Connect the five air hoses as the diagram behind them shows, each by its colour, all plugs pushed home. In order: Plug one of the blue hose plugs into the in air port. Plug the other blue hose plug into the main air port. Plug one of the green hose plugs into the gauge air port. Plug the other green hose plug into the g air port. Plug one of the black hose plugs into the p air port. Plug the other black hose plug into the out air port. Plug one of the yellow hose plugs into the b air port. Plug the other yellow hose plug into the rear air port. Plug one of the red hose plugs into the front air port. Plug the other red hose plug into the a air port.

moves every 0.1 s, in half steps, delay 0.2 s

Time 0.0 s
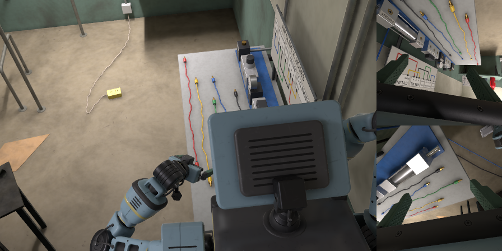C549 R561794436487596524470520407110e610679401 L487786454538567564415498552110e416796383

hold
B500501499
B499502497
B498504493
B498507490
B497510486
B496512483
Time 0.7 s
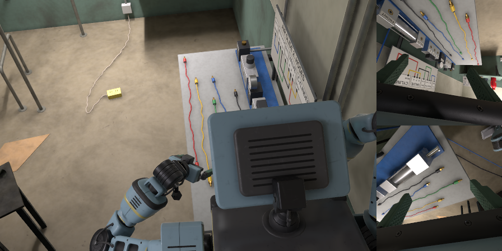C549 R562794435487596525468520407110e609679399 L488786454539567564415498553110e415796385

B495514480
B495516477
B494518474
B494520471
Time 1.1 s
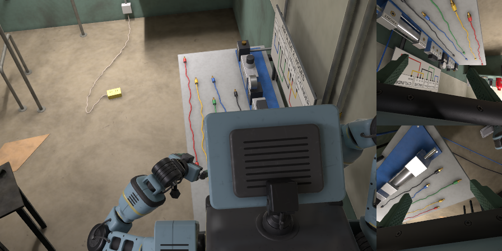C549 R561794431489596525462520409110e606679393 L488786455543567561419498559110e411796391

B493523468
B493525465
B492526462
B491527459
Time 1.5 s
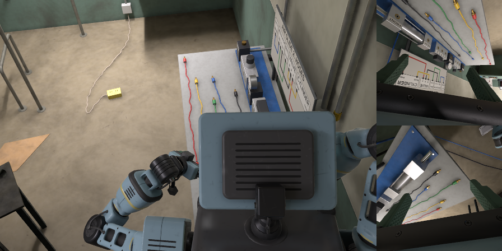C549 R559794426491596526454520414110e600679383 L489786457548567557425498566110e406796400

B491529457
B491531456
B491533454
B490534451
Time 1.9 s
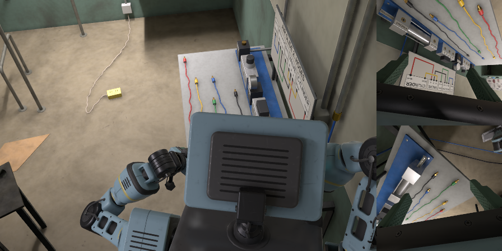C549 R557794419495596527443520420110e592679371 L491786459555567550434498575110e402796414

B489535449
B489536448
B489538447
B489539445
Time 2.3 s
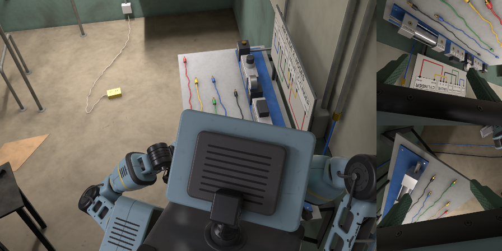C549 R552794412499596528431520430110e580679359 L494786461562567541447498585110e398796430

B489539444
B489539443
B489540443
B489540443
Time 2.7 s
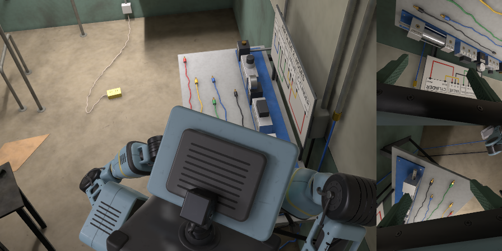C549 R546794405503596528422520441110e564679348 L496786463568567531460498592110e397796449

B489540442
B488540442
B488540442
B488540442
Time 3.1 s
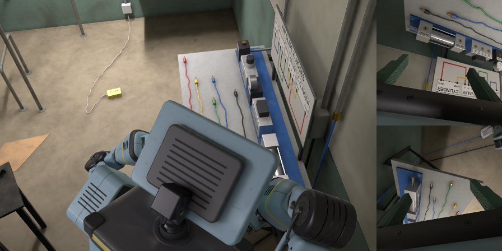C549 R538794398509596526411520458110e546679339 L500786465572567517479498598110e400796468

B489540443
B489539444
B489539445
B489538446
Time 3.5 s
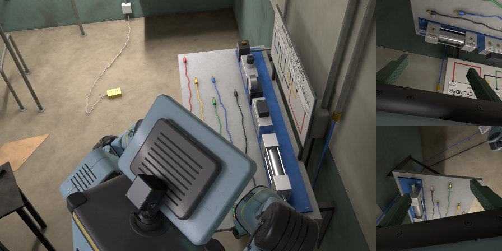C549 R530794394513596525406520472110e527679334 L503786465574567505495498600110e406796486

B489537448
B490535449
B490534451
B490533452
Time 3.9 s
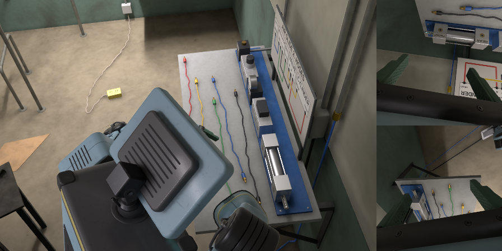C549 R521794391517596522403520488110e508679332 L507786466574567493511498599110e414796502

B491532454
B491530456
B491529459
B492527462
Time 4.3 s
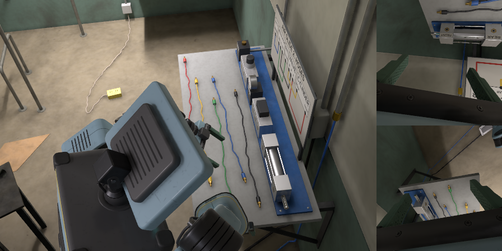C549 R513794389520596519402520504110e492679333 L510786465572567481527498596110e423796515

B492525464
B493523466
B494521469
B494519473
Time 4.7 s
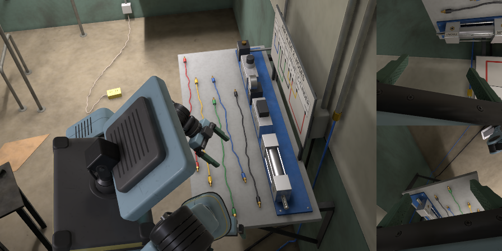C549 R507794389522596517403520514110e480679335 L512786465570567474537498593110e432796524

B494517476
B495515478
B496512481
B497510485
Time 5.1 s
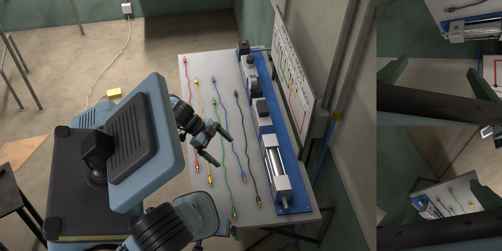C549 R503794389523596515404520522110e471679337 L514786464567567468544498590110e438796529

B497508489
B498506492
B499504495
hold
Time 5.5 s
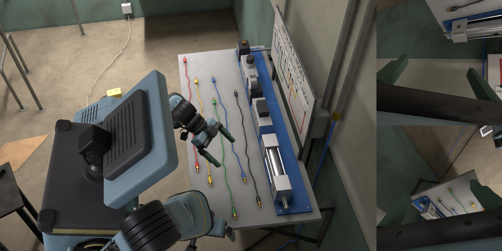C549 R500794389524596514405520526110e467679339 L515786464566567465548498588110e441796532

B500501500
B500503500
B500506500
B500509500
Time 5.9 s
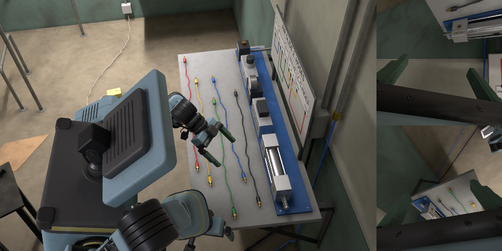C549 R500794389524596514406520526110e467679339 L515786464566567465548498587110e442796533

B499511500
B499514500
B500516500
B500518500
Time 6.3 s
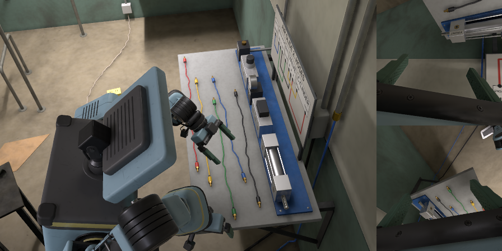C549 R499794394524596514406520526110e467679344 L515786469566567465548498587110e441796537

B500520500
B500522500
B499524500
B499526500
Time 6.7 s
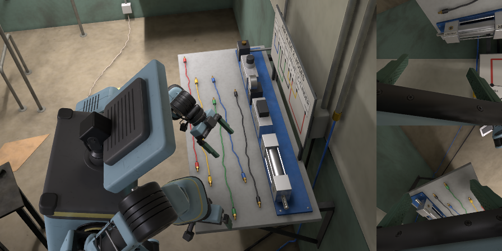C549 R499794403524596514406520526110e466679353 L514786478566567465548498587110e441796546

B499527500
B500529500
B500531500
B499533500
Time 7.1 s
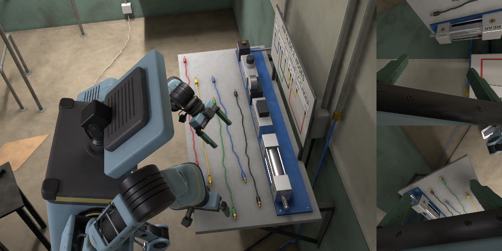C549 R498794415524596514406520526110e465679365 L513786490566567465548498587110e440796558

B499534500
B499535500
B499536501
B499537501
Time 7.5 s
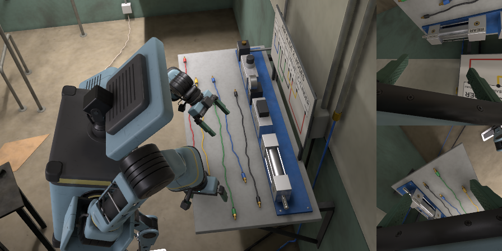C549 R496794430524596514406520526110e464679380 L512786505566567465548498587110e438796573

B500537500
B500538500
B499539500
B499540500
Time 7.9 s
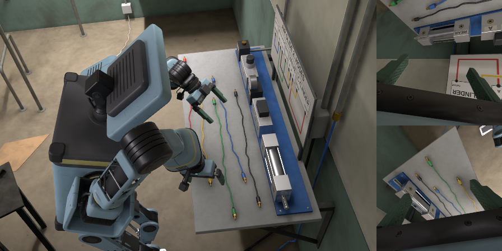C549 R495794444524596514406520526110e463679396 L511786519566567465548498588110e437796590

B499540500
B499540500
B499539500
B500539500
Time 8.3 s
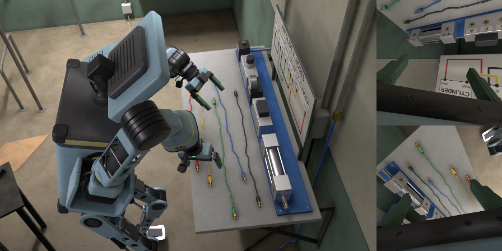C549 R494794462524596514406520526110e461679414 L509786537566567465548498588110e435796607

B500539500
B499539500
B499538501
B499537501
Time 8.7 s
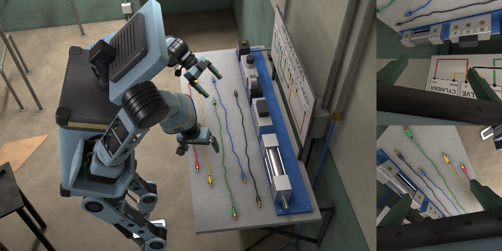C549 R493794479524596514406520526110e460679431 L508786554566567465548498588110e434796624

B499536500
B499535500
B500533500
B500532500
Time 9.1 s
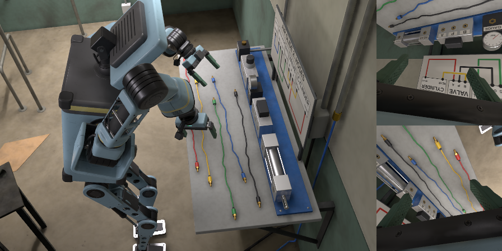C549 R491794495524596514405520526110e458679447 L506786570566567465548498588110e432796640

B499531500
B499529500
B499528500
B500526500
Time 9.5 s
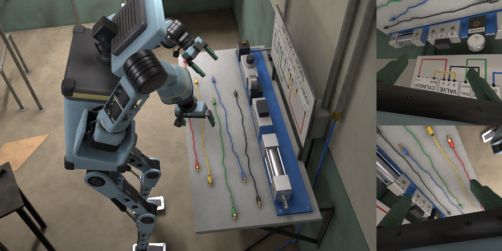C549 R490794511524596514405520526110e457679461 L505786586566567465548498588110e431796654

B500524500
B500522500
B499519500
B499517500
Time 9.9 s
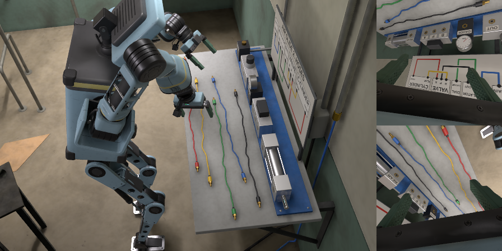C549 R489794522524596514405520526110e456679472 L504786597566567465548498588110e431796665

B500515500
B500513500
B500511500
B500509500
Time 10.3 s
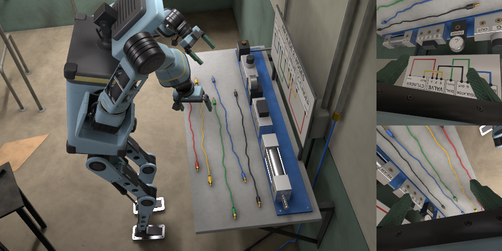C549 R488794528524596514405520526110e456679479 L503786603566567465548498588110e430796672

B500506500
B500504500
hold
hold
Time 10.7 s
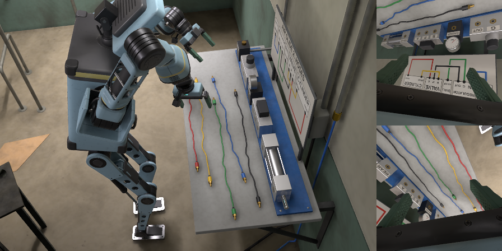C549 R488794532524596514405520526110e456679482 L503786607566567465548498588110e430796675

hold
hold
L499500496
L497500490496502501500
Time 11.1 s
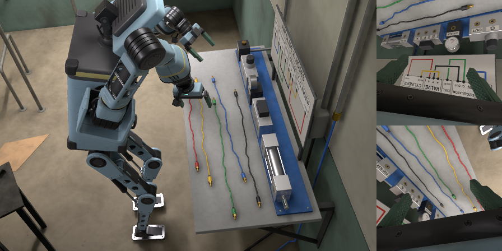C549 R488794532524596514405520526110e456679482 L503786607566567465548498588110e430796675

L497498479492506503500e502496502
L494496469487510504500e505490505
L491494459483512506500e508490503
L487494448477512507500e508492501
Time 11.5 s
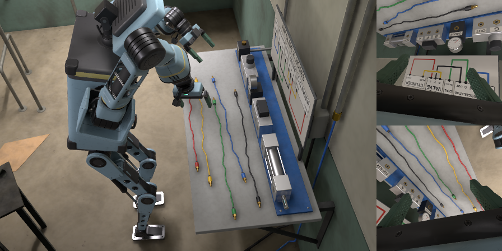C549 R488794532524596514405520526110e456679482 L502785602563566459552504585110e431795675

L484488441472514510500e510490503
L478486437470516514500e514488504
L473482432466516516500e514484504
L469478429463516521500e514484504
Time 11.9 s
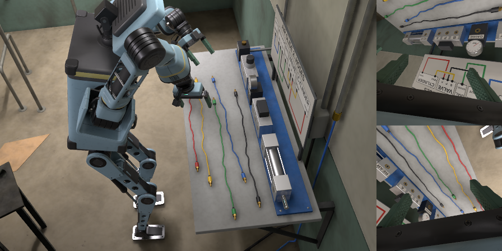C549 R488794532524596514405520526110e456679482 L500784591554561443558521578110e433793675

L465470429458518527500e516482502
L465464431456516530500e516480504
L464460437453512536500e516480504
L467452443452510540500e515478506
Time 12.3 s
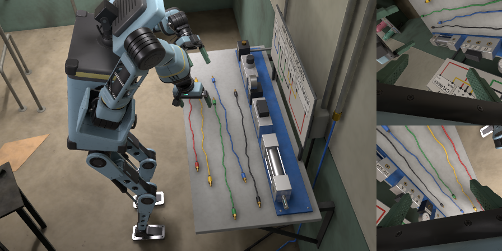C549 R488794532524596514405520526110e456679482 L492777574534546418559557557110e437789676

L474448450452506546500e516476504
L485442458449502552500e514474504
L498442467448500558500e513472506
L513444479451494562500e513472506
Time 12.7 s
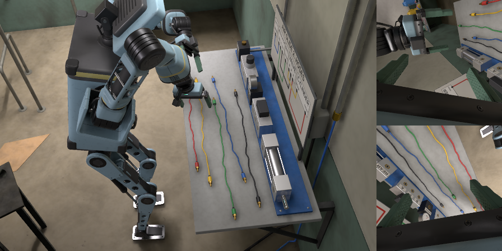C549 R488794532524596514405520526110e456679482 L486767564519525405540587530110e440784677

L530448490453488564500e511474506
L549456498453484566500e511472506
L562470506454480573500e511472506
L571488513458476577500e511470506
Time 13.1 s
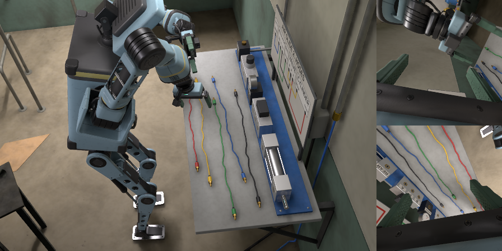C549 R488794532524596514405520526110e456679482 L491755560520496402493600495110e443777678

L580510521459472579500e512470504
L585530531463468580500e510468503
L587550544467462578500
L587568556472456575500
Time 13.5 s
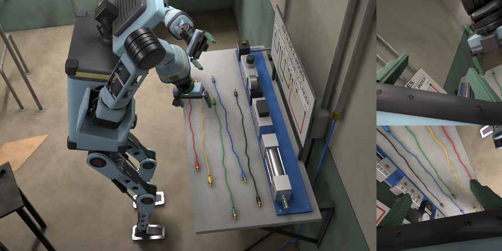C549 R488794532524596514405520526110e456679482 L510756565549485414441567454110e446771679

L582584567474452573500e507468505
L570596580477448570500e505464505
L557602590481446564500e503466504
L542604598486444559500e501470504
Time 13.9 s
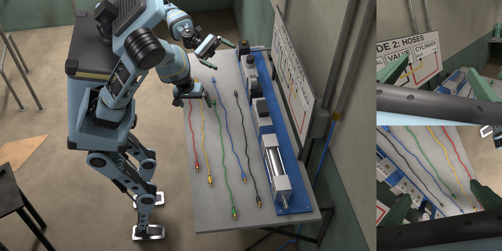C549 R488794532524596514405519526110e456679482 L526771577577501436437524426110e447764680

L525606604491444555500e501474504
L510600608493444550500e499474504
L496594606496444544500e502474502
L484580605499446538500e500476502
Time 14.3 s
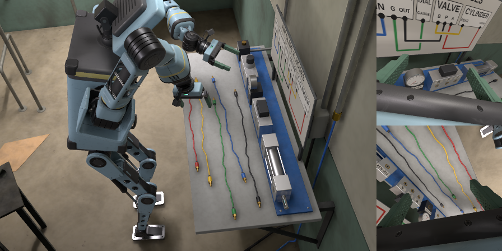C549 R488794532524596514405520526110e456679482 L533794599590533470471493405110e447759681

L473572597502450534500e500482502
L468560591504454531500e500484502
L465550582505458527500e500484502
L464540572505464521500e498486502
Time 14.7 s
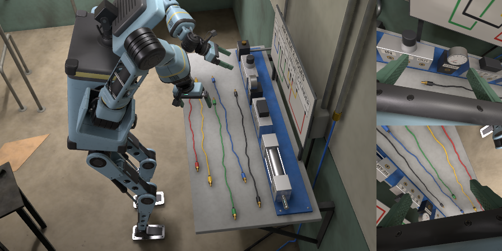C549 R488794532524596514405520526110e456679482 L529811622582557505513489402110e446754682

L466532562506470517500e498488500
L471524551506474515500e500490500
L477518537504480513500e502494500
L483510524503486508500e500496502
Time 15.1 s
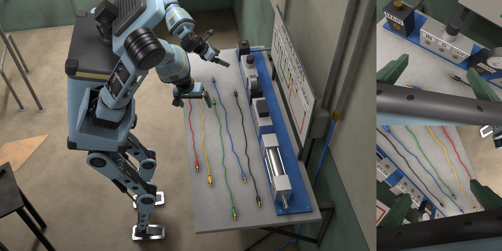C549 R488794532524596514405520526110e456679482 L520820639567569529542497409110e446752682

L490504515501492504500e500498500
hold
hold
hold
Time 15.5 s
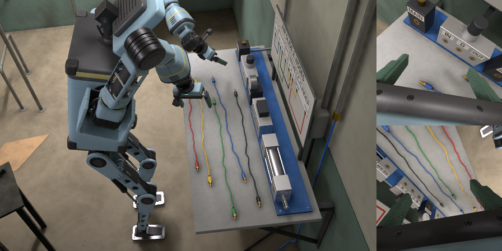C549 R488794532524596514405520526110e456679482 L518821642562571534548500412110e446751682

hold
hold
R497502504502502502500
R492502513507506505500
R486504526517512510500
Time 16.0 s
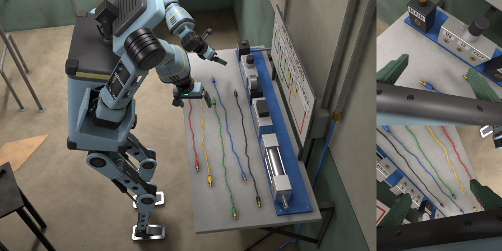C549 R488794532523596515406518528110e456680481 L518821642562571534548500412110e446751682

R480506542526520518500
R477504555533528525500e526518487
R475498567540536530500
R476490577548544537500
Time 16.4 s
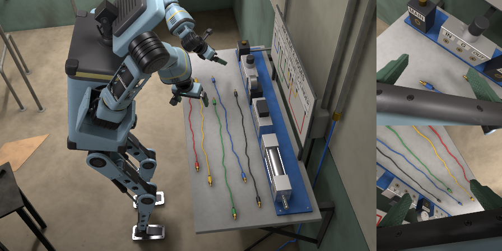C549 R483795543513594532411496545110e460682479 L518821642562571534548500412110e446751682

R481482584553550543500 L498502500
R490470588556558550500
R507458586559566556500 L500500500
R526448580560572562500
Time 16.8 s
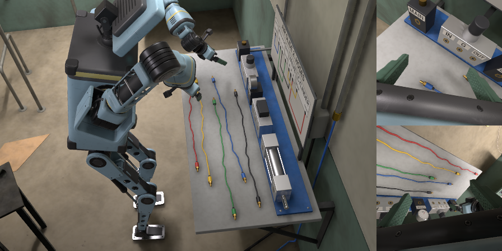C549 R480791559503580561438454564110e468690475 L518821642562571534548500412110e445751682

R548444567562576567500
R573444546563582571500
R594452520565586573500e538570459
R610468494563588573500e533574462
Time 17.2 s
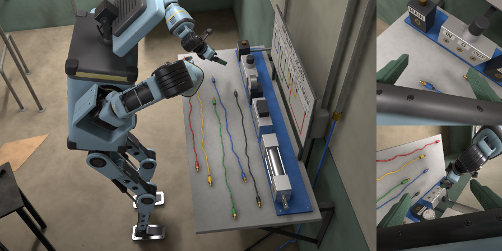C549 R490779573515548587509412547110e478703467 L518821642562571534548500412110e445751682

R621486468561590575500e529580461
R625510438557592572500e523582461
R618532413553594570500e515576460
R603552393548594565500e509572463
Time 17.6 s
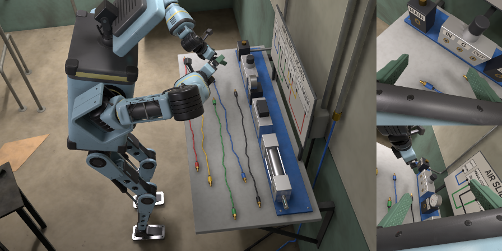C549 R516776567555527579567430477110e484720458 L518822642562571534548500412110e446751682

R583576378543592558500e506572467
R559588371537590553500e502570468
R536590368532586547500e498562469
R513590371525580542500
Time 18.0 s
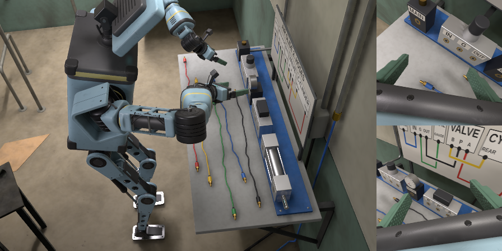C549 R535791541583539539549479416110e485736450 L518821642562571534548500412110e446751682

R494586380517574537500
R482574393512568530500
R474568406507558525500
R470554421503548521500
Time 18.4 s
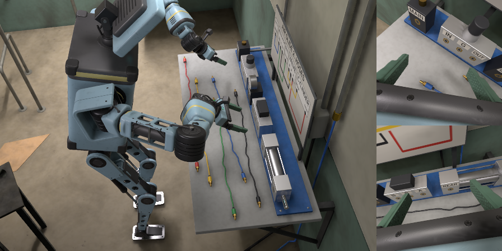C549 R534810514580560498497501400110e484748444 L518821642562571534548500412110e445751682

R472540438502538516500
R476530454500528512500
R484518472499518508500
R494508487499508504500
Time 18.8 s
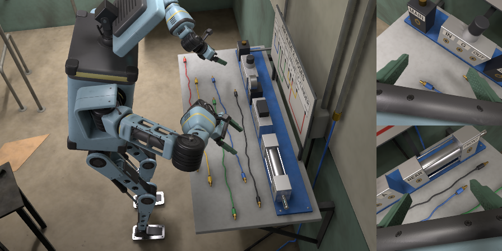C549 R528820499568570477467501405110e482754440 L518821642562571534548500412110e445751682

R498502498
hold
hold
hold
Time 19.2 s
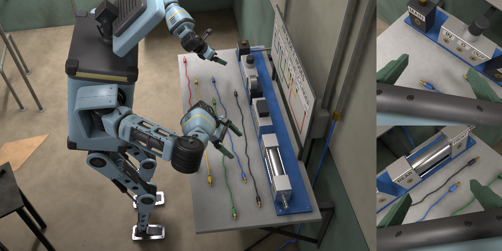C549 R527821497566571474464500407110e481754440 L518821642562571534548500412110e445751682

R502502498500504500496 L500502500500494500496
R504506497500510500486 L498504498500486500486
R507510493500520500500e512504520 L496510497500478500500
R509512489500528500489 L494514497500468502489
R512514487500532500500 L492514497500464502500
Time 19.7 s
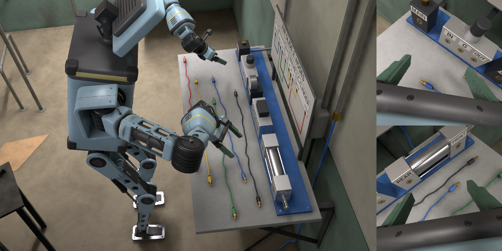C549 R528822497564571471459500409096e483755442 L517822642559571538554500416096e449752680

R512516487500532500489 L493514495498462502489
R512516487500532500500 L493514495498462500500e539510467
R512516487502534500489 L491514495500462500490
R510516487502534500500 L491512495500462502500
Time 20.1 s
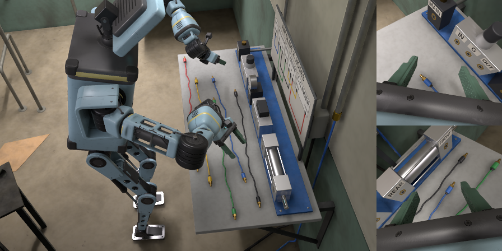C549 R530825494555571456438500421074e485759448 L516825641546572552575499434074e458755673

R510516487500532500488e510514528 L491514495500464502489
R509516489500532500500e510512528 L493514493498464502500
R509516489500534500489 L491514493498462502489
R509518489500534500500 L491514493500462502500
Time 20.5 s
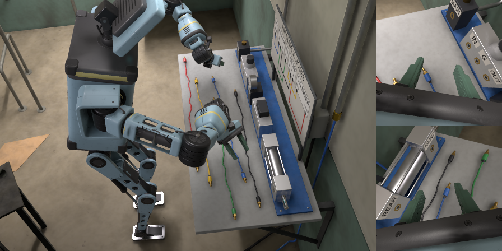C549 R533829491543571444420500440051e487762454 L514828640529572562591499458053e464759667

R508520489500532500492 L491518493500464502490
R507530491500532500500 L491526493498464500500e518520472
R505542493500532500500 L491536495498462500500
R503554496502530500500 L493550495500464500500
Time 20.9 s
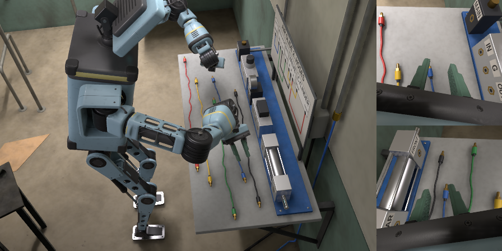C549 R534833489527572436407500462032e489768460 L512832638510574567599500485032e468764661

R500556498502526500500 L492560497500468500500
R500544500500518500500e500524530 L494550497500476500500
R498530500500510500500 L496534499500486500500
R498514500500504500500 L498518500500494500500
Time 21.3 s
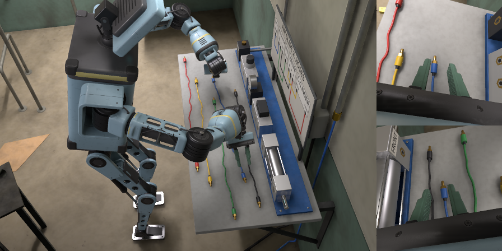C549 R535845488512572432401500483032e488775467 L510843637492574567599500512032e470772654

hold
hold
hold
R500506498 L499508504
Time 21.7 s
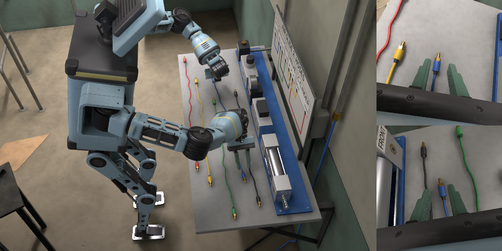C549 R534847488510572431401500486032e488776468 L510846637489574567599500516032e470773653

R501516494500498500495 L499516506500498500495
R499526490 L499528508
R500532488500496500500 L499534508498498500500
R500534488 L497534510
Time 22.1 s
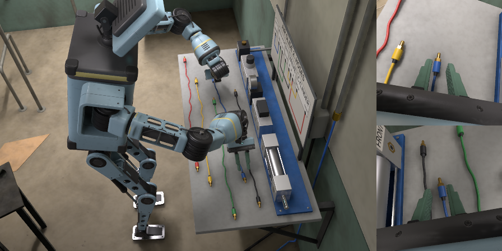C549 R534851487510572431401500485027e488778468 L510850638489574567599500517027e470775653

R499530490 L497530510e499508496
R501524494 L499524508
R501518496 L501518504
R500512498
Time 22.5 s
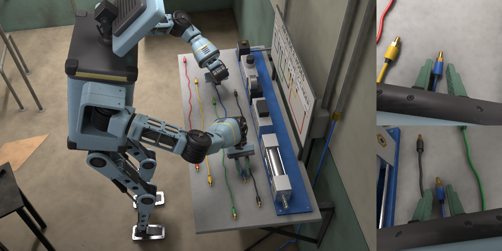C549 R535857484511572431401500484027e486781469 L509856640488574566598500518027e469778652

L500502500
hold
R500502500500500500473 L500502500500500500473
hold
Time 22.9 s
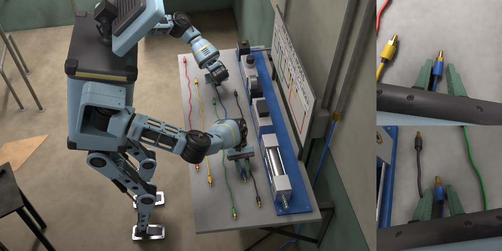C549 R534858484511572431401500484027e486782469 L509858641488574566598500518027e469778652

hold
hold
hold
hold
R498490500500498500500 L500488498
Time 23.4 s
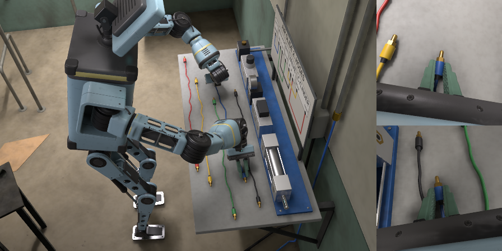C549 R535858484511572431401500484015e486782469 L509858641488574566598500518015e469778652

R498474502500496500500 L501472496500504500500
R501444506500494498500e509464479 L503446494500508500500
R499424510500492500500e512452473 L503424492500510500500
R496410516500486502500e510448471 L505408491500516500500
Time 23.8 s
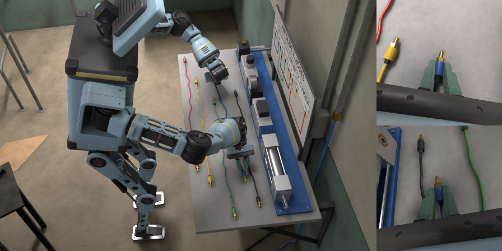C549 R535850485515572432402501480015e487778466 L510849640491574566599500513015e469775654

R493408521500480502500e506448473 L505406491500524502500
R492414529500474500500e505450478 L505414493500530500500
R490430533500470500500e504460484 L503430494500532500500
R487450535500470500500e503470490 L502448498502534500500
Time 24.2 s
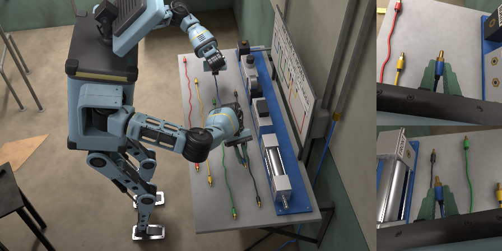C549 R533833490524572435406501466015e489767460 L511831638502575567600500497015e468764660

R489460537500470500500 L504460499502536500500
R489472541500468500500 L503472496500536500500
R488476545500468500500 L501476496498536500500
R487480551502468498500 L501480494496536497500e478476527
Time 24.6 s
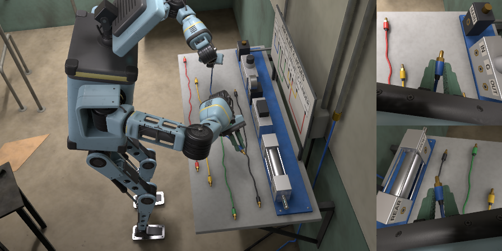C549 R531823498539572443417501445015e489761459 L511822637520574564596500470015e465758666

R488484557506468499500 L501484490494534497500e477478525
R486490561506470497500 L502488486494534497500e474486527
R485490565508470497500 L502490484493534495500e472488527
R483498568508470497500 L500500482491534495500
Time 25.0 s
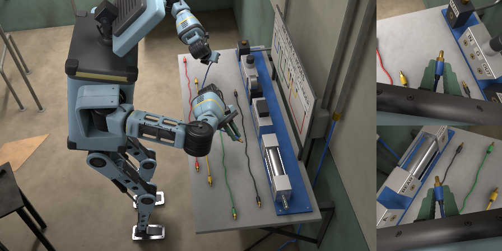C549 R527820512554573458435505424015e490758461 L511818634540576552582496443015e460753671

R486496573511468495500e505496521 L501498480489534492500
R484502575511470495500e505498523 L499500478489534492500
R484500577513470496500e505500525 L499500478489534492500
R482502576512470498500e505504523 L499500478489534494500
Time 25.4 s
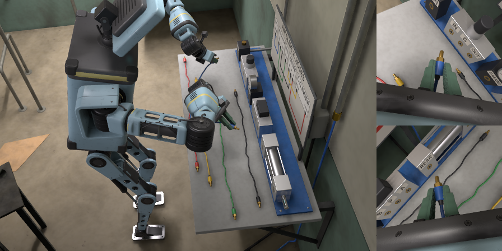C549 R524819528564573477454513412015e492758466 L512818630555576534564487425015e453752677

R482500576511470495500e505504523 L499500476489534494500
R482500576511470495500e505504525 L499498476489534492500
R482500576513470496500e505504523 L497498475489534492500
R480500576513470496500e503506523 L497500477489534492500
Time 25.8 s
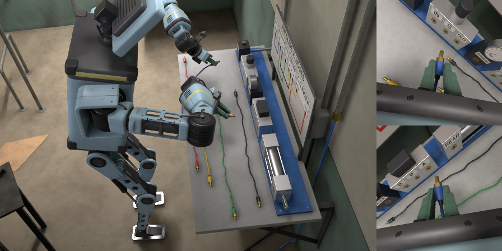C549 R521819543569573496473521406015e493759471 L511818625564575515545479413015e445753683

R480498576511470495500e503506523 L497498477489534492500
R480498574510470497500e501506524 L495498477491532495500
R483500568510472497500e501508520 L495500479491530495500
R487498553508478497500e500504516 L498498484493524495500
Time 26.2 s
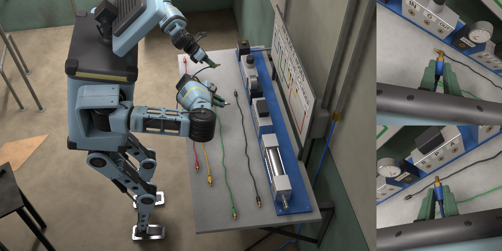C549 R516819560569570518496529404015e493760477 L510818620569572492520471406016e436753687

R490500531504486499500e501504510 L499500490494514497500
R496498514502494498500e499502504
R499500504e500502502 L498500498500502500500
Re500498500
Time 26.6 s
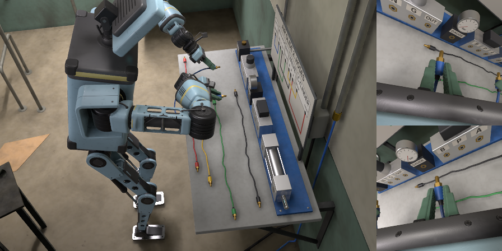C549 R514819568567568529507533406015e493761479 L510818618569570481508467406016e433753688

hold
R500500500
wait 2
B500502500
B501506500
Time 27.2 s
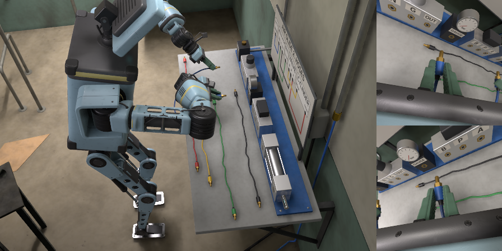C549 R514819568568568529507533406015e493761480 L510817618569570481507467406016e433753688

B501511500
L501502504 B502515500
B503519501
B503522501
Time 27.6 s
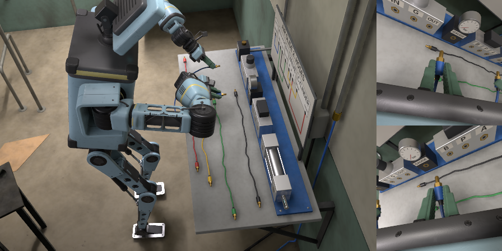C549 R514819574568568529507533406015e494761484 L511817623569570481507467406016e433753693

B503526501
B503529501
B504531501
B504533500
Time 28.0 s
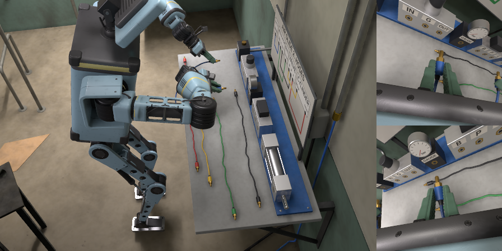C549 R515819584567568529508533406015e494761495 L511817633569570481508467406016e433753704

B504535500
B504537501
B505537502
B505537501
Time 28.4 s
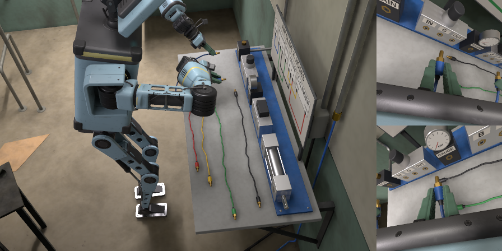C549 R516819600567568529508533406015e495761511 L512818649569570481508467406016e434753720

B505537501
B504536501
B504535501
B504533501
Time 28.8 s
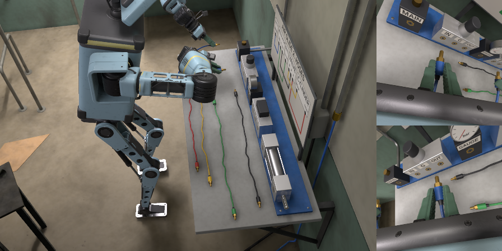C549 R517819617567568529508533406015e497761528 L512818666569570482508467406016e434753736

B504531501
B504528500
B503525500
B502522501
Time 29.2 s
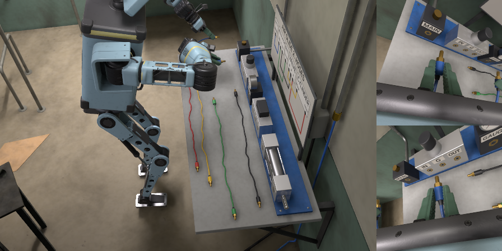C549 R517819632567568529508533406015e497761542 L513818682569570482508467406016e435753750

B502518501
B502514500
B501510500
B501505500
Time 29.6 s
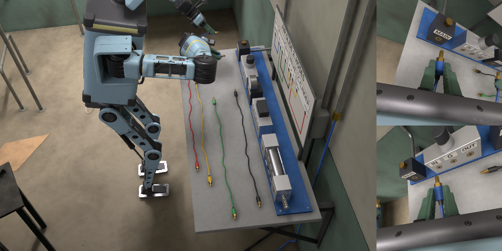C549 R517819640567568530508533406015e498761550 L513818689569570482509467406016e435753759

hold
hold
hold
hold
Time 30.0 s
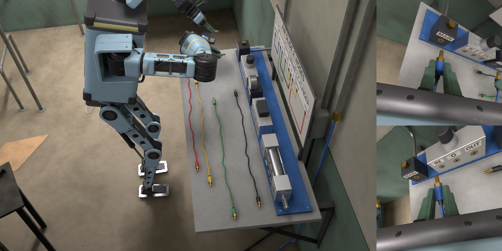C549 R518819641567568530508533406015e498761552 L513818690569570482509467406016e435753760

hold
hold
hold
R504508503 L505508497
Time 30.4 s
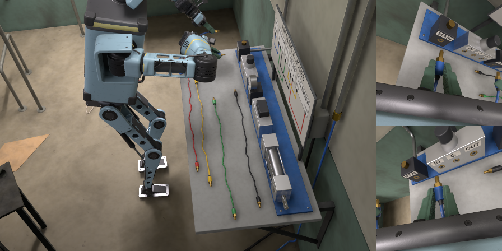C549 R518819641567568530508533406015e498761552 L513818690569570482509467406016e435753760

R509518507 L511518494
R516534512 L520534489
R524548518 L529550482
R529558520e495530523 L533558479
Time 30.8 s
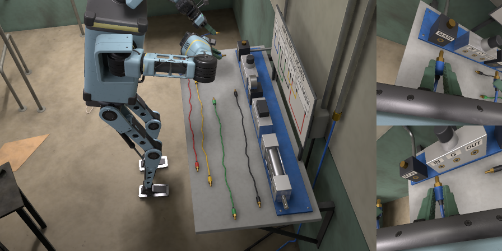C549 R520823642567568530508533406015e498764553 L516822689569570482509467406016e439755758

R531562523e494530527 L536560477500502500500
R531562523500502500500e492534529 L536562477
R531562523e490536529 L536564477
R529558520e488532529 L533558479
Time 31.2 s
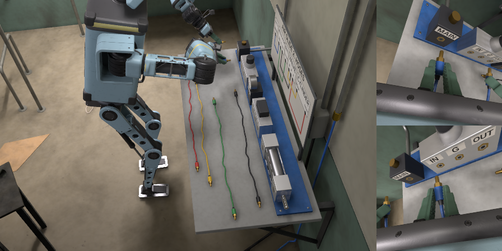C549 R526836647567568529508532406015e496771559 L524835684569570481508467406016e449762752

R526552518e488530527 L529552480
R518538515502500500500e489522521 L520538485
R511524510 L513524492
R506508503 L507508497
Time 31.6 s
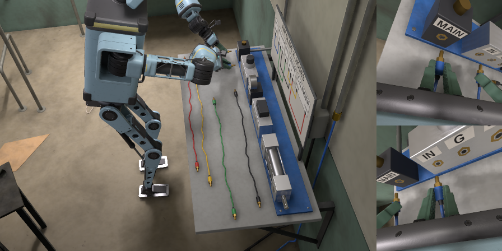C549 R532848651567568529507533406015e494778565 L530847680569570481508467406016e456769745

L500504498498500500500
hold
hold
R510496497 L509500505
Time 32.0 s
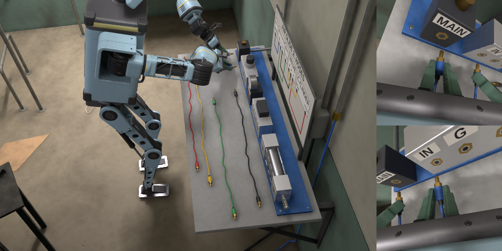C549 R533849651567568529507533406015e493778565 L531848679569570481508467406016e457770745

R519494495 L521498509502500498500
R527494494 L529496510
R531496492 L533496511e515488492
R531496496 L533498507e518490490
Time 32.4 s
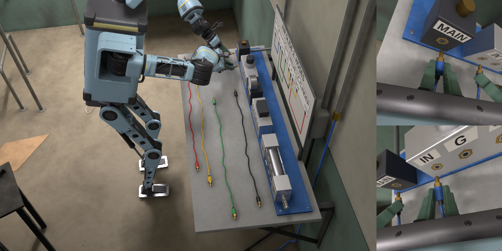C549 R536848650567568529507533406015e493778565 L535847681569570481507467406016e458770744

R528498500 L530498502e516494488
R528498504 L528498502e514496488
R536498503 L538496505500500498500e516494486
R536496503 L540496504
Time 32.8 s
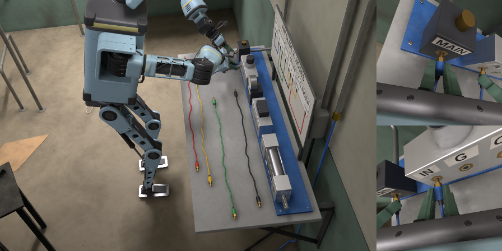C549 R542848650567569529507533406015e494777565 L540847681568570481507467406015e461768742

R542496504 L544496504
R540496504501502496500 L546494507
hold
hold
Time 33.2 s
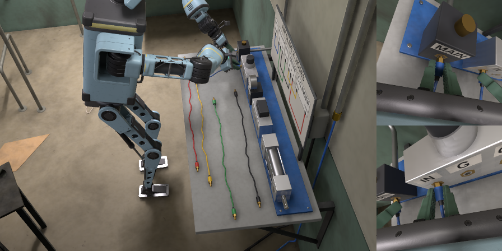C549 R543847650565570529507532406015e494776566 L541847681567572480507467406016e463766740

R534496503 L542492506
L546490505
hold
hold
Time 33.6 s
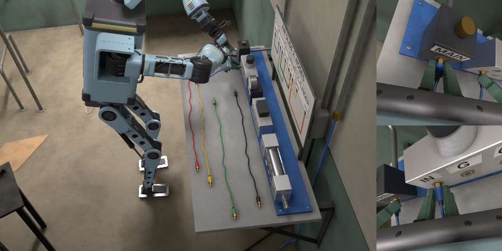C549 R543847650565570529507532406015e494776566 L542847682566572480507467406016e464766740

hold
R522498503 L524494503
R510498501e500498502 L510498501
R500498502 L502498500
R496498501 L496498499
R494498499 L496498499
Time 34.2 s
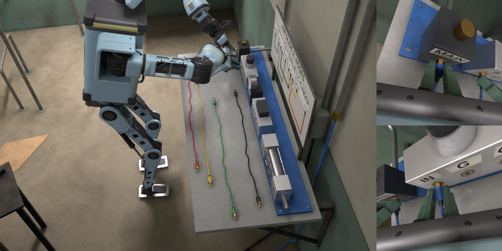C549 R543848650566569529506533406015e494776566 L542847682568571481507467406015e462767741

hold
hold
R494496501500500500515 L494498499500500498515
hold
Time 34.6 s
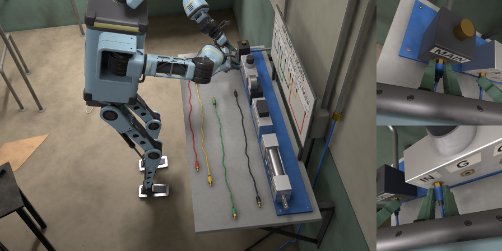C549 R543848650567568529507533406015e494776566 L542847682569570481507467406015e462768741

hold
hold
R502500498
L502500500
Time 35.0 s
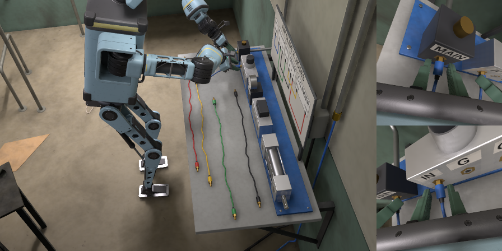C549 R542847650567568529507533406030e494776566 L541847681570569481507467406030e461768741

hold
hold
R494488497 L496492501
R485476494 L490482503
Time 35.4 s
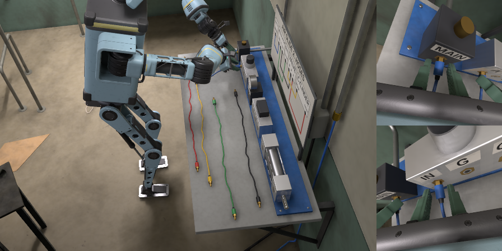C549 R542847650567568529507533406030e494776566 L541847682570569481507467406030e461768741

R474456484 L481464505
R466444471498504500500e513464464 L473454506500498500500e483466522
R472450439496514501500e511462451 L467450501502492502500
R481468410495522503500e507474438 L469456493503484505500
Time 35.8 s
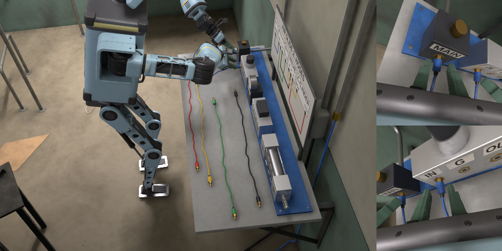C549 R537838646568568528506533406030e496771560 L537840683570569482507467406030e458764745

R489484393495526505500e502484432 L476472482505476505500
R494494386493530505500e498488433 L485486476505472505500
R496496384493532505500e493488434 L488494474505470507500
R496498384493530507500e489490434 L488496474505470507500
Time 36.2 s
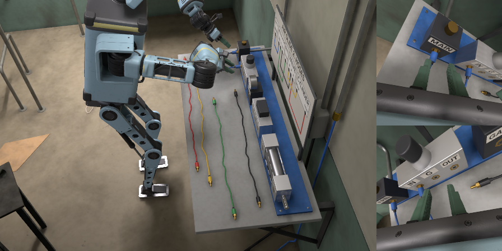C549 R534834625569571512487529405030e496767546 L532833679570572495524470408030e461762743

R496498386493530507500e487490434 L488496474507470505500
R496498384493532505500e485490435 L488498474507470507500
R496496386493532505500e481490435 L488496474505470507500
R494494386493530505500e477488436 L488494474505470505500
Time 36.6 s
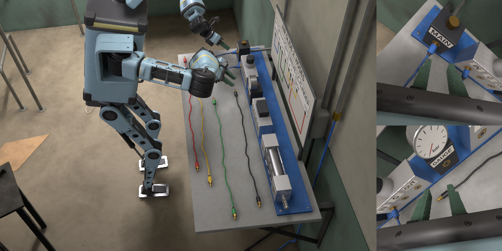C549 R533833596566575491461523411030e494765531 L529833673564575516549476416030e470764733

R494496386493530505500e475488436 L486496474507470505500
R494498388495530505500e472488439 L486496474507470507500
R494496388493530505500e470488439 L486496474505470507500
R494494388493530505500e468488443 L488494474505470505500
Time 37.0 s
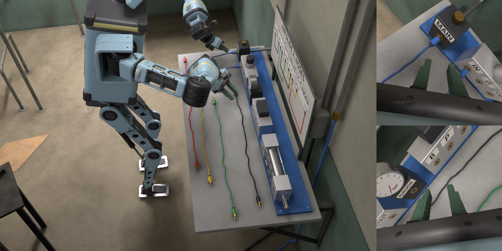C549 R531832574560576475443518420030e488762517 L526832668556577531566482427030e477767721

R492496388493532505500e464488444 L486496474507470507500
R492494388493530505500e463486448 L486494472507470507500
R492496388493530505500e461488450 L484494471505470505500
R492498390495530505500e460492452 L482498473505470505500
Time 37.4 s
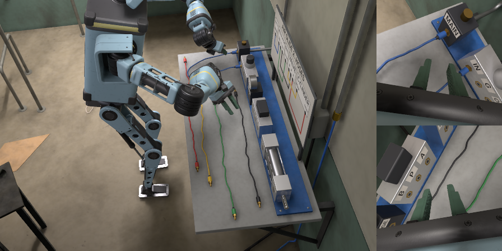C549 R530831549549577459426512434030e480759504 L523830662544577546581488443030e482769709

R492492390495530505500e460488456 L486492472505470505500e514502443
R492496390493530507500e461490462 L484496471505470507500e515492441
R494492390493530505500e464490467 L484492471505470507500e515484441
R491496392493530505500e466492469 L482496471507470507500e513486441
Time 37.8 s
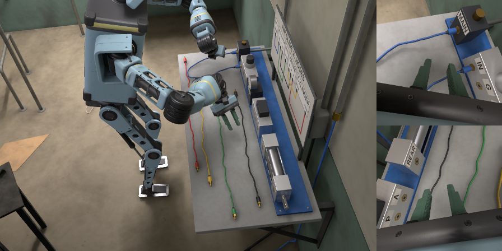C549 R528830525535577446412506452030e471757494 L519829655528577557593493463030e485770696

R490496400493528505500e469494475 L484496471505472505500e510484445
R493494410495524503500 L486494474505476505500e505482452
R495496437497518504500 L488496482503482505500e503486464
R495498463498510502500 L494498489502488502500e503490478
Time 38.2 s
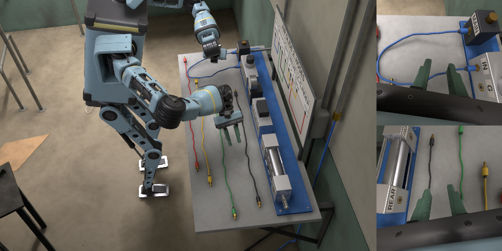C549 R526829500518575437404501474030e464756488 L515828648510575565599499485030e487767684

R498498484498504500500
L500500500
R502498500
hold
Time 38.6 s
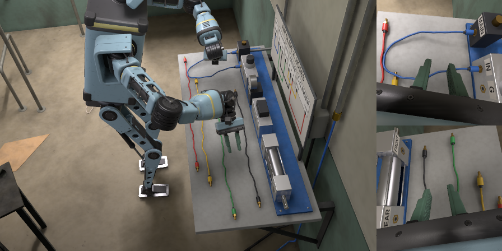C549 R525829497516575435403500477030e463756487 L515828648508575566599500489030e488765681

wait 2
B500498500
B499495500
B498490500
B497484500
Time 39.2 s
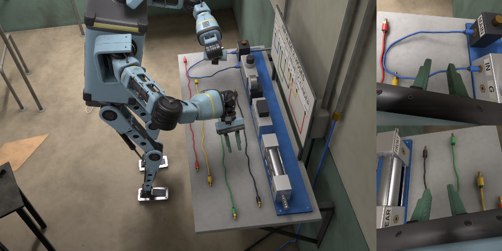C549 R526829496516575435403500476030e463755487 L515828647508575566599500489030e488765680

B497479500
B496475500
B495471500
B495468500
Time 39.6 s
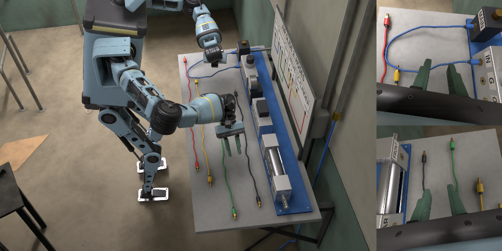C549 R525829487516575435403500476030e462755478 L514828638508575566599500489030e487765672

B494466500
B494465500
B494465500
B494465500
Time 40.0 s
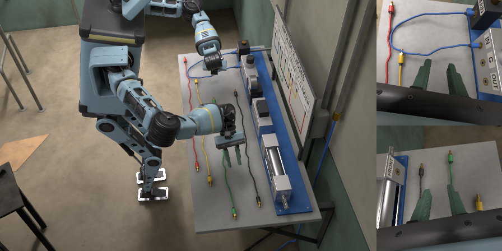C549 R523829472516575436403500476030e461756463 L512828623508575566599500489030e486765657

B494466500
B495468500
B495471500
B496474500
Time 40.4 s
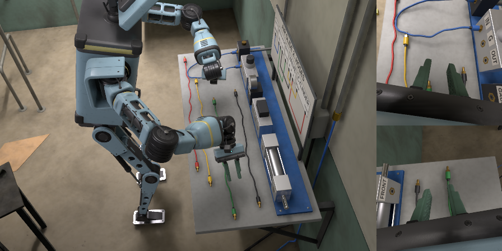C549 R522829459516575436403500476030e459755448 L511828609508575566599500489030e484765641

B496478500
B497483500
B498488500
B499493500
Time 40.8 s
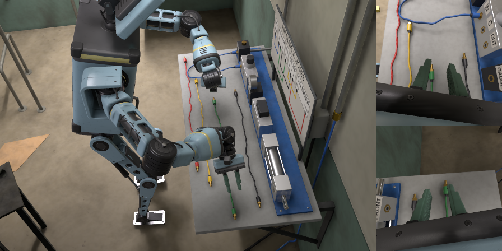C549 R521829447516575436403500476030e458756438 L510828597508575566599500489030e483765631

hold
hold
R500508502 L500510502
R500522502500502500500 L500522502500498500500e501498494
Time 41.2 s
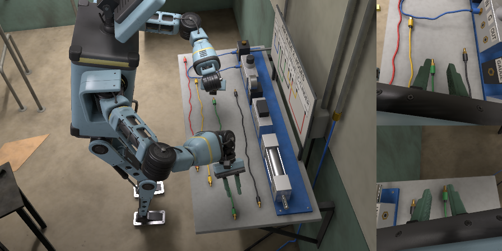C549 R521829445516575436403500476030e458755436 L510828596508575566599500489030e483765630

R498542502500508500500 L498540502500494500500e501496482
R496556501500512500500 L498552502500488500500e498502473
R496562501500518502500 L498560502500482502500e494522473
R496560501500520502500 L496562499500480502500e492536475
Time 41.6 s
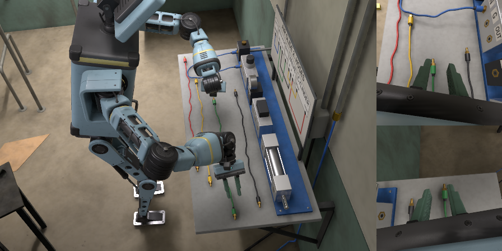C549 R521837446513575435402501482030e461759439 L510836596505575567600500494030e483766626

R498544502500516500500 L496546499500484500500
R498526500500510498500 L498526500500490498500
R498512500 L500512500
hold
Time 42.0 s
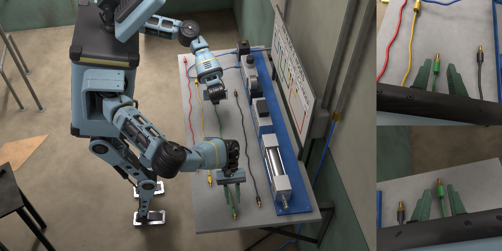C549 R520847446504575433400500494030e466764443 L509846596496574567600500506030e481772622

hold
R503506496 L500508502498498500500
R503514492500500500497 L499516504498496500497
R503526490 L499526508500496502500
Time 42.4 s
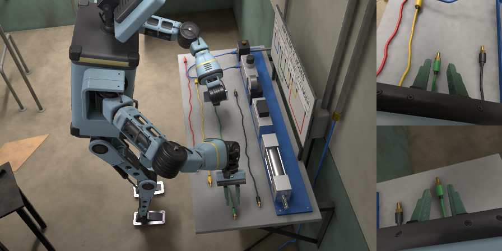C549 R520848445504575434400500494030e466765443 L509847597496575566600500507030e481773622

R506532489 L499532510500496500500
R504534488 L497534510
R501530490 L499530508500498500500
R501524492 L499524506
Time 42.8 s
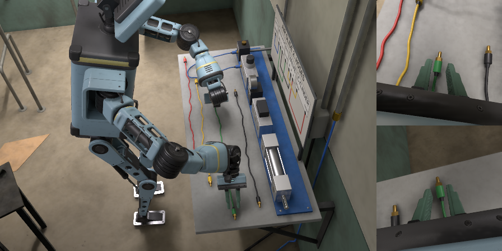C549 R521854443504575434400500494027e467768445 L509854599494575566600500509027e480777622

R501518496 L499516504
R500510498 L500508502
hold
hold
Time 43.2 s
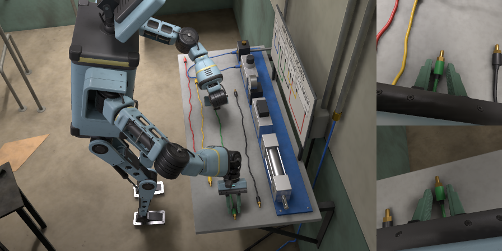C549 R521858442504575434400500494027e467770446 L509858600493575566600500510027e479779621

R500500500500500502473 L500502500500500500473
hold
hold
hold
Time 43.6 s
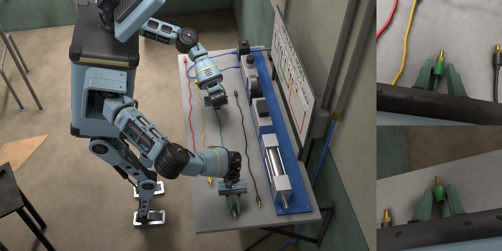C549 R521858442504575433400500494027e467770446 L509858600494575566600500510021e479779621

hold
hold
hold
hold
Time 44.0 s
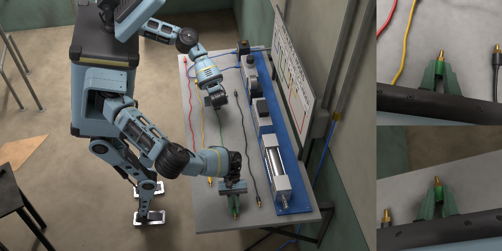C549 R521858442504574433400499494015e467770446 L509858600494575566600500510015e479779621

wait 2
R500488502500498500500 L498488500500502502500
R499472504500496500500e495478489 L500472498500504502500
R501444506500492498500e489464480 L503444494500506500500
R501424510500490500500e482458473 L503424492500510500500
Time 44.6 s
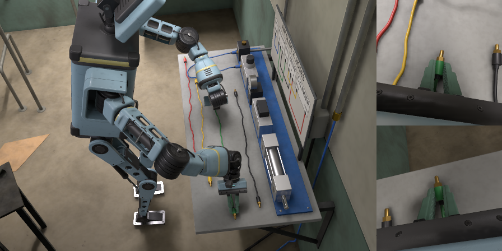C549 R521855442505575433400500492015e467768445 L509855599494575566600501508015e480778623

R500408516500484500500e474456470 L505408491500518500500e519436521
R499406524500478500500e470458469 L503406490500524500500e518430519
R500414530500472500500e471462474 L503414492500528500500e514420512
R499432534500466502500 L501432494500532500500e509426509
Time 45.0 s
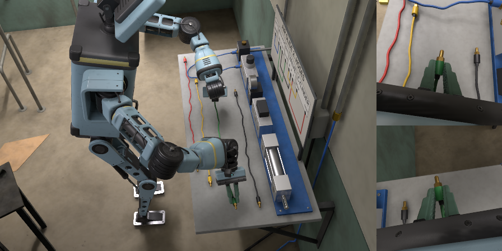C549 R521836446514575435402501480015e461758438 L510836597503575566600500495015e483764627

R499448536500464500500 L502448498500536500500e504444513
R498460540500464498500 L500462500500536500500e501458518
R497472548500464500500 L500472502500536500500
R496476556500464500500 L501474506500536500500
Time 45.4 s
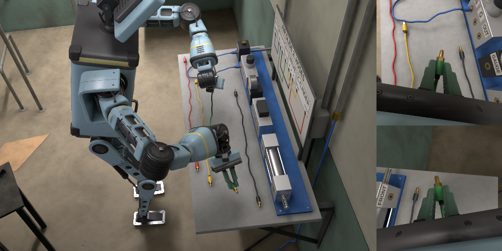C549 R520823456533575442413500451015e456753434 L510823596523575562594500466015e485751630

R498478572502464498500 L504478515500534500500
R497482589502466498500 L503484523498534500500
R496490598502470500500e539498526 L504492531498530500500
R495496606502474500500e551496536 L503496537498526500500
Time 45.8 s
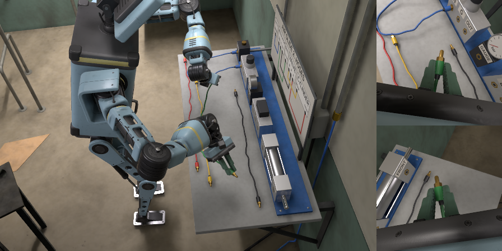C549 R520819470546575452427501432015e456753434 L510819599537575555583500445015e484745638

R496500609502476500500 L503500537498524500500
R498498609502476498500 L505498537496524497500
R496502609502476498500e558508557 L503502537496524499500
R496500611502476498500e558504563 L502500539498522500500
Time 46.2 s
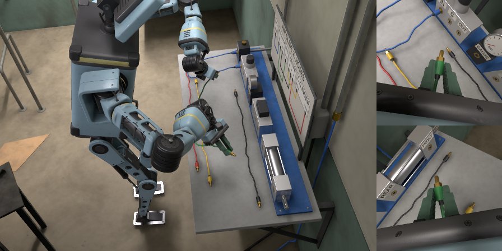C549 R519819497555575464443503418015e468753444 L511818608548576544569497428015e482741650

R494500610502478500500e555506569 L502500539498522498500
R494500608502478500500e551506570 L503500537496524497500
R496502609502476500500e548508574 L501500536496524499500
R496500609502476498500e542508575 L501500536498522500500
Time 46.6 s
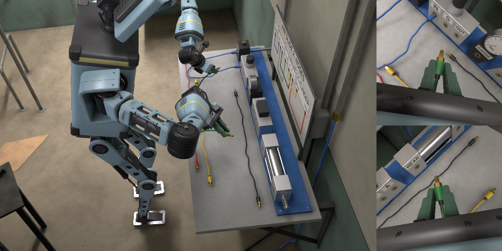C549 R518819518560575474456504410015e480754459 L512818616556576534557496418015e477738662

R494498610504476499500e538508576 L503500537498522498500e467500562
R494498610504476499500e533506578 L503500537498524498500e457512571
R494502610502476500500e529508581 L499502536496524499500e451522576
R496498611502476498500e523506582 L501498536496524497500e445522575
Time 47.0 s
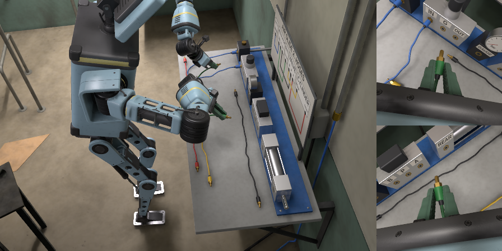C549 R517819542565575487473506404015e489756476 L512819624561576523541494409015e470738677

R494500608502478498500e517506579 L501500536498522498500e441526570
R494500608502476498500e513506579 L501500535498522498500e436526566
R496502611504476501500e509506578 L503502535496524499500e435524559
R501512607502478500500e505512576 L507510533496522499500e438526550
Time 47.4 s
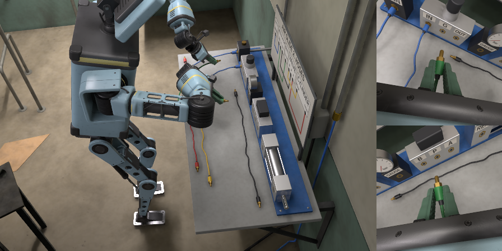C549 R516819570567575501493508401015e493757494 L512819633565575509522492403015e457743692

R513524595502482498500e498516566 L518524527498518498500
R525536578502484498500e496522556 L530538518498514498500
R534552555502488500500e494530542 L539554508498510500500
R543562539e491536533 L547562499500506500500
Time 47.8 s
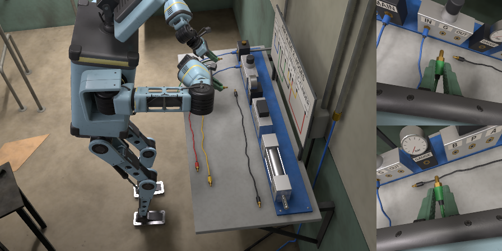C549 R518823588566574510505509400015e493761509 L516824638567575500511491401015e448748699

R549564527e490536527 L550564493
R550570517e488540525 L548568491
R551568513e487538522 L548566491
R547560511e486534524 L546558490
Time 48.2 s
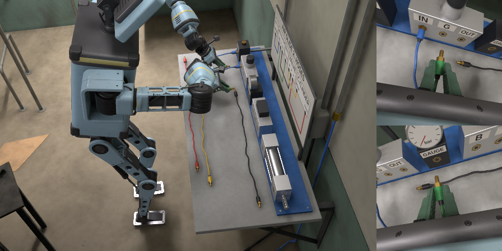C549 R528838595566574511507509401015e491769517 L526838637566575498508491401015e456755693

R533548507e489528519 L533546493
R522530503e492518511 L521528497
R510512501e495506505 L508512499
hold
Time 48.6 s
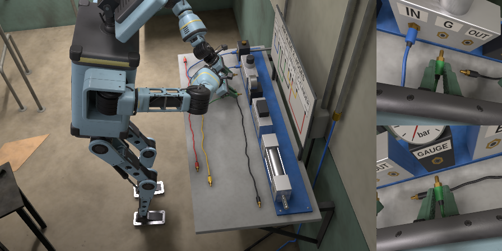C549 R536848598566574512507509401015e489775521 L534848636566575498508491401015e462761687

L500500500
hold
L500500500
hold
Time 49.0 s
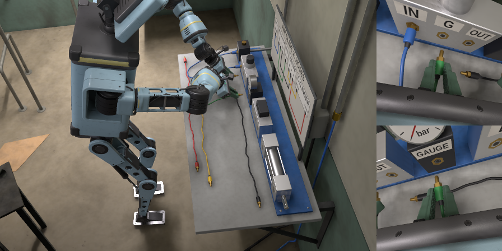C549 R536848597566574512507509401015e488775522 L535849636567575498508491401015e462762686

hold
R500500498
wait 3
R510498497 L510496503
R521498495 L519492507
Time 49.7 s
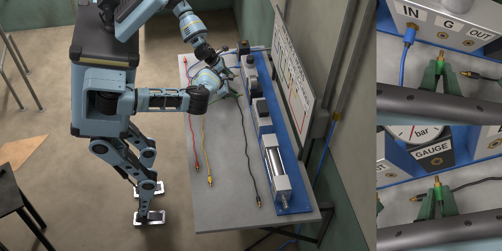C549 R536848597566574512507509401015e488775521 L535849636567575498508491401015e462762686

R529496494 L527488508
R533496497 L531490507500502498500
R533498499 L532492505
R530500502502498500500 L528498502
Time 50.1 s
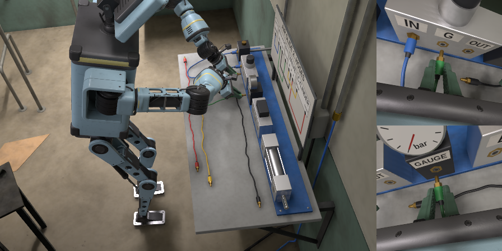C549 R542848596566574511507509401015e489775521 L540847638567574498507491401015e463760685

R530498502 L530498502
R534496503 L536496503
R536496503e497492518 L538496503
R542496504e497492518 L542496504
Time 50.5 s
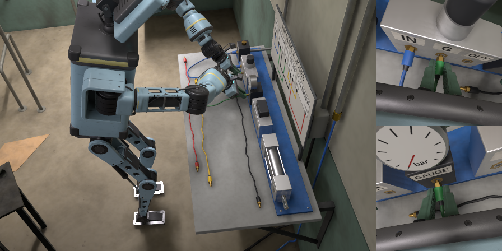C549 R546848596564576512507509401015e488776523 L544846638565576498507491401015e465760683

R542494504e498498512 L540496504
hold
hold
R518498503 L522496501
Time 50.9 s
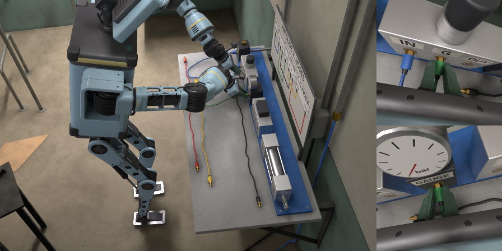C549 R548848596563576512507509401015e488775524 L545846638565576498508491401015e466759682

R508498501 L508498501e495504505
R500498500501500494500 L500498500
R494498499 L494498499
R494498499
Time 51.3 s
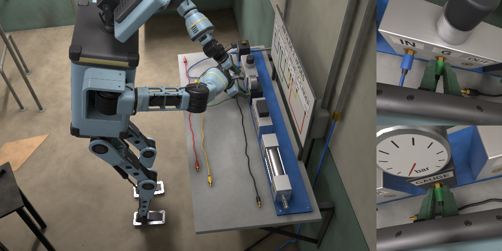C549 R548848596565575512507509401015e488775523 L545847638566575498507491401015e465759683

hold
hold
R494498499500500500515 L494498499500500500515
hold
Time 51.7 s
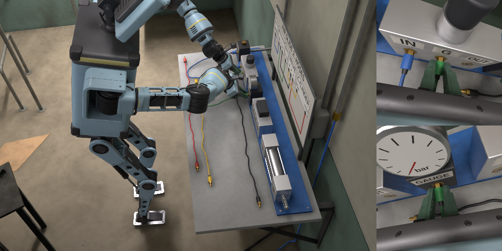C549 R548848596566574512508509401015e488775523 L545847638567574498507491401016e465760683

hold
hold
hold
hold
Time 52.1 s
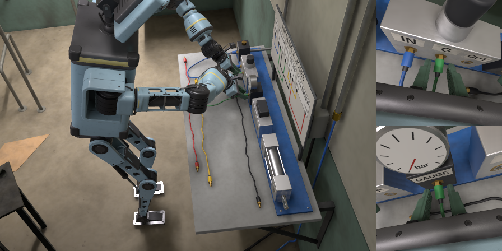C549 R547847596566574512508509401030e488775523 L544846638567574498507491401030e464760683

hold
hold
hold
R494488499 L494488499
R486474498 L488476500
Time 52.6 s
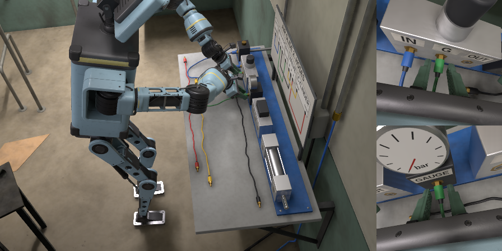C549 R546847596566574512508509401030e488775523 L544846638567574498507491401030e464760683

R475454490500502500500 L476456501
R465440477498506500500e517458466 L468444499500496500500e482464524
R469446447498516500500e516460456 L467446491500484500500e493470509
R478466416498528500500e512474447 L470462484502474500500
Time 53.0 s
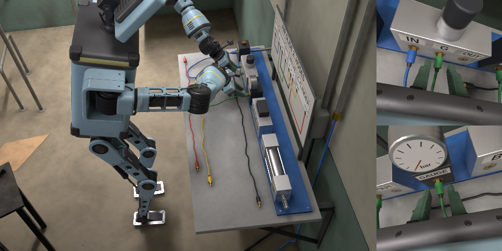C549 R540837593566574510504509401030e491769517 L538836638567574500510491401030e461755688

R484482399496536501500e508486445 L477478476504468501500
R489490395496538501500e504494446 L485490476504466501500
R491494394496538501500e502496446 L485496476502466500500
R489496393496538499500e500496445 L485494476502464500500
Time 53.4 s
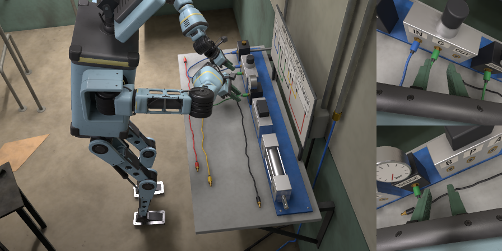C549 R537833574566575493482507402030e493765505 L533832633565574515531492405030e465754683

R489496393496538499500e496498445 L485496476504464501500
R489494391496538501500e494498445 L485494476504464501500
R489496393496538501500e492498446 L483494475502464500500
R487496395496538501500e492500446 L483496475502466500500
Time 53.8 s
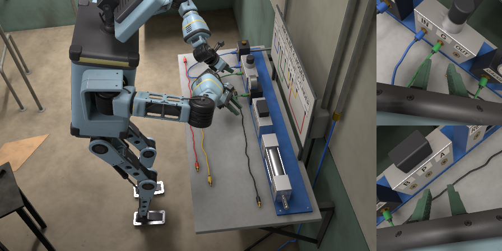C549 R534832547560574471452505413030e492765493 L530831627558574535558494419030e472756673

R487494397496538499500e490498446 L483494475504466501500
R487494395496538499500e486498445 L481496475504464501500
R487494395496538501500e484496445 L484494473502464500500
R485496397496538501500e481498447 L482496473502464500500
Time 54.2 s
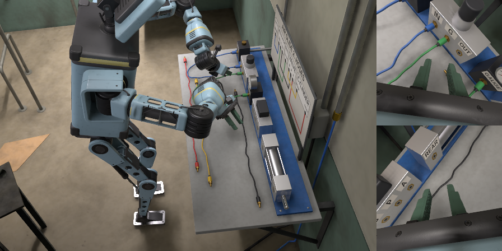C549 R532831527551573455431503427030e490764480 L526830622548573549575495435030e478759662

R484496399496538501500e479498447 L481496475504466501500
R486494399496538499500e477496448 L482492473504466501500
R486494403496536499500e475496450 L480496473502466500500
R487494411498532502500e476496456 L483496475502468500497e509504453
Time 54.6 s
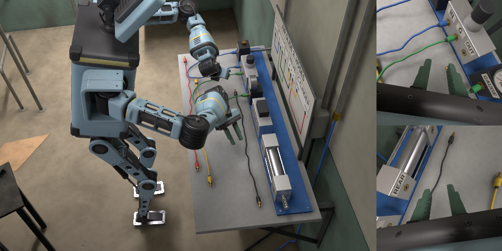C549 R529830504535572441413501450030e485764468 L522829616532572561590496457030e481763651

R491496436498524502500e482496469 L488496482502476500497e509494463
R494498461498516500500 L492498489502486500500e505492477
R498498484 L495500495500494500500
R501498496
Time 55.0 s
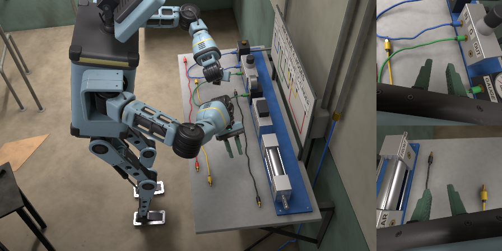C549 R526829489523572434406500467030e481763461 L519828612520571567597497474027e483763643

L500500500
L502500500500500500500
hold
L500500500 B500499500
B501496500
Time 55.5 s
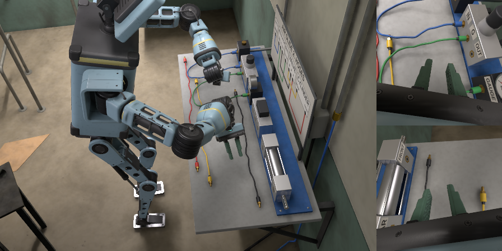C549 R526829489523571434405500468030e481763461 L519828612520571567597496475027e483763643

B502490500
B503482500
B504476500
B505472499
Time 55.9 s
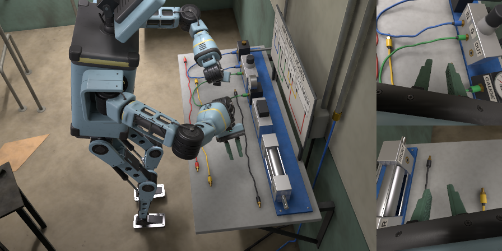C549 R527829486523571434405500468030e482763457 L520828610520572567597496475027e484763638

B506469499
B506467500
B506467500
B506470499
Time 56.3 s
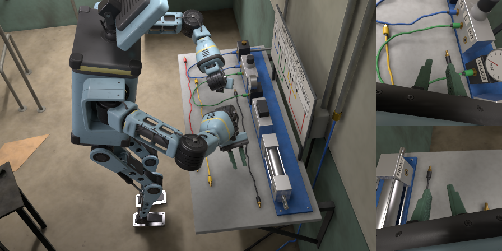C549 R530829473522571434405500468030e485763443 L523828596520571567597496475027e487763625

B505474499
B504479500
B503485500
B501492500
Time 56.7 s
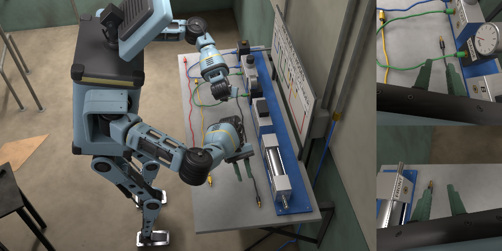C549 R534829460522572434405500468030e488763431 L527828583520571567597497475027e491763613

hold
hold
hold
hold
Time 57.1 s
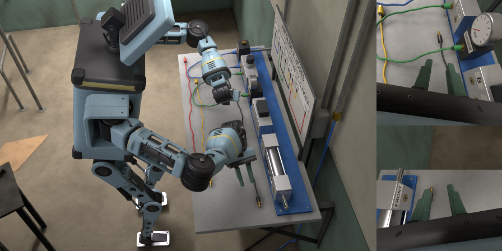C549 R534829457522571434405500468030e488763429 L527828580520571567597496475027e491763611

hold
hold
hold
hold
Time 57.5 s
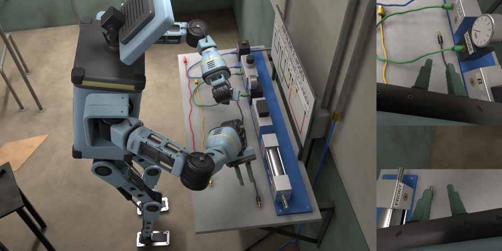C549 R534829457522571434405500468030e488763429 L527828580520571567597496475027e491763611

R500510502 L500502500
R504524503500502500500 L500506500
R514542504500508500500 L500512502
R523556505500512500500 L499514504
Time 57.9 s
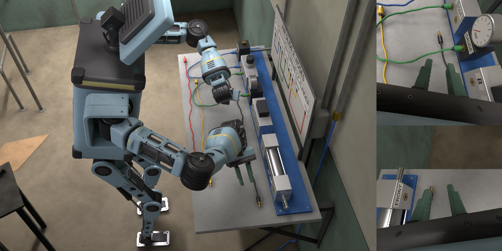C549 R534830458522571434405500468030e489764430 L527828581520571567597496475027e491763611

R532560504500516500500 L499516504
R534556503500520500500 L500516502
R528542502500516500500 L500512500
R516526502500508500500e508510527 L500506500
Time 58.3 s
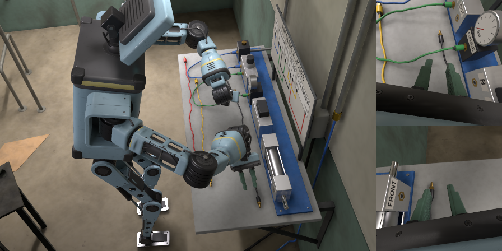C549 R540842458515571431402500479030e492772440 L527831581520571567597497475027e491765611

R508512501502504498500
hold
hold
hold
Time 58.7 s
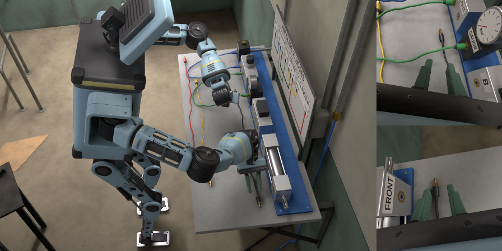C549 R543847459510572431401500485030e493774443 L527833581520571567597496475027e490766611

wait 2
R500500502
hold
R502500502
hold
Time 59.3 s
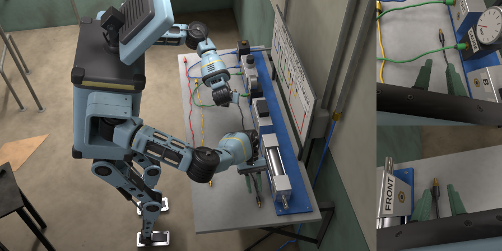C549 R543847459510572431401500485030e493774443 L527833581520571567597496475027e490766611

hold
hold
R503506496
R507514491
R512526486
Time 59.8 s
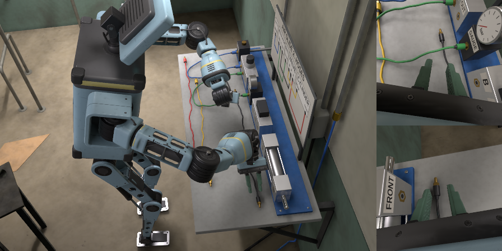C549 R543847459510572431401500485030e493774444 L527833581520571567597496475027e490766611

R515534482
R512536486
R508532489500498500500
R503526492
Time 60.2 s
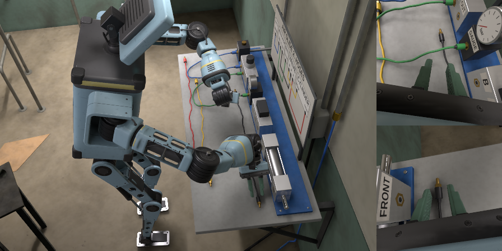C549 R546854455510572431401500485030e492778446 L527833581520571567597496475027e490766611

R501518494
R498510498
hold
R500502500
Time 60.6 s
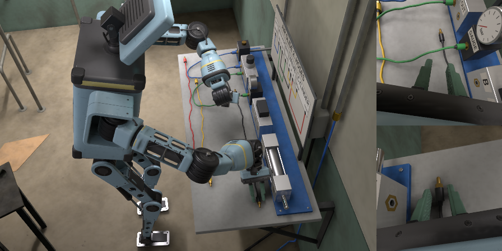C549 R546858454511572431401500485030e492780447 L527833581520571567597496475027e490766611

R500502500500500500470 L500502500
hold
L500500500
hold
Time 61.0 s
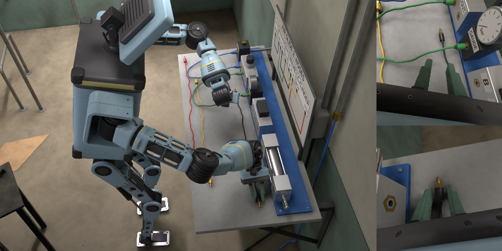C549 R547858454511571431401500484016e492780447 L527833581520571567597496475027e490766611

hold
hold
R496492497 L502502500500498500500
R491480495 L504506501500496500500
R487456490e500470470 L508514499500494500500
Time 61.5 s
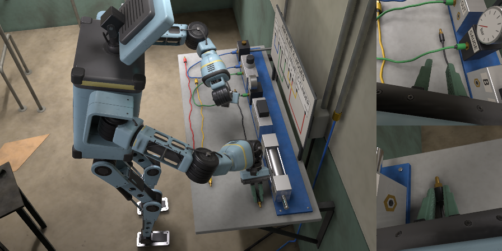C549 R546858454511572431401500484015e492780446 L527833581520571567597496475027e490766611

R480442485e497460461 L512520500500494500500
R480436469500502502500e491460450 L516526500500492500500
R484444453e483464445 L520532499500488500500
R491466438 L521536497500488500500
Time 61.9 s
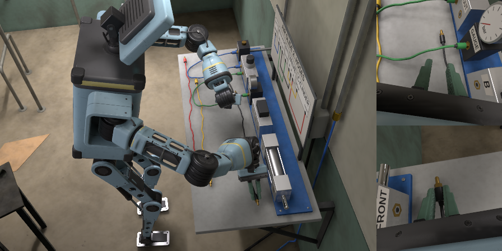C549 R543846450511572431401500485015e490772437 L530837582516571568598496481027e490768608

R500484427 L523532497500488498500
R504496426 L518528499500490500500
R506500432 L514522500500492500500
R503500450 L510514499
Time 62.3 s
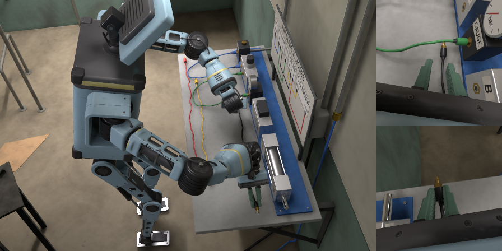C549 R542842435510572431401499485015e485768426 L534844581510571570599497490027e489774601

R500500470 L504510499500498500500
R502500488 L502504500
R501500496
hold
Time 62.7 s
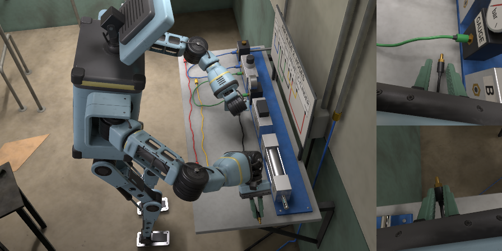C549 R542842428510572431401499485015e483768423 L535846581508571570600497492027e489776598

hold
L504506503
L507516505500500502500
L511526506499502504500
L513532508499504504500
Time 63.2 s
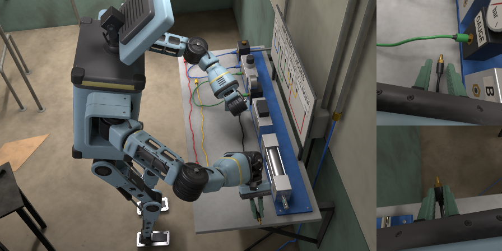C549 R542842428510572431401499485015e483768423 L537849582507571570600498492027e488777597

L509534507
L505530507
L501524506
L501518506500500500500
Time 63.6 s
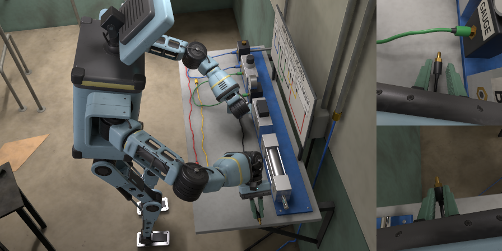C549 R542842428510572431401499485015e483768423 L538856584507571570600499491027e487781594

L499510504
L500504500
hold
L500500500500500500473
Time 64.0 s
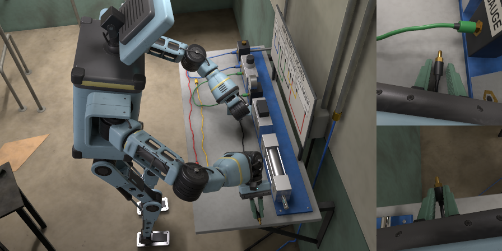C549 R542842428510572431401499485015e483768423 L538857584507571570600499491027e486782593

hold
hold
hold
hold
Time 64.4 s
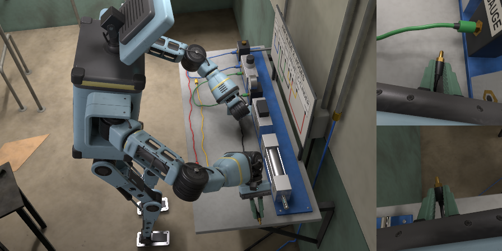C549 R542842428510572431401499485015e483768423 L538857584507571570600499491015e486782593

hold
R500494502500498500500e502490498 L498488498
R499488504500496500500 L494472497e510476514
R497478506500494500500 L489448494e515462524
R495470509500490500500 L483426490e517454535
R492462515500484500500 L477412489500504502500e516448541
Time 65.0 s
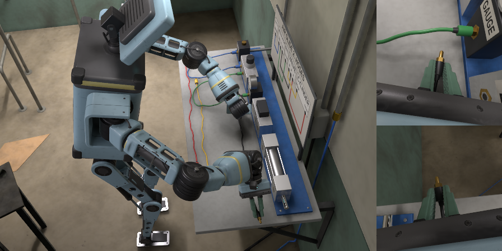C549 R542839428512571431402499482015e482765422 L537851583507571570600499490015e488778597

R489456521500480500500 L475404488500512502500e514442542
R486452526500474500500 L473410490500520500500e510442544
R479458531500470500500 L471426494502528500500e509440540
R479462533500468500500 L472444496502534500500e505438533
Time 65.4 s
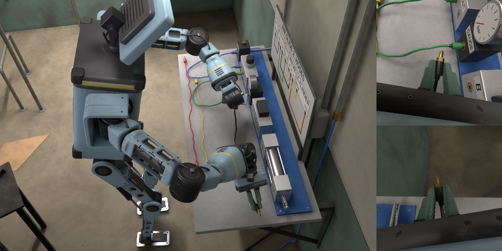C549 R540830433523572434406500467015e479760417 L532831581514572568598499481015e491765607

R481466536500470500500 L476458499500536502500e501446533
R482472542500470500500 L479470503500534502500e497462536
R481478552500468500500 L481476507500534502500e495470538
R482480568500468500500 L484480516500536500500e490470545
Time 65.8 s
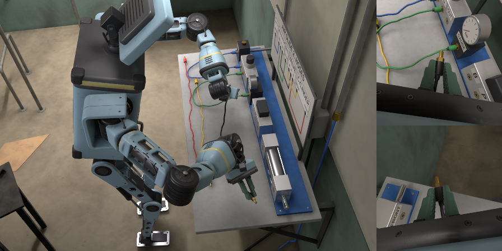C549 R535822443540571442418500443015e475756412 L526821580533572562588500453015e491754615

R484484583500468500500 L486484524500536500500e487472553
R486490597500470500500 L489490535500532500500e484476556
R489498604500472500500 L492498541500528502500e479480560
R493498608500472500500 L496498542500526500500
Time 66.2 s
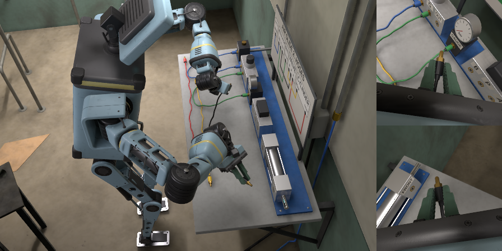C549 R531819462552571453434500425015e479756416 L523818586548571551573500432015e489748626

R491498608502472500500 L496498542500526500500e471494565
R489502607500472500500e544506563 L496500542500526500500
R491500610500472500500e543502571 L496500542498524500500
R493498610500472500500e538504572 L496500542498524500500
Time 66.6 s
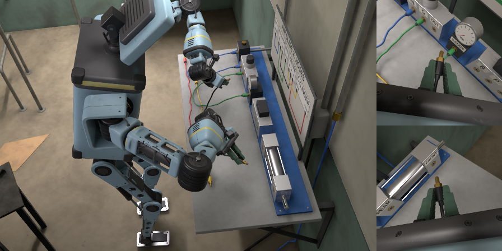C549 R529819483560571464449500414015e489757429 L522818595556571542560500420015e482745640

R491502610502472502500e534508573 L496502544500526500500
R489502607502474500500e530506575 L494500542500526500500
R489500607500474500500e526504576 L494498542500526500500e440504568
R489500609500472500500e521506578 L494500542500526500500e429520571
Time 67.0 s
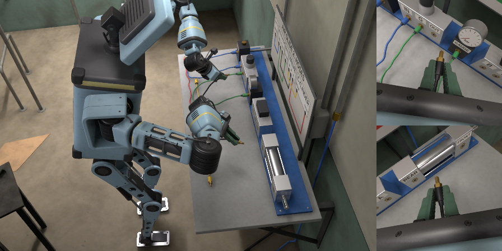C549 R527819507566571477468500405015e497758445 L521818604563571531544500410015e472743653

R489500609500472500500e518506575 L494502542498526500500e424524568
R491500610500472500500e513504577 L496498540498524500500e421520562
R493504608502472500500e508504574 L496502540500524500500e422520554
R498516603502474500500e504510569 L505516539500524498500
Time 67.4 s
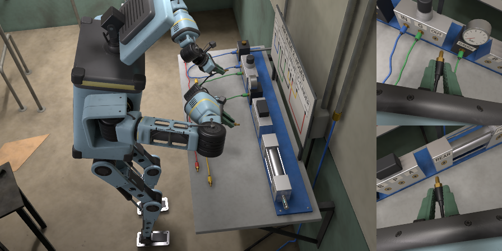C549 R525819532569571491488499401015e501759463 L520818613567572518525500403015e456747668

R507530592500478500500e499518564 L513530534500522498500
R520548570500484500500e495526550 L523548523500516500500e478526511
R529560549502488500500e493530535 L532560515498510500500e502536498
R537572527e493538523 L537572507
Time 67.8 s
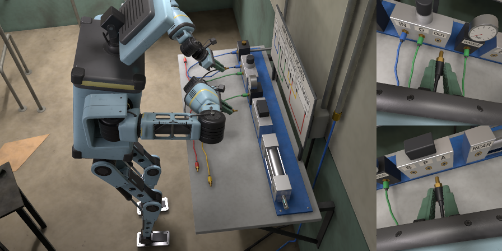C549 R527825552570571503504499400015e501763477 L523824621570571507510500400015e446751674

R540574514e490540517 L540572502500502500500
R542572506e488538514 L539570497
R538566503e488534514 L537566497
R528552502 L527550498
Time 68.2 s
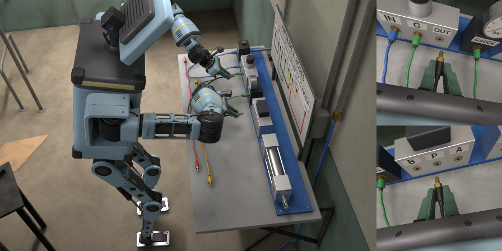C549 R536843556570572505507500400015e499771482 L532842622570571505507500400015e453759669

R518532501 L516530500
R508514499 L508514501
hold
hold
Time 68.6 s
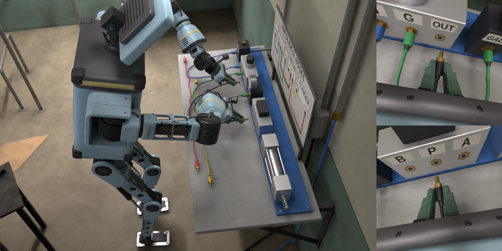C549 R539849557570572505507500400015e497776484 L536848622570571505507500400015e457763666

hold
R510496499 L507496505
R520494499500498498500 L517494508
R529494498 L527492510
R533496499500500498500 L531492510
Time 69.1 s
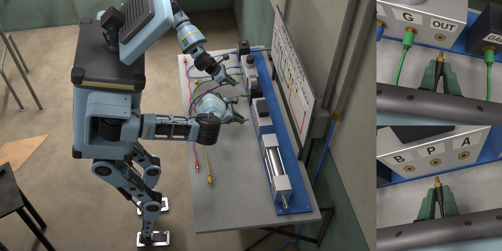C549 R541848557570571505507500400015e497776484 L537847622570571505507500400015e458763666

R532496501 L529494508
R528498502e501494510 L528498504
R528498502e503492510 L530498502500498498500
R534496503 L536494503
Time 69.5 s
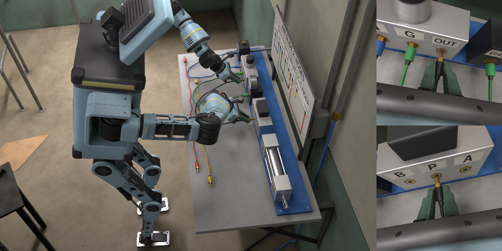C549 R548847556571571506508500400015e497775485 L543846624569572505507500400015e460762664

R536496505 L538494503
R540496504 L540494504
L540494504
R532496504
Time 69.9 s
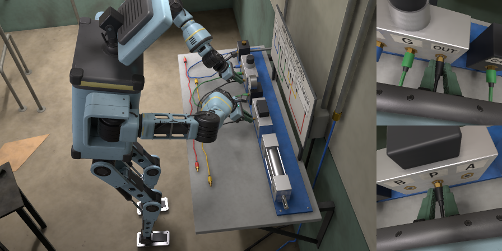C549 R550847556569572505507500400015e497775486 L545846624568573505508500400015e462762662

hold
hold
R520496503 L520496501e502498498
R508498501 L508498501
R500498500 L498498500
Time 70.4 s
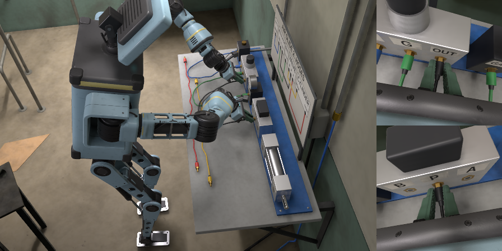C549 R551847557569572505507500400015e497775486 L546846624569573506508500400015e463761662

R494498499 L494496499
R494496499 L494496499
hold
hold
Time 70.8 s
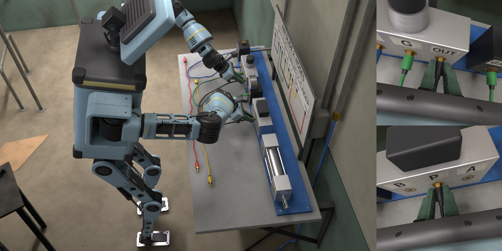C549 R551848556570571506508500400015e498775485 L546847624570572506508500400015e462762663

R494496499498500498515 L492496499500500498515
L492496499
R494498499500500498500
hold
hold
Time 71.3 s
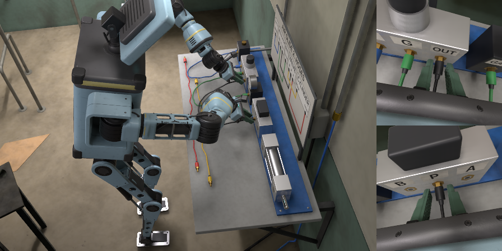C549 R550847557571571505508500400030e497775485 L545846624570571506508500400030e461762664

hold
hold
hold
R494490499 L494490499
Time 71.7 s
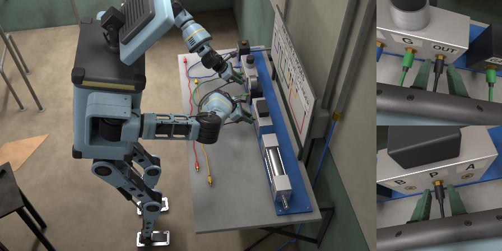C549 R550847556571570506508500400030e497775485 L545846624570571506508500400030e461762664

R486476498 L486476500
R476458497500502500500e510470489 L476456501
R467446491500506500500e510464487 L467444501500496500500
R467448479500514500500e508472485 L466448511500484500500
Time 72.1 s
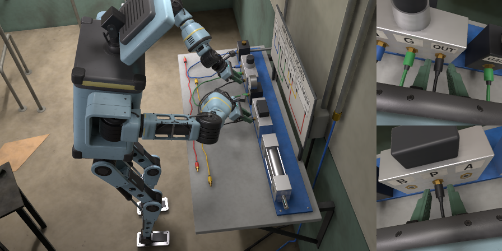C549 R547842556571570505507500400030e499772483 L542841624570571506508500400030e458759666

R473462464500524500500 L471462520500474502500
R484478457500532502500 L480478525500468502500
R492488454500536502500 L486490528500466502500
R493494452500536500500 L486498530500464502500e511500493
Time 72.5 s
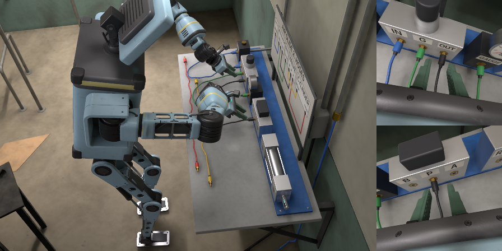C549 R541834549570571494491500400030e500768480 L535832628568571517525500403030e454756669

R493496452500536500500 L488496531500464500500e513498492
R493496452500536500500 L488494529500464500500
R493494452500536502500e499500496 L486494528500464500500
R490496454500534502500 L486496528500464502500
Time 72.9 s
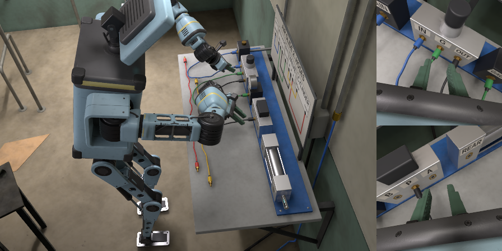C549 R539833540567571478467501405030e500770479 L532832634562572532548499412030e456756668

R490494454500534500500 L486494528502464502500
R488496454500536500500 L486496528502464502500
R490494454500536500500 L486494530500464500500
R490496456502536502500e499502490 L484496528500464500500
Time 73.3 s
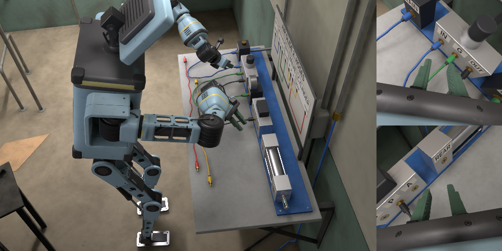C549 R537831528556572459441501420030e499771477 L529830641548572550572500431030e458757666

R490496456502536502500e503492490 L484496528500464502500
R490494454500534500500e505484491 L484496526500464502500
R488496454500534500500e506480489 L484496526500464500500
R488494456500536502500e504478488 L484494526500464500500
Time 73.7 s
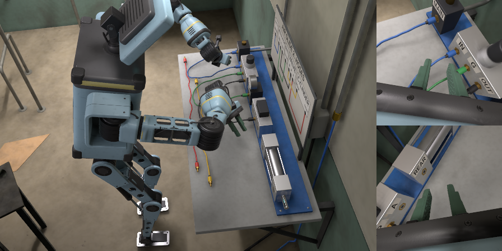C549 R534831518543573446421501438030e500770474 L525830647532573560588500453030e460758665

R488494456500536502500e504480488 L484494526500464502500
R488494458500534502500e504480486 L484496524500466502500
R489496462500532502500e504480486 L485498522500468502500
R492496471500524500500e503482490 L487496518500476500500
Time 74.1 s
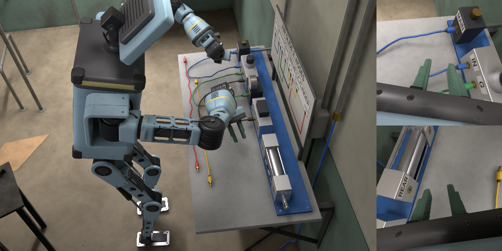C549 R532830510529573438409501459030e501766471 L522829652517573566597500476030e461758664

R494498483500514500500e501486492 L492496511500484500500
R497498492500506500500 L495498505
hold
R500500500
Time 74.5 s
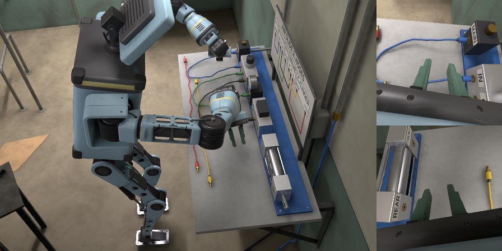C549 R530829504518573434404500473030e501763470 L519828655505574568600500492030e462759663

hold
B499500500
B492496500
B480490500
B466483500
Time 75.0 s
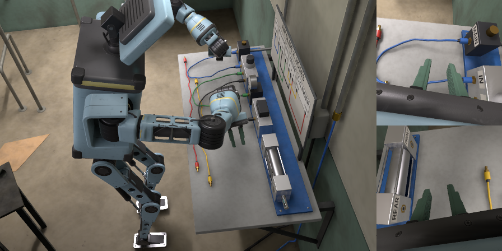C549 R529829504518573434404500473030e500763469 L518829654505574567600501492030e461759663

B456478500
B451475500
B452475500
B459479500
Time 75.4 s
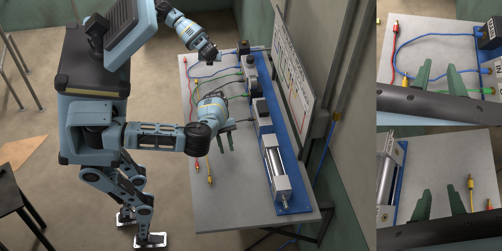C549 R512829493518573434404500473030e483763459 L501828644505573568600500492030e444759653

L504502503 B469484500
B482491500
hold
hold
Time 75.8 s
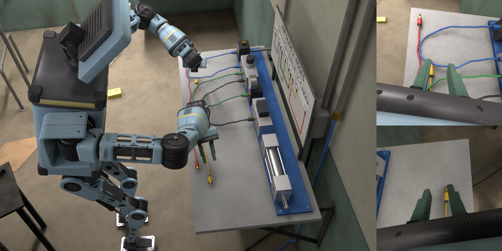C549 R497829484519573435404501473030e469763450 L486827635506573568600500491030e430759644

hold
hold
hold
hold
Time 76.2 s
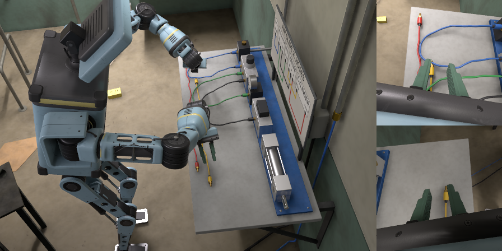C549 R499829485518573434404500473030e469763451 L488828636505574568600500492030e430759644

hold
hold
hold
hold
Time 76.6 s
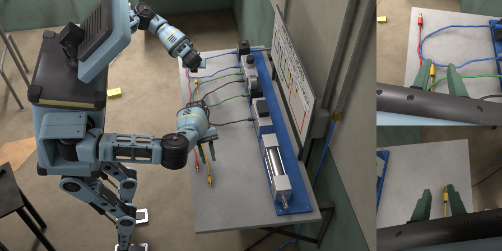C549 R499829485518573434404500473030e469763451 L488828636505574568600500492030e430759644

R500510500 L500508500
R500522500500502500500e501498508 L500522500500498500500
R500540500502506500500e500502516 L498542498500492500500
R500552500502512500500e497520520 L496554497500486500500
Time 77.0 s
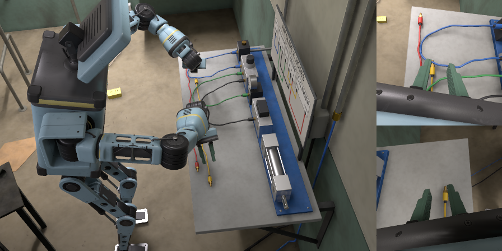C549 R498832485518573434403500474030e469763452 L487831636504573568600500493030e430760644

R498562498500518500500 L496562497500482500500
R496562499500520500500 L496560499500480500500
R496544501500516500500 L498542500498484498500
R498526500500508500500 L498526500498490500500
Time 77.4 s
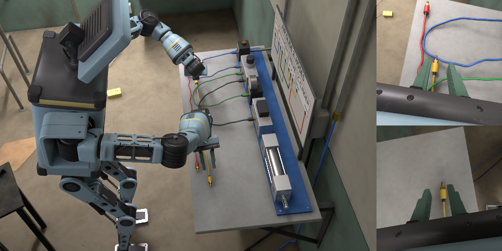C549 R498845485509573433401500487030e468770456 L487844636495573568600500507030e434767639

R500510500 L498512498500496500500
R498504500500502500500
hold
L500500502
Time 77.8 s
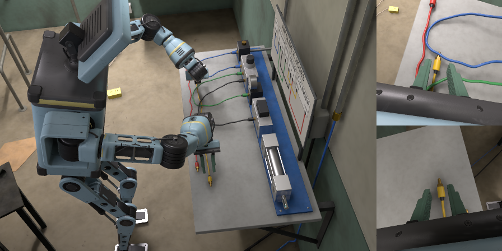C549 R498847485507573432400500490030e467773458 L486846636493574567600500510030e435769637

hold
hold
R502506498 L499506504
R502516498502502500497 L499516508500500500497
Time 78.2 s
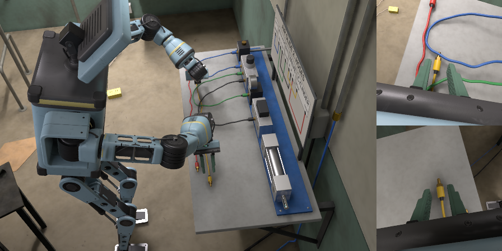C549 R498847485507573432400500490030e467773458 L486846636493574567600500510030e435769637

R503526496 L498526512
R503530494500502500500 L498532514500498500500
R503532494500502500500 L498532512e503510492
R501530496 L499530508
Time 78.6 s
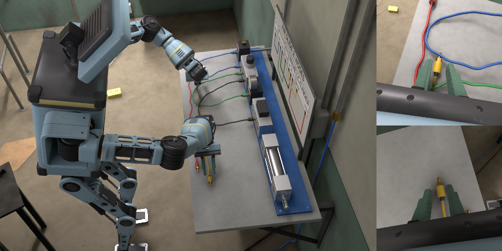C549 R498852484505574433400500492027e466776459 L486852638493574567599500510027e435772637

R501522496 L501524504
R501518496 L498520502
R501508496 L500510502
hold
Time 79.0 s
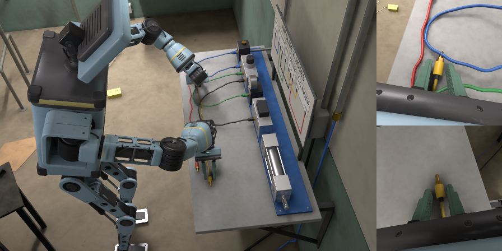C549 R498858483505574433400500492027e465779460 L486857640493574567599500511027e435774635

hold
R500500500500500500472 L500500500500500500473
hold
hold
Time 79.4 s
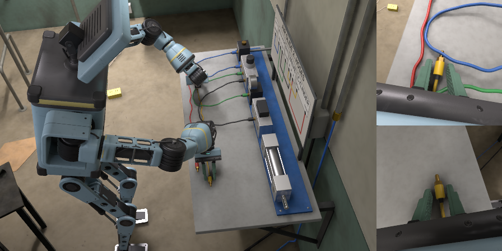C549 R498858483505574433400500492016e465779460 L486857639493574567599500510017e435774635

hold
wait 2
R500498502 L502498488
R500490502 L501490476
R499468504500496500500e509474491 L502468468500504500500
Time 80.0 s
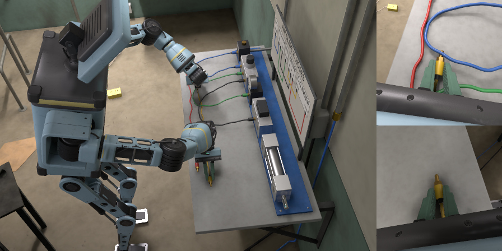C549 R498858483505574433400500492015e465779460 L486857639493574567599500511015e435774635

R497444506500492500500e514458484 L502444470500508500500
R495418509500490500500e515448478 L499418482500512500500
R490404513500486500500e516442474 L495404495500516500500
R488402514500476500500e516434476 L490402497500522500500
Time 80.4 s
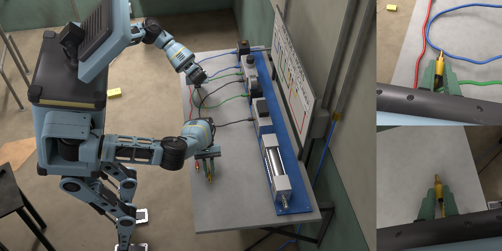C549 R498849484508574433401500488015e467771456 L486848633496574568600500506015e435769637

R482414514500470502500e512424486 L485414492500530500500
R480434513498468502500e507432491 L484434488500534500500
R478454513498466500500e503454490 L484454486500536500500
R480470513500464500500e502470488 L486468484500536502500
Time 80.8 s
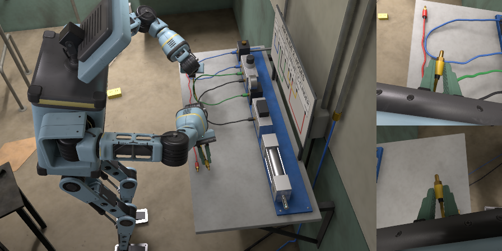C549 R494827487523574437406500466015e470756452 L483827631512574567599499483015e428758646

R486470514500464500500e501470490 L491470479500536500500
R492476515500466500500e501474492 L496478469500538500500
R498482516500464500500e501476494 L503482462500538500500
R507484519500464500500 L514484456500536500500
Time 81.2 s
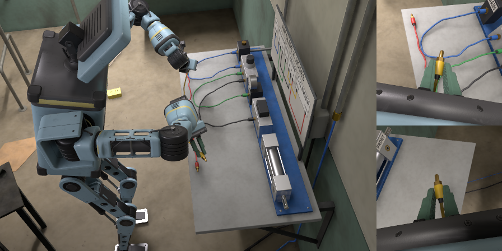C549 R491822490538574444417500444015e470750450 L481821627527574562591500460015e422755651

R517490523500464502500 L522488447498536500500e509488493
R525494526500464502500 L531492438498538500500e520490487
R531496527500464500500 L538498431500538500500e529496480
R533502527502464500500e500498488 L541502427500536500500e536500477
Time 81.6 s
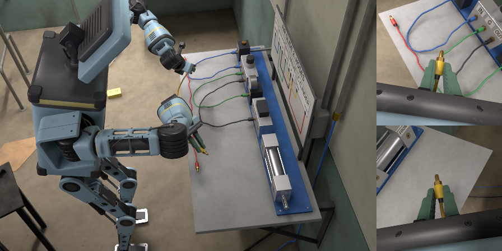C549 R493818495551574456435500424015e470745449 L485818616544574551576500435015e423753650

R537498527502464498500e499500482 L543496425498536498500e534496474
R535502525500464500500 L541502423498538500500e534496473
R537498527500462500500 L543498423500538500500
R534500529502462500500 L541500425500538500500
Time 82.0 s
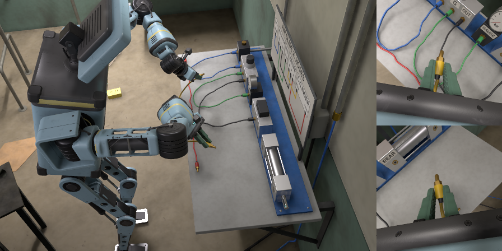C549 R502818501563574474462500408015e470744446 L495818598558574535552500414015e431752644

R536502529502464500500 L543502423498538500500
R542508528500464500500 L549508424498536500500
R548518529500466500500e499502494 L554518429498534500500e536504463
R553530526502472500500e502512502 L559530442498530500500e534508460
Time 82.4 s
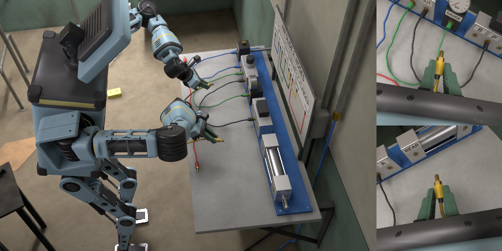C549 R509819507567574490486500401015e469744443 L504818583565574519529500404015e438753637

R557540522502478498500e503526508 L563540456500522498500e530518460
R560552519500486498500e503538519 L564554473500514500500e528528460
R561560513500494500500e502544527 L562560487e524532461
R559564510e501550533 L561564498498502500500e522536461
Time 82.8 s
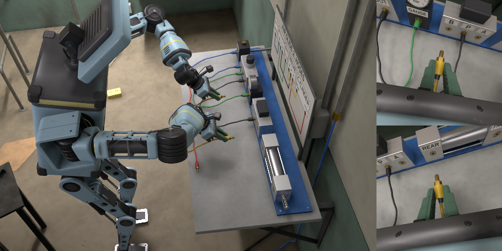C549 R521826512568573504506500400015e470748445 L517825571567574506509500400015e446756628

R559562508e499550536 L561562500
R557564508e496552540 L558562502
R553558508e494550542 L554558504
R540544506 L540546504
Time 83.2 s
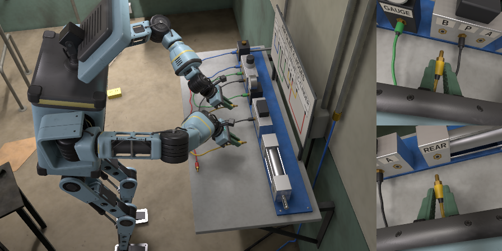C549 R535840514567574505507500400015e470760454 L531839570567574504507499400015e450764618

R524528503 L524528503
R510514501 L510512501
hold
hold
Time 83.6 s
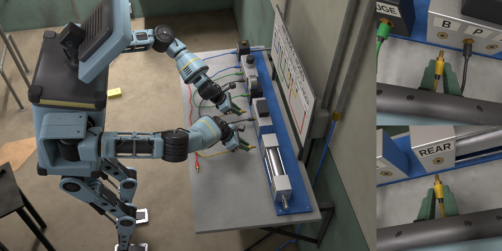C549 R542848515567574505507500400015e469766459 L539847571567574504507499400015e452769613

hold
hold
hold
R508498497 L512498504
R519494495500498500500 L522494505
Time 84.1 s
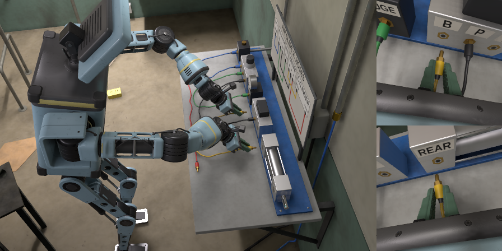C549 R543848515568574505507500400015e469766459 L539848571567574505507499400015e452769613

R527494494 L529492506502500498500
R531494492 L535494507
R531498496 L534496505
R530498500 L530498502
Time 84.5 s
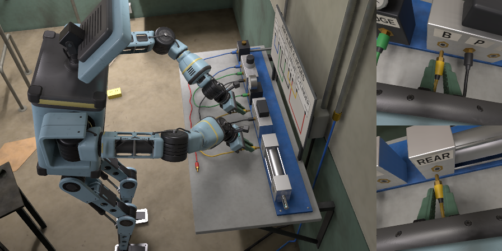C549 R549847514567574505508500400015e469767460 L546846572568573505508500400015e453770609

R530498502 L530498502
R536496503 L536496503
R538496503 L538496503
R542496504 L544496504
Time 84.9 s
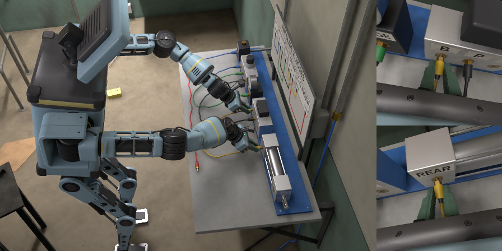C549 R552847514566575505507500400015e467770464 L549846572566575505508500400015e455771604

R542496504 L540496504
hold
hold
R520498503e500492500 L522498503e500492498
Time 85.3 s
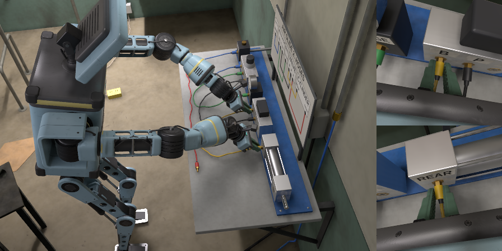C549 R553847514565576504507499400015e467771467 L550846572565576506508501400015e455771602

R508498501e504484488 L508500501
R500498500e504486486 L500500500
R494498499 L494500499
R494498499
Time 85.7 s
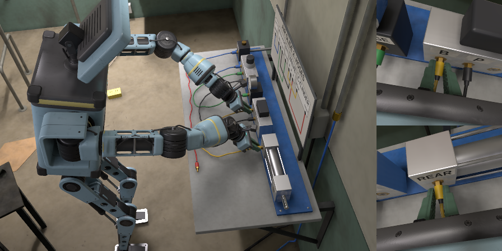C549 R553847514566575505508500400015e468768464 L550846572567574506508500400015e455769604

hold
hold
R494498501500500500515 L494498499500500500515
hold
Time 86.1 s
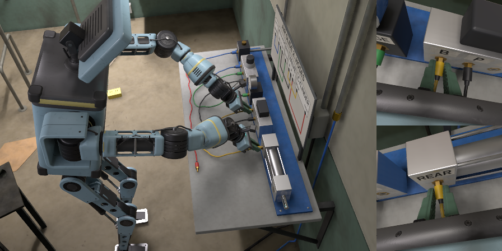C549 R553847514567574506508500400015e468768464 L550846572568573505508500400015e455770605

L496498501
hold
hold
hold
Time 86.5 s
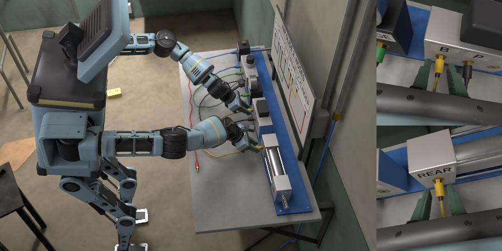C549 R552847514567574506508500400030e468768463 L549846572568573505508500400030e455769605

hold
R494490499 L494488499
R486478498 L488476500
R476458497500502500500 L475456503
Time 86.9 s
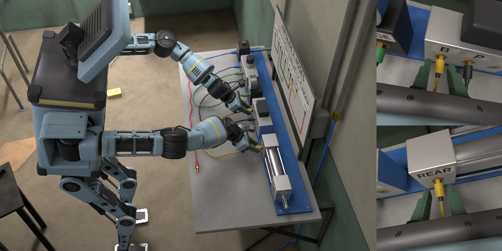C549 R551846514567574506508500400030e468767463 L548845572568573505508500400030e455769606

R464446497500504500500 L462444509500496500500
R454446494500514500500e508450473 L451448533500486502500
R447462492500524502500e504460488 L443464561500478502500e475468561
R449480493500530502500e502478500 L444482583500472500500e469478562
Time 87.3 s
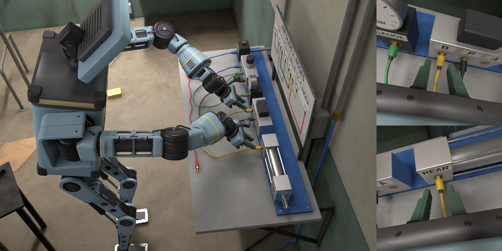C549 R544836513568574502503500400030e470757456 L541835575567574508512500401030e452762616

R453492491500534500500e501494510 L444494593500466500500e466490558
R451500491500536500500e500502516 L446500595500466502500e464496555
R453500491500534502500e499502520 L446498593500466502500e462496551
R452502493500534502500 L444500595500466502500e461496549
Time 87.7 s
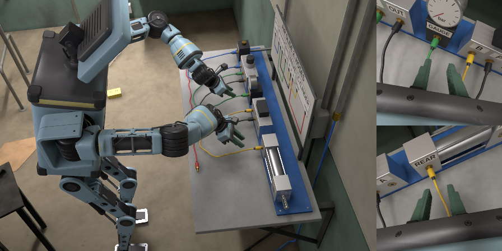C549 R533833511566574486479501402030e470755457 L528833595563574524535500406030e444759630

R450500493500536500500 L444500595500466500500e459496547
R450500493500534502500 L444500595502466500500e458496542
R451498491500534502500 L444498593502466502500e458496541
R451500491498534500500 L442500593500466502500e456496538
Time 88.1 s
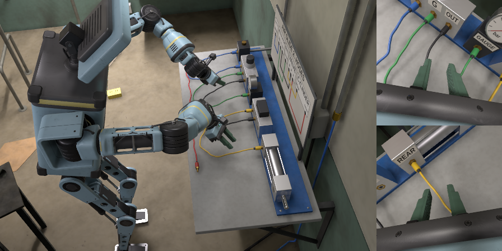C549 R522833510559575470454501411030e470756461 L516833615555574539558500419030e435758640

R450502493498534500500 L442502593500466502500e455498536
R452494495500536500500 L444496593500466500500e455494534
R449502493500536502500 L442502593500466500500e455496532
R449502493500534502500 L443500591500466502500e453498530
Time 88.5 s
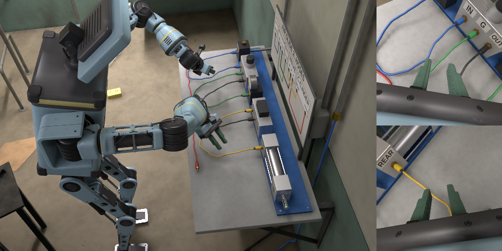C549 R511833508549575455432501427030e469758465 L503832636543574551577500436030e424757649

R450496493500534500500 L443494591500464502500e454496526
R450500493500534500500 L443498591500466500500e454496524
R448502495500534502500 L443502591500466500500e454496522
R448502495500534502500 L443500591500466500500e459496518
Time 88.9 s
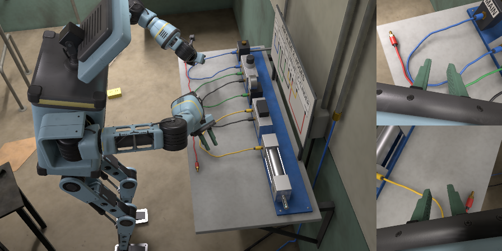C549 R498834506534575443414500450030e469761467 L488832659526575561592500461030e414756655

R452502495500534500500e496506512 L443500589500466502500
R456518496500534500500e496506518 L447514577500466502500
R464530497500534500500e494518517 L456526567502464500500
R474546496500532502500e492538515 L470546544502466500500
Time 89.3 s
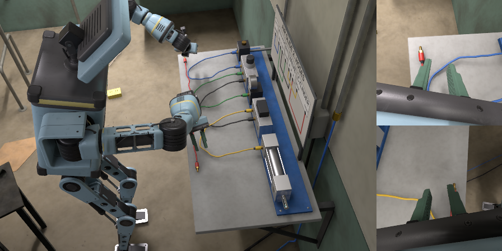C549 R489835506520575437404501470030e468763470 L477833675511575565599500484030e406755658

R484552498500530502500e488542514 L483556522500472500500
R492544499500520500500 L491548507500480500500
R498530500500512498500 L496530501500486500500
R498516500 L498516500
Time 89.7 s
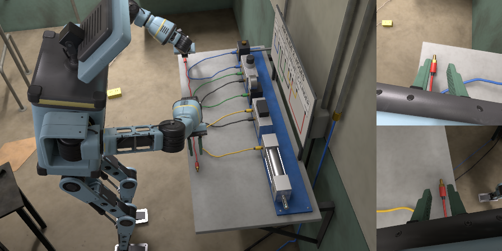C549 R485846505505575434400500492030e465770473 L472845681496575566600500506030e411760656

R500504500
L500500498
hold
R500502500 L500502500
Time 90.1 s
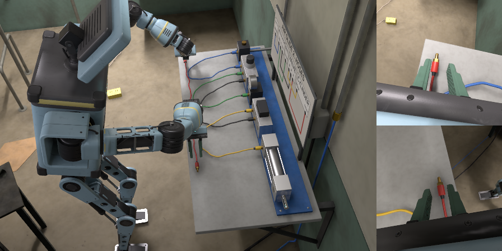C549 R485847505504575434400500494030e465772474 L472846681495575566600500508030e412761655

R501508496 L498508502
R501516494500500502497 L498516502500498500497
R501528490 L495528503500496500500
R500536486500498500500 L495534505
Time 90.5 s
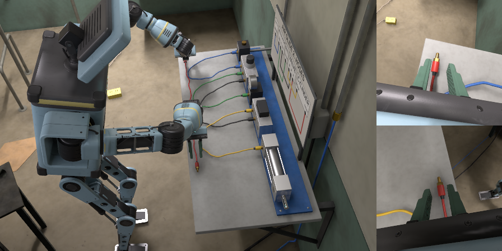C549 R485849504504575434400500494027e465773473 L471848682494575566600500509028e413762655

R500534486 L495534507500498500500
R499530490 L497530506
R501524494 L497526506
R501520496 L499520506
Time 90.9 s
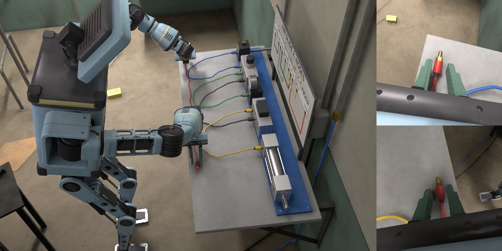C549 R485856502504575434400500493027e463777473 L470855683493575566599500510027e415766653

R500510498 L500510502
L500502500
hold
R500502500500500500473 L500502500498500500473
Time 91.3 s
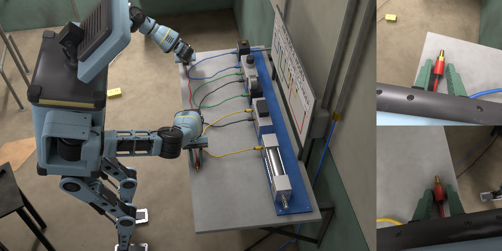C549 R485859501505575434400500493027e463779473 L470857684493575566599500510027e415767652

hold
hold
hold
hold
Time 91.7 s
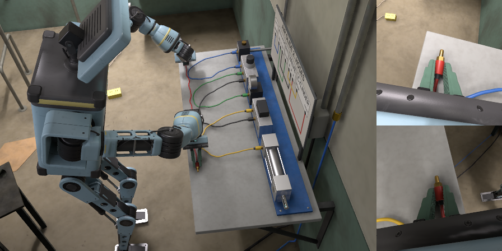C549 R485859501505575434400500493015e463779473 L471857684494575565599499510015e415767652

hold
R498488500 L498488500500502502500
R498472502500496502500 L498472498500504502500
R503442507500492500500e518458490 L503442494500506500500
R501420510500490500500e520442489 L503420490500510500500e469458522
R500404512500484500500e520436485 L506404483500518500500e458452524
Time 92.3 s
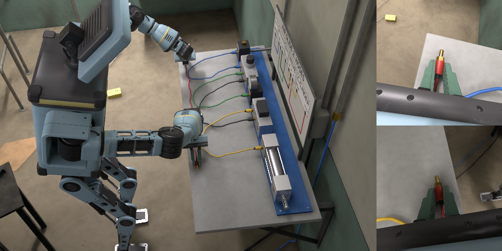C549 R485852502507575434401500489015e465775471 L471851683495576565600500507015e412764655

R501402510500476502500e518424486 L505400477502524500500e450458523
R499416506500470502500e513418492 L504414470502530500500
R500430502500466500500e508428489 L505430466500534500500
R500450500500464500500e506450485 L503450464500536502500
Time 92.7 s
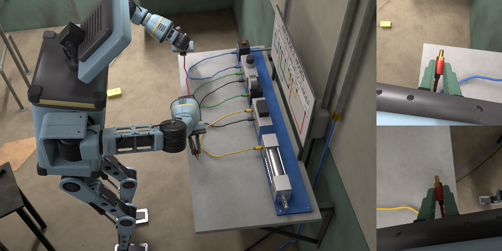C549 R485834504516576437403500475015e469758469 L472833679505575566600500493015e402754660

R502464498500464500500e505462480 L506464460500536500500
R503470494500464502500e503466478 L509472451500536500500
R507472491500464500500e502464472 L512472441500538500500
R513482482500466500500 L517480426500536500500
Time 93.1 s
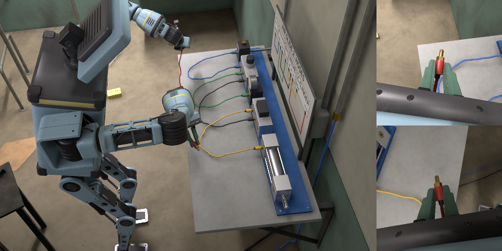C549 R485822504535576444415500447015e470748464 L473821668524575561593500463015e393752662

R520486473500468500500 L524486413498534500500
R525490465502470500500 L532492400498532502500
R528498461502474502500e499490437 L535498396500528500500
R530502458500476500500 L533502394500524500500
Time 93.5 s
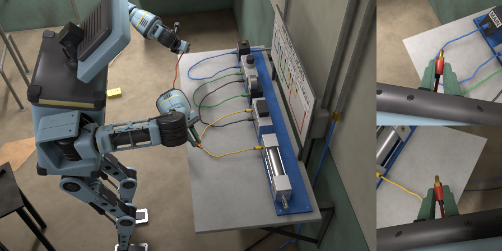C549 R489819499546576454429500429015e470742454 L477818653538576554581500442015e396752661

R530502458500476500500 L533502394500524500500e570498478
R530498460500476500500 L535500394498524500500e573496472
R530500460500478500500 L535500396498524500500e571500468
R530500460500478500500 L535500394500524500500e572502464
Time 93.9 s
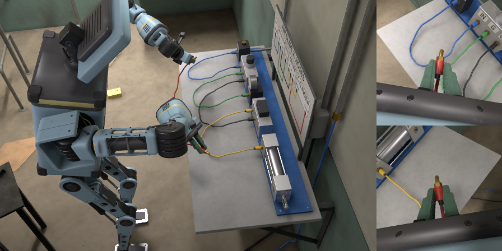C549 R495819490554576463444500417015e469740441 L485818629548575545568501427015e411752656

R530500460500476500500 L533502394500524502500e573504458
R530500460502476500500 L533500394498524500500e569502453
R528502460502476500500 L533500394498524500500e568504449
R528500460500476500500e475504434 L535500394500524500500e566504445
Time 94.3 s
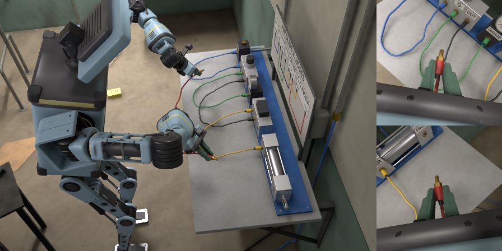C549 R503819480560576475462500408015e465737428 L494818603555576534552501415015e427753647

R528502460500476500500e470518429 L533502394500524500500e563504440
R530500462502476498500e466522428 L533500394498524500500e557502437
R528500461502478498500e463524432 L533500394498524500500e553504437
R528500460500478500500e461524436 L533500394500524500500e550506432
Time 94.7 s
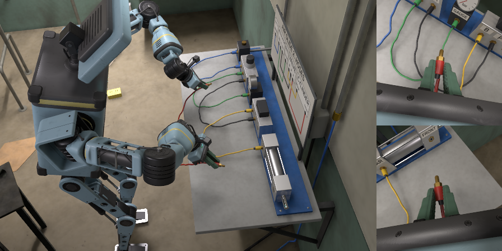C549 R508819472563576485477500403015e459740413 L501818582560576525538501408015e441753634

R530500460500476500500 L535500394500524500500e544506431
R536508463500476500500 L539508396498524500500e540508429
R541516467500480500500e478516471 L544520405498522500500e534514430
R548530476500484500500e490532484 L551532426500518500500e527520437
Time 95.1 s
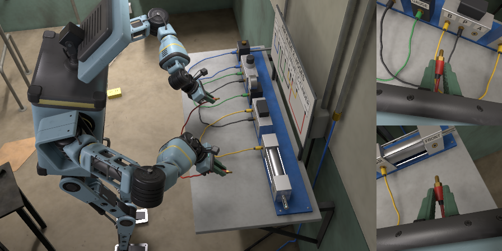C549 R515819463565576497495500400015e451743401 L509818558564576514521501402015e452755618

R555542485502488498500 L558542448500512500500e520526446
R557554494 L559554470498508500500e512534455
R558558502500496500500 L560558488e508536461
R559562508 L561562498e505538462
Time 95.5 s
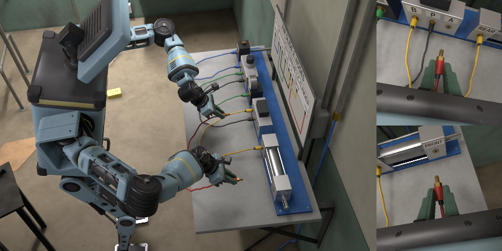C549 R526827458565576505506501400015e452749402 L521826543564576506509500400015e456760605

R559564508 L560566502e504542458
R557562508 L560564504e500542456
R553556508 L556556506500500498500e499538453
R540544506 L542544506
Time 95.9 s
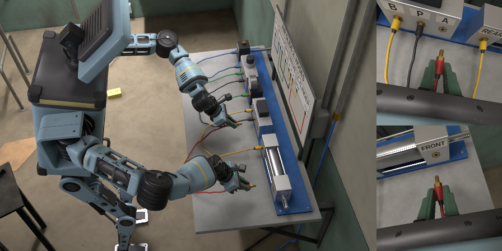C549 R539841460565576505508500400015e459757413 L534840542564576505508500400015e457769595

R525526506 L525528506
R512512504 L512514504
R502504500
hold
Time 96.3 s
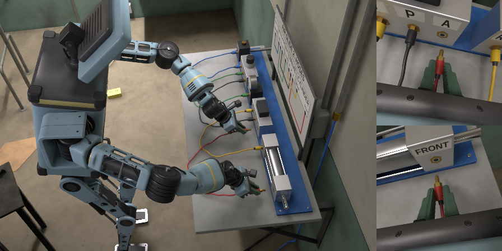C549 R547849461565576505508500400015e462762420 L542848543565576505508500400015e457774589

hold
R508496497 L510496503
R521492497500500498500 L519492507
R531490496499500496500 L527490506500502498500
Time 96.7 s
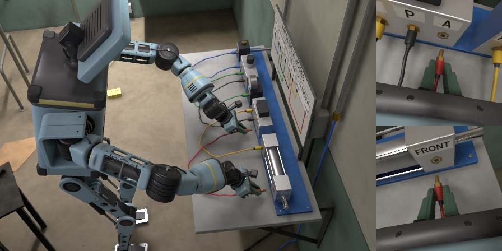C549 R548849460565576505508500400015e462762420 L543848543565576505508500400015e457774589

R533492497 L529490506
R533494499500502498500 L530494504500500498500
R530496500 L530498502
R530500502e505516521 L530498502
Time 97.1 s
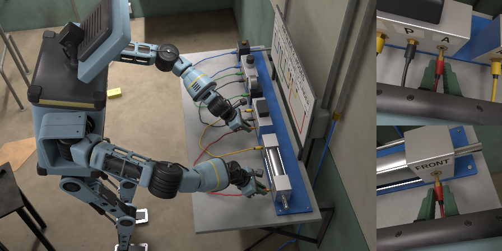C549 R555847460566575505507500400015e464763424 L549846544565575505507500400015e457774585

R536496503 L536496503
R536496501 L538496503
R542496502 L544496504
R538498501 L536496503
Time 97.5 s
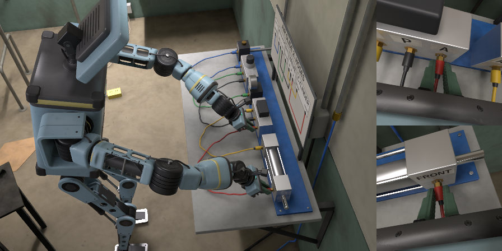C549 R558847460565576504507500400015e465765428 L552846545564577505508500400015e457776579

L534496503499502492500
hold
hold
R520496501 L520498501
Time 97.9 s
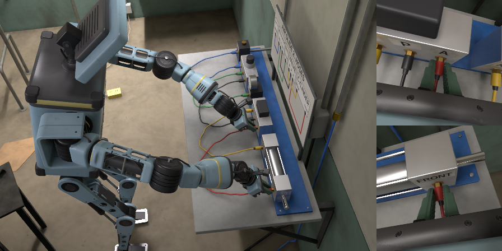C549 R558847460565576504507500400015e465765429 L552846545563577506509501400015e457776577

R508498501 L508500501
R500498500 L498500502e503490523
R494498499 L494500501
R494496499501500496500 L494500501
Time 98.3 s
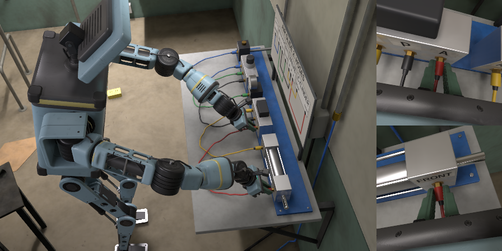C549 R558848460566575504507500400015e464765426 L552846545565576505508500400015e457775581

hold
hold
R494496501500500500515 L492500501500500500515
hold
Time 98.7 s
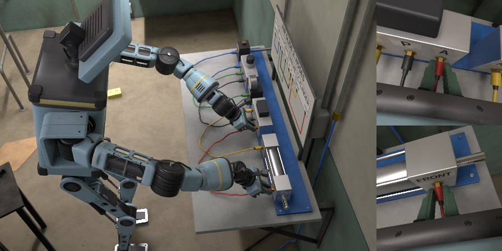C549 R558848460567574505507500400015e464765426 L552847545566575505507500400015e457775582

hold
L500496502
hold
hold
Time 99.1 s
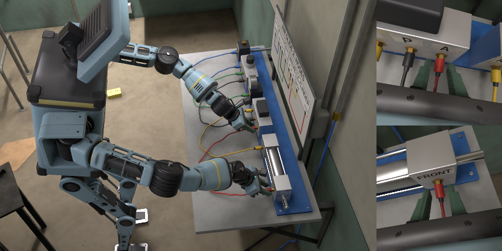C549 R557847460567574505507500400030e464765425 L551847545566575505507500400030e457775583

hold
hold
hold
hold
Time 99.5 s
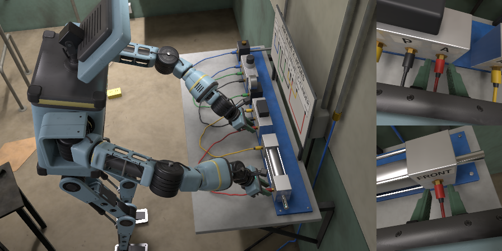C549 R557847460567574505507500400030e464765425 L551846545566575505507500400030e457775583

L502500498
hold
hold
hold
R496492499 L496488501
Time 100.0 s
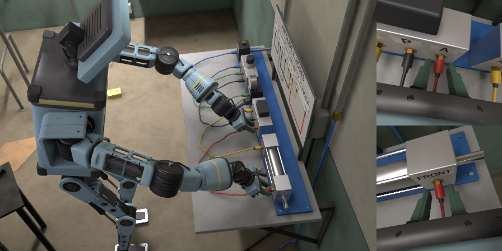C549 R557847460567574505507500400030e464765425 L551847545566575505507500400030e457775582

R488480498 L488476500
R478462499 L476456501
R466448499e488458458 L461442503
R451438501500500498500e479454447 L445436515e500448573
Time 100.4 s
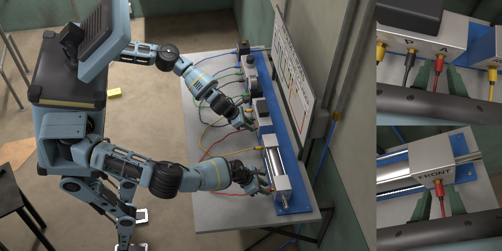C549 R553841460567574505507500400030e463762421 L547840545566575505507500400030e458771588

R437438505e472460441 L432440527500500498500e493450582
R426444508501500496500e470468443 L424448538501500496500e484458587
R422454511501500494500 L421460543501500496500e478470584
R428462512 L427468542501500496500e474476573
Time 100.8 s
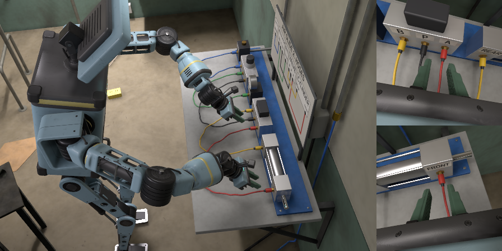C549 R541830461568573505507500400030e457753409 L534828550568573505507500400030e456761606

R440468512499500496500 L438470538501500496500e475480559
R458476508 L456478528501500496500
R473492504 L471492516
R490492501 L489494507
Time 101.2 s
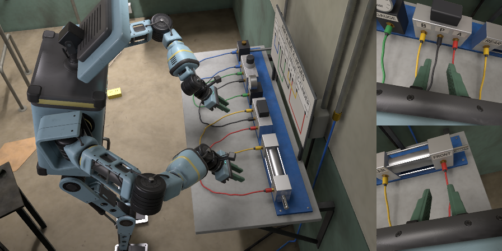C549 R527823463571571505507499400030e452750402 L521822557570571505507500400030e451757619

hold
hold
hold
hold
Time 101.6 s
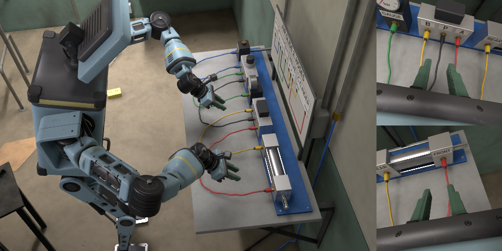C549 R526822463571571505507499400030e451750401 L519822558570571505507500400030e450756621

hold
hold
hold
hold
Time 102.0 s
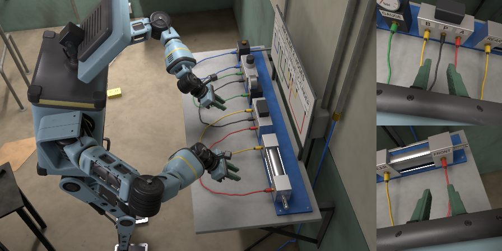C549 R526822463571571505507499400030e451750401 L519822558570571505507500400030e450756621

hold
hold
hold
hold
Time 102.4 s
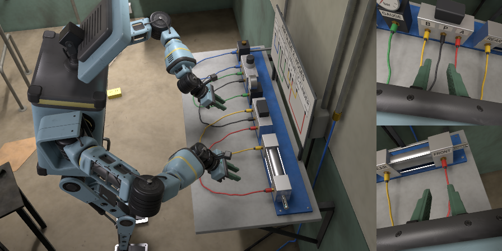C549 R526822463571571505507499400030e451750401 L519822558570571505507500400030e450756621

done
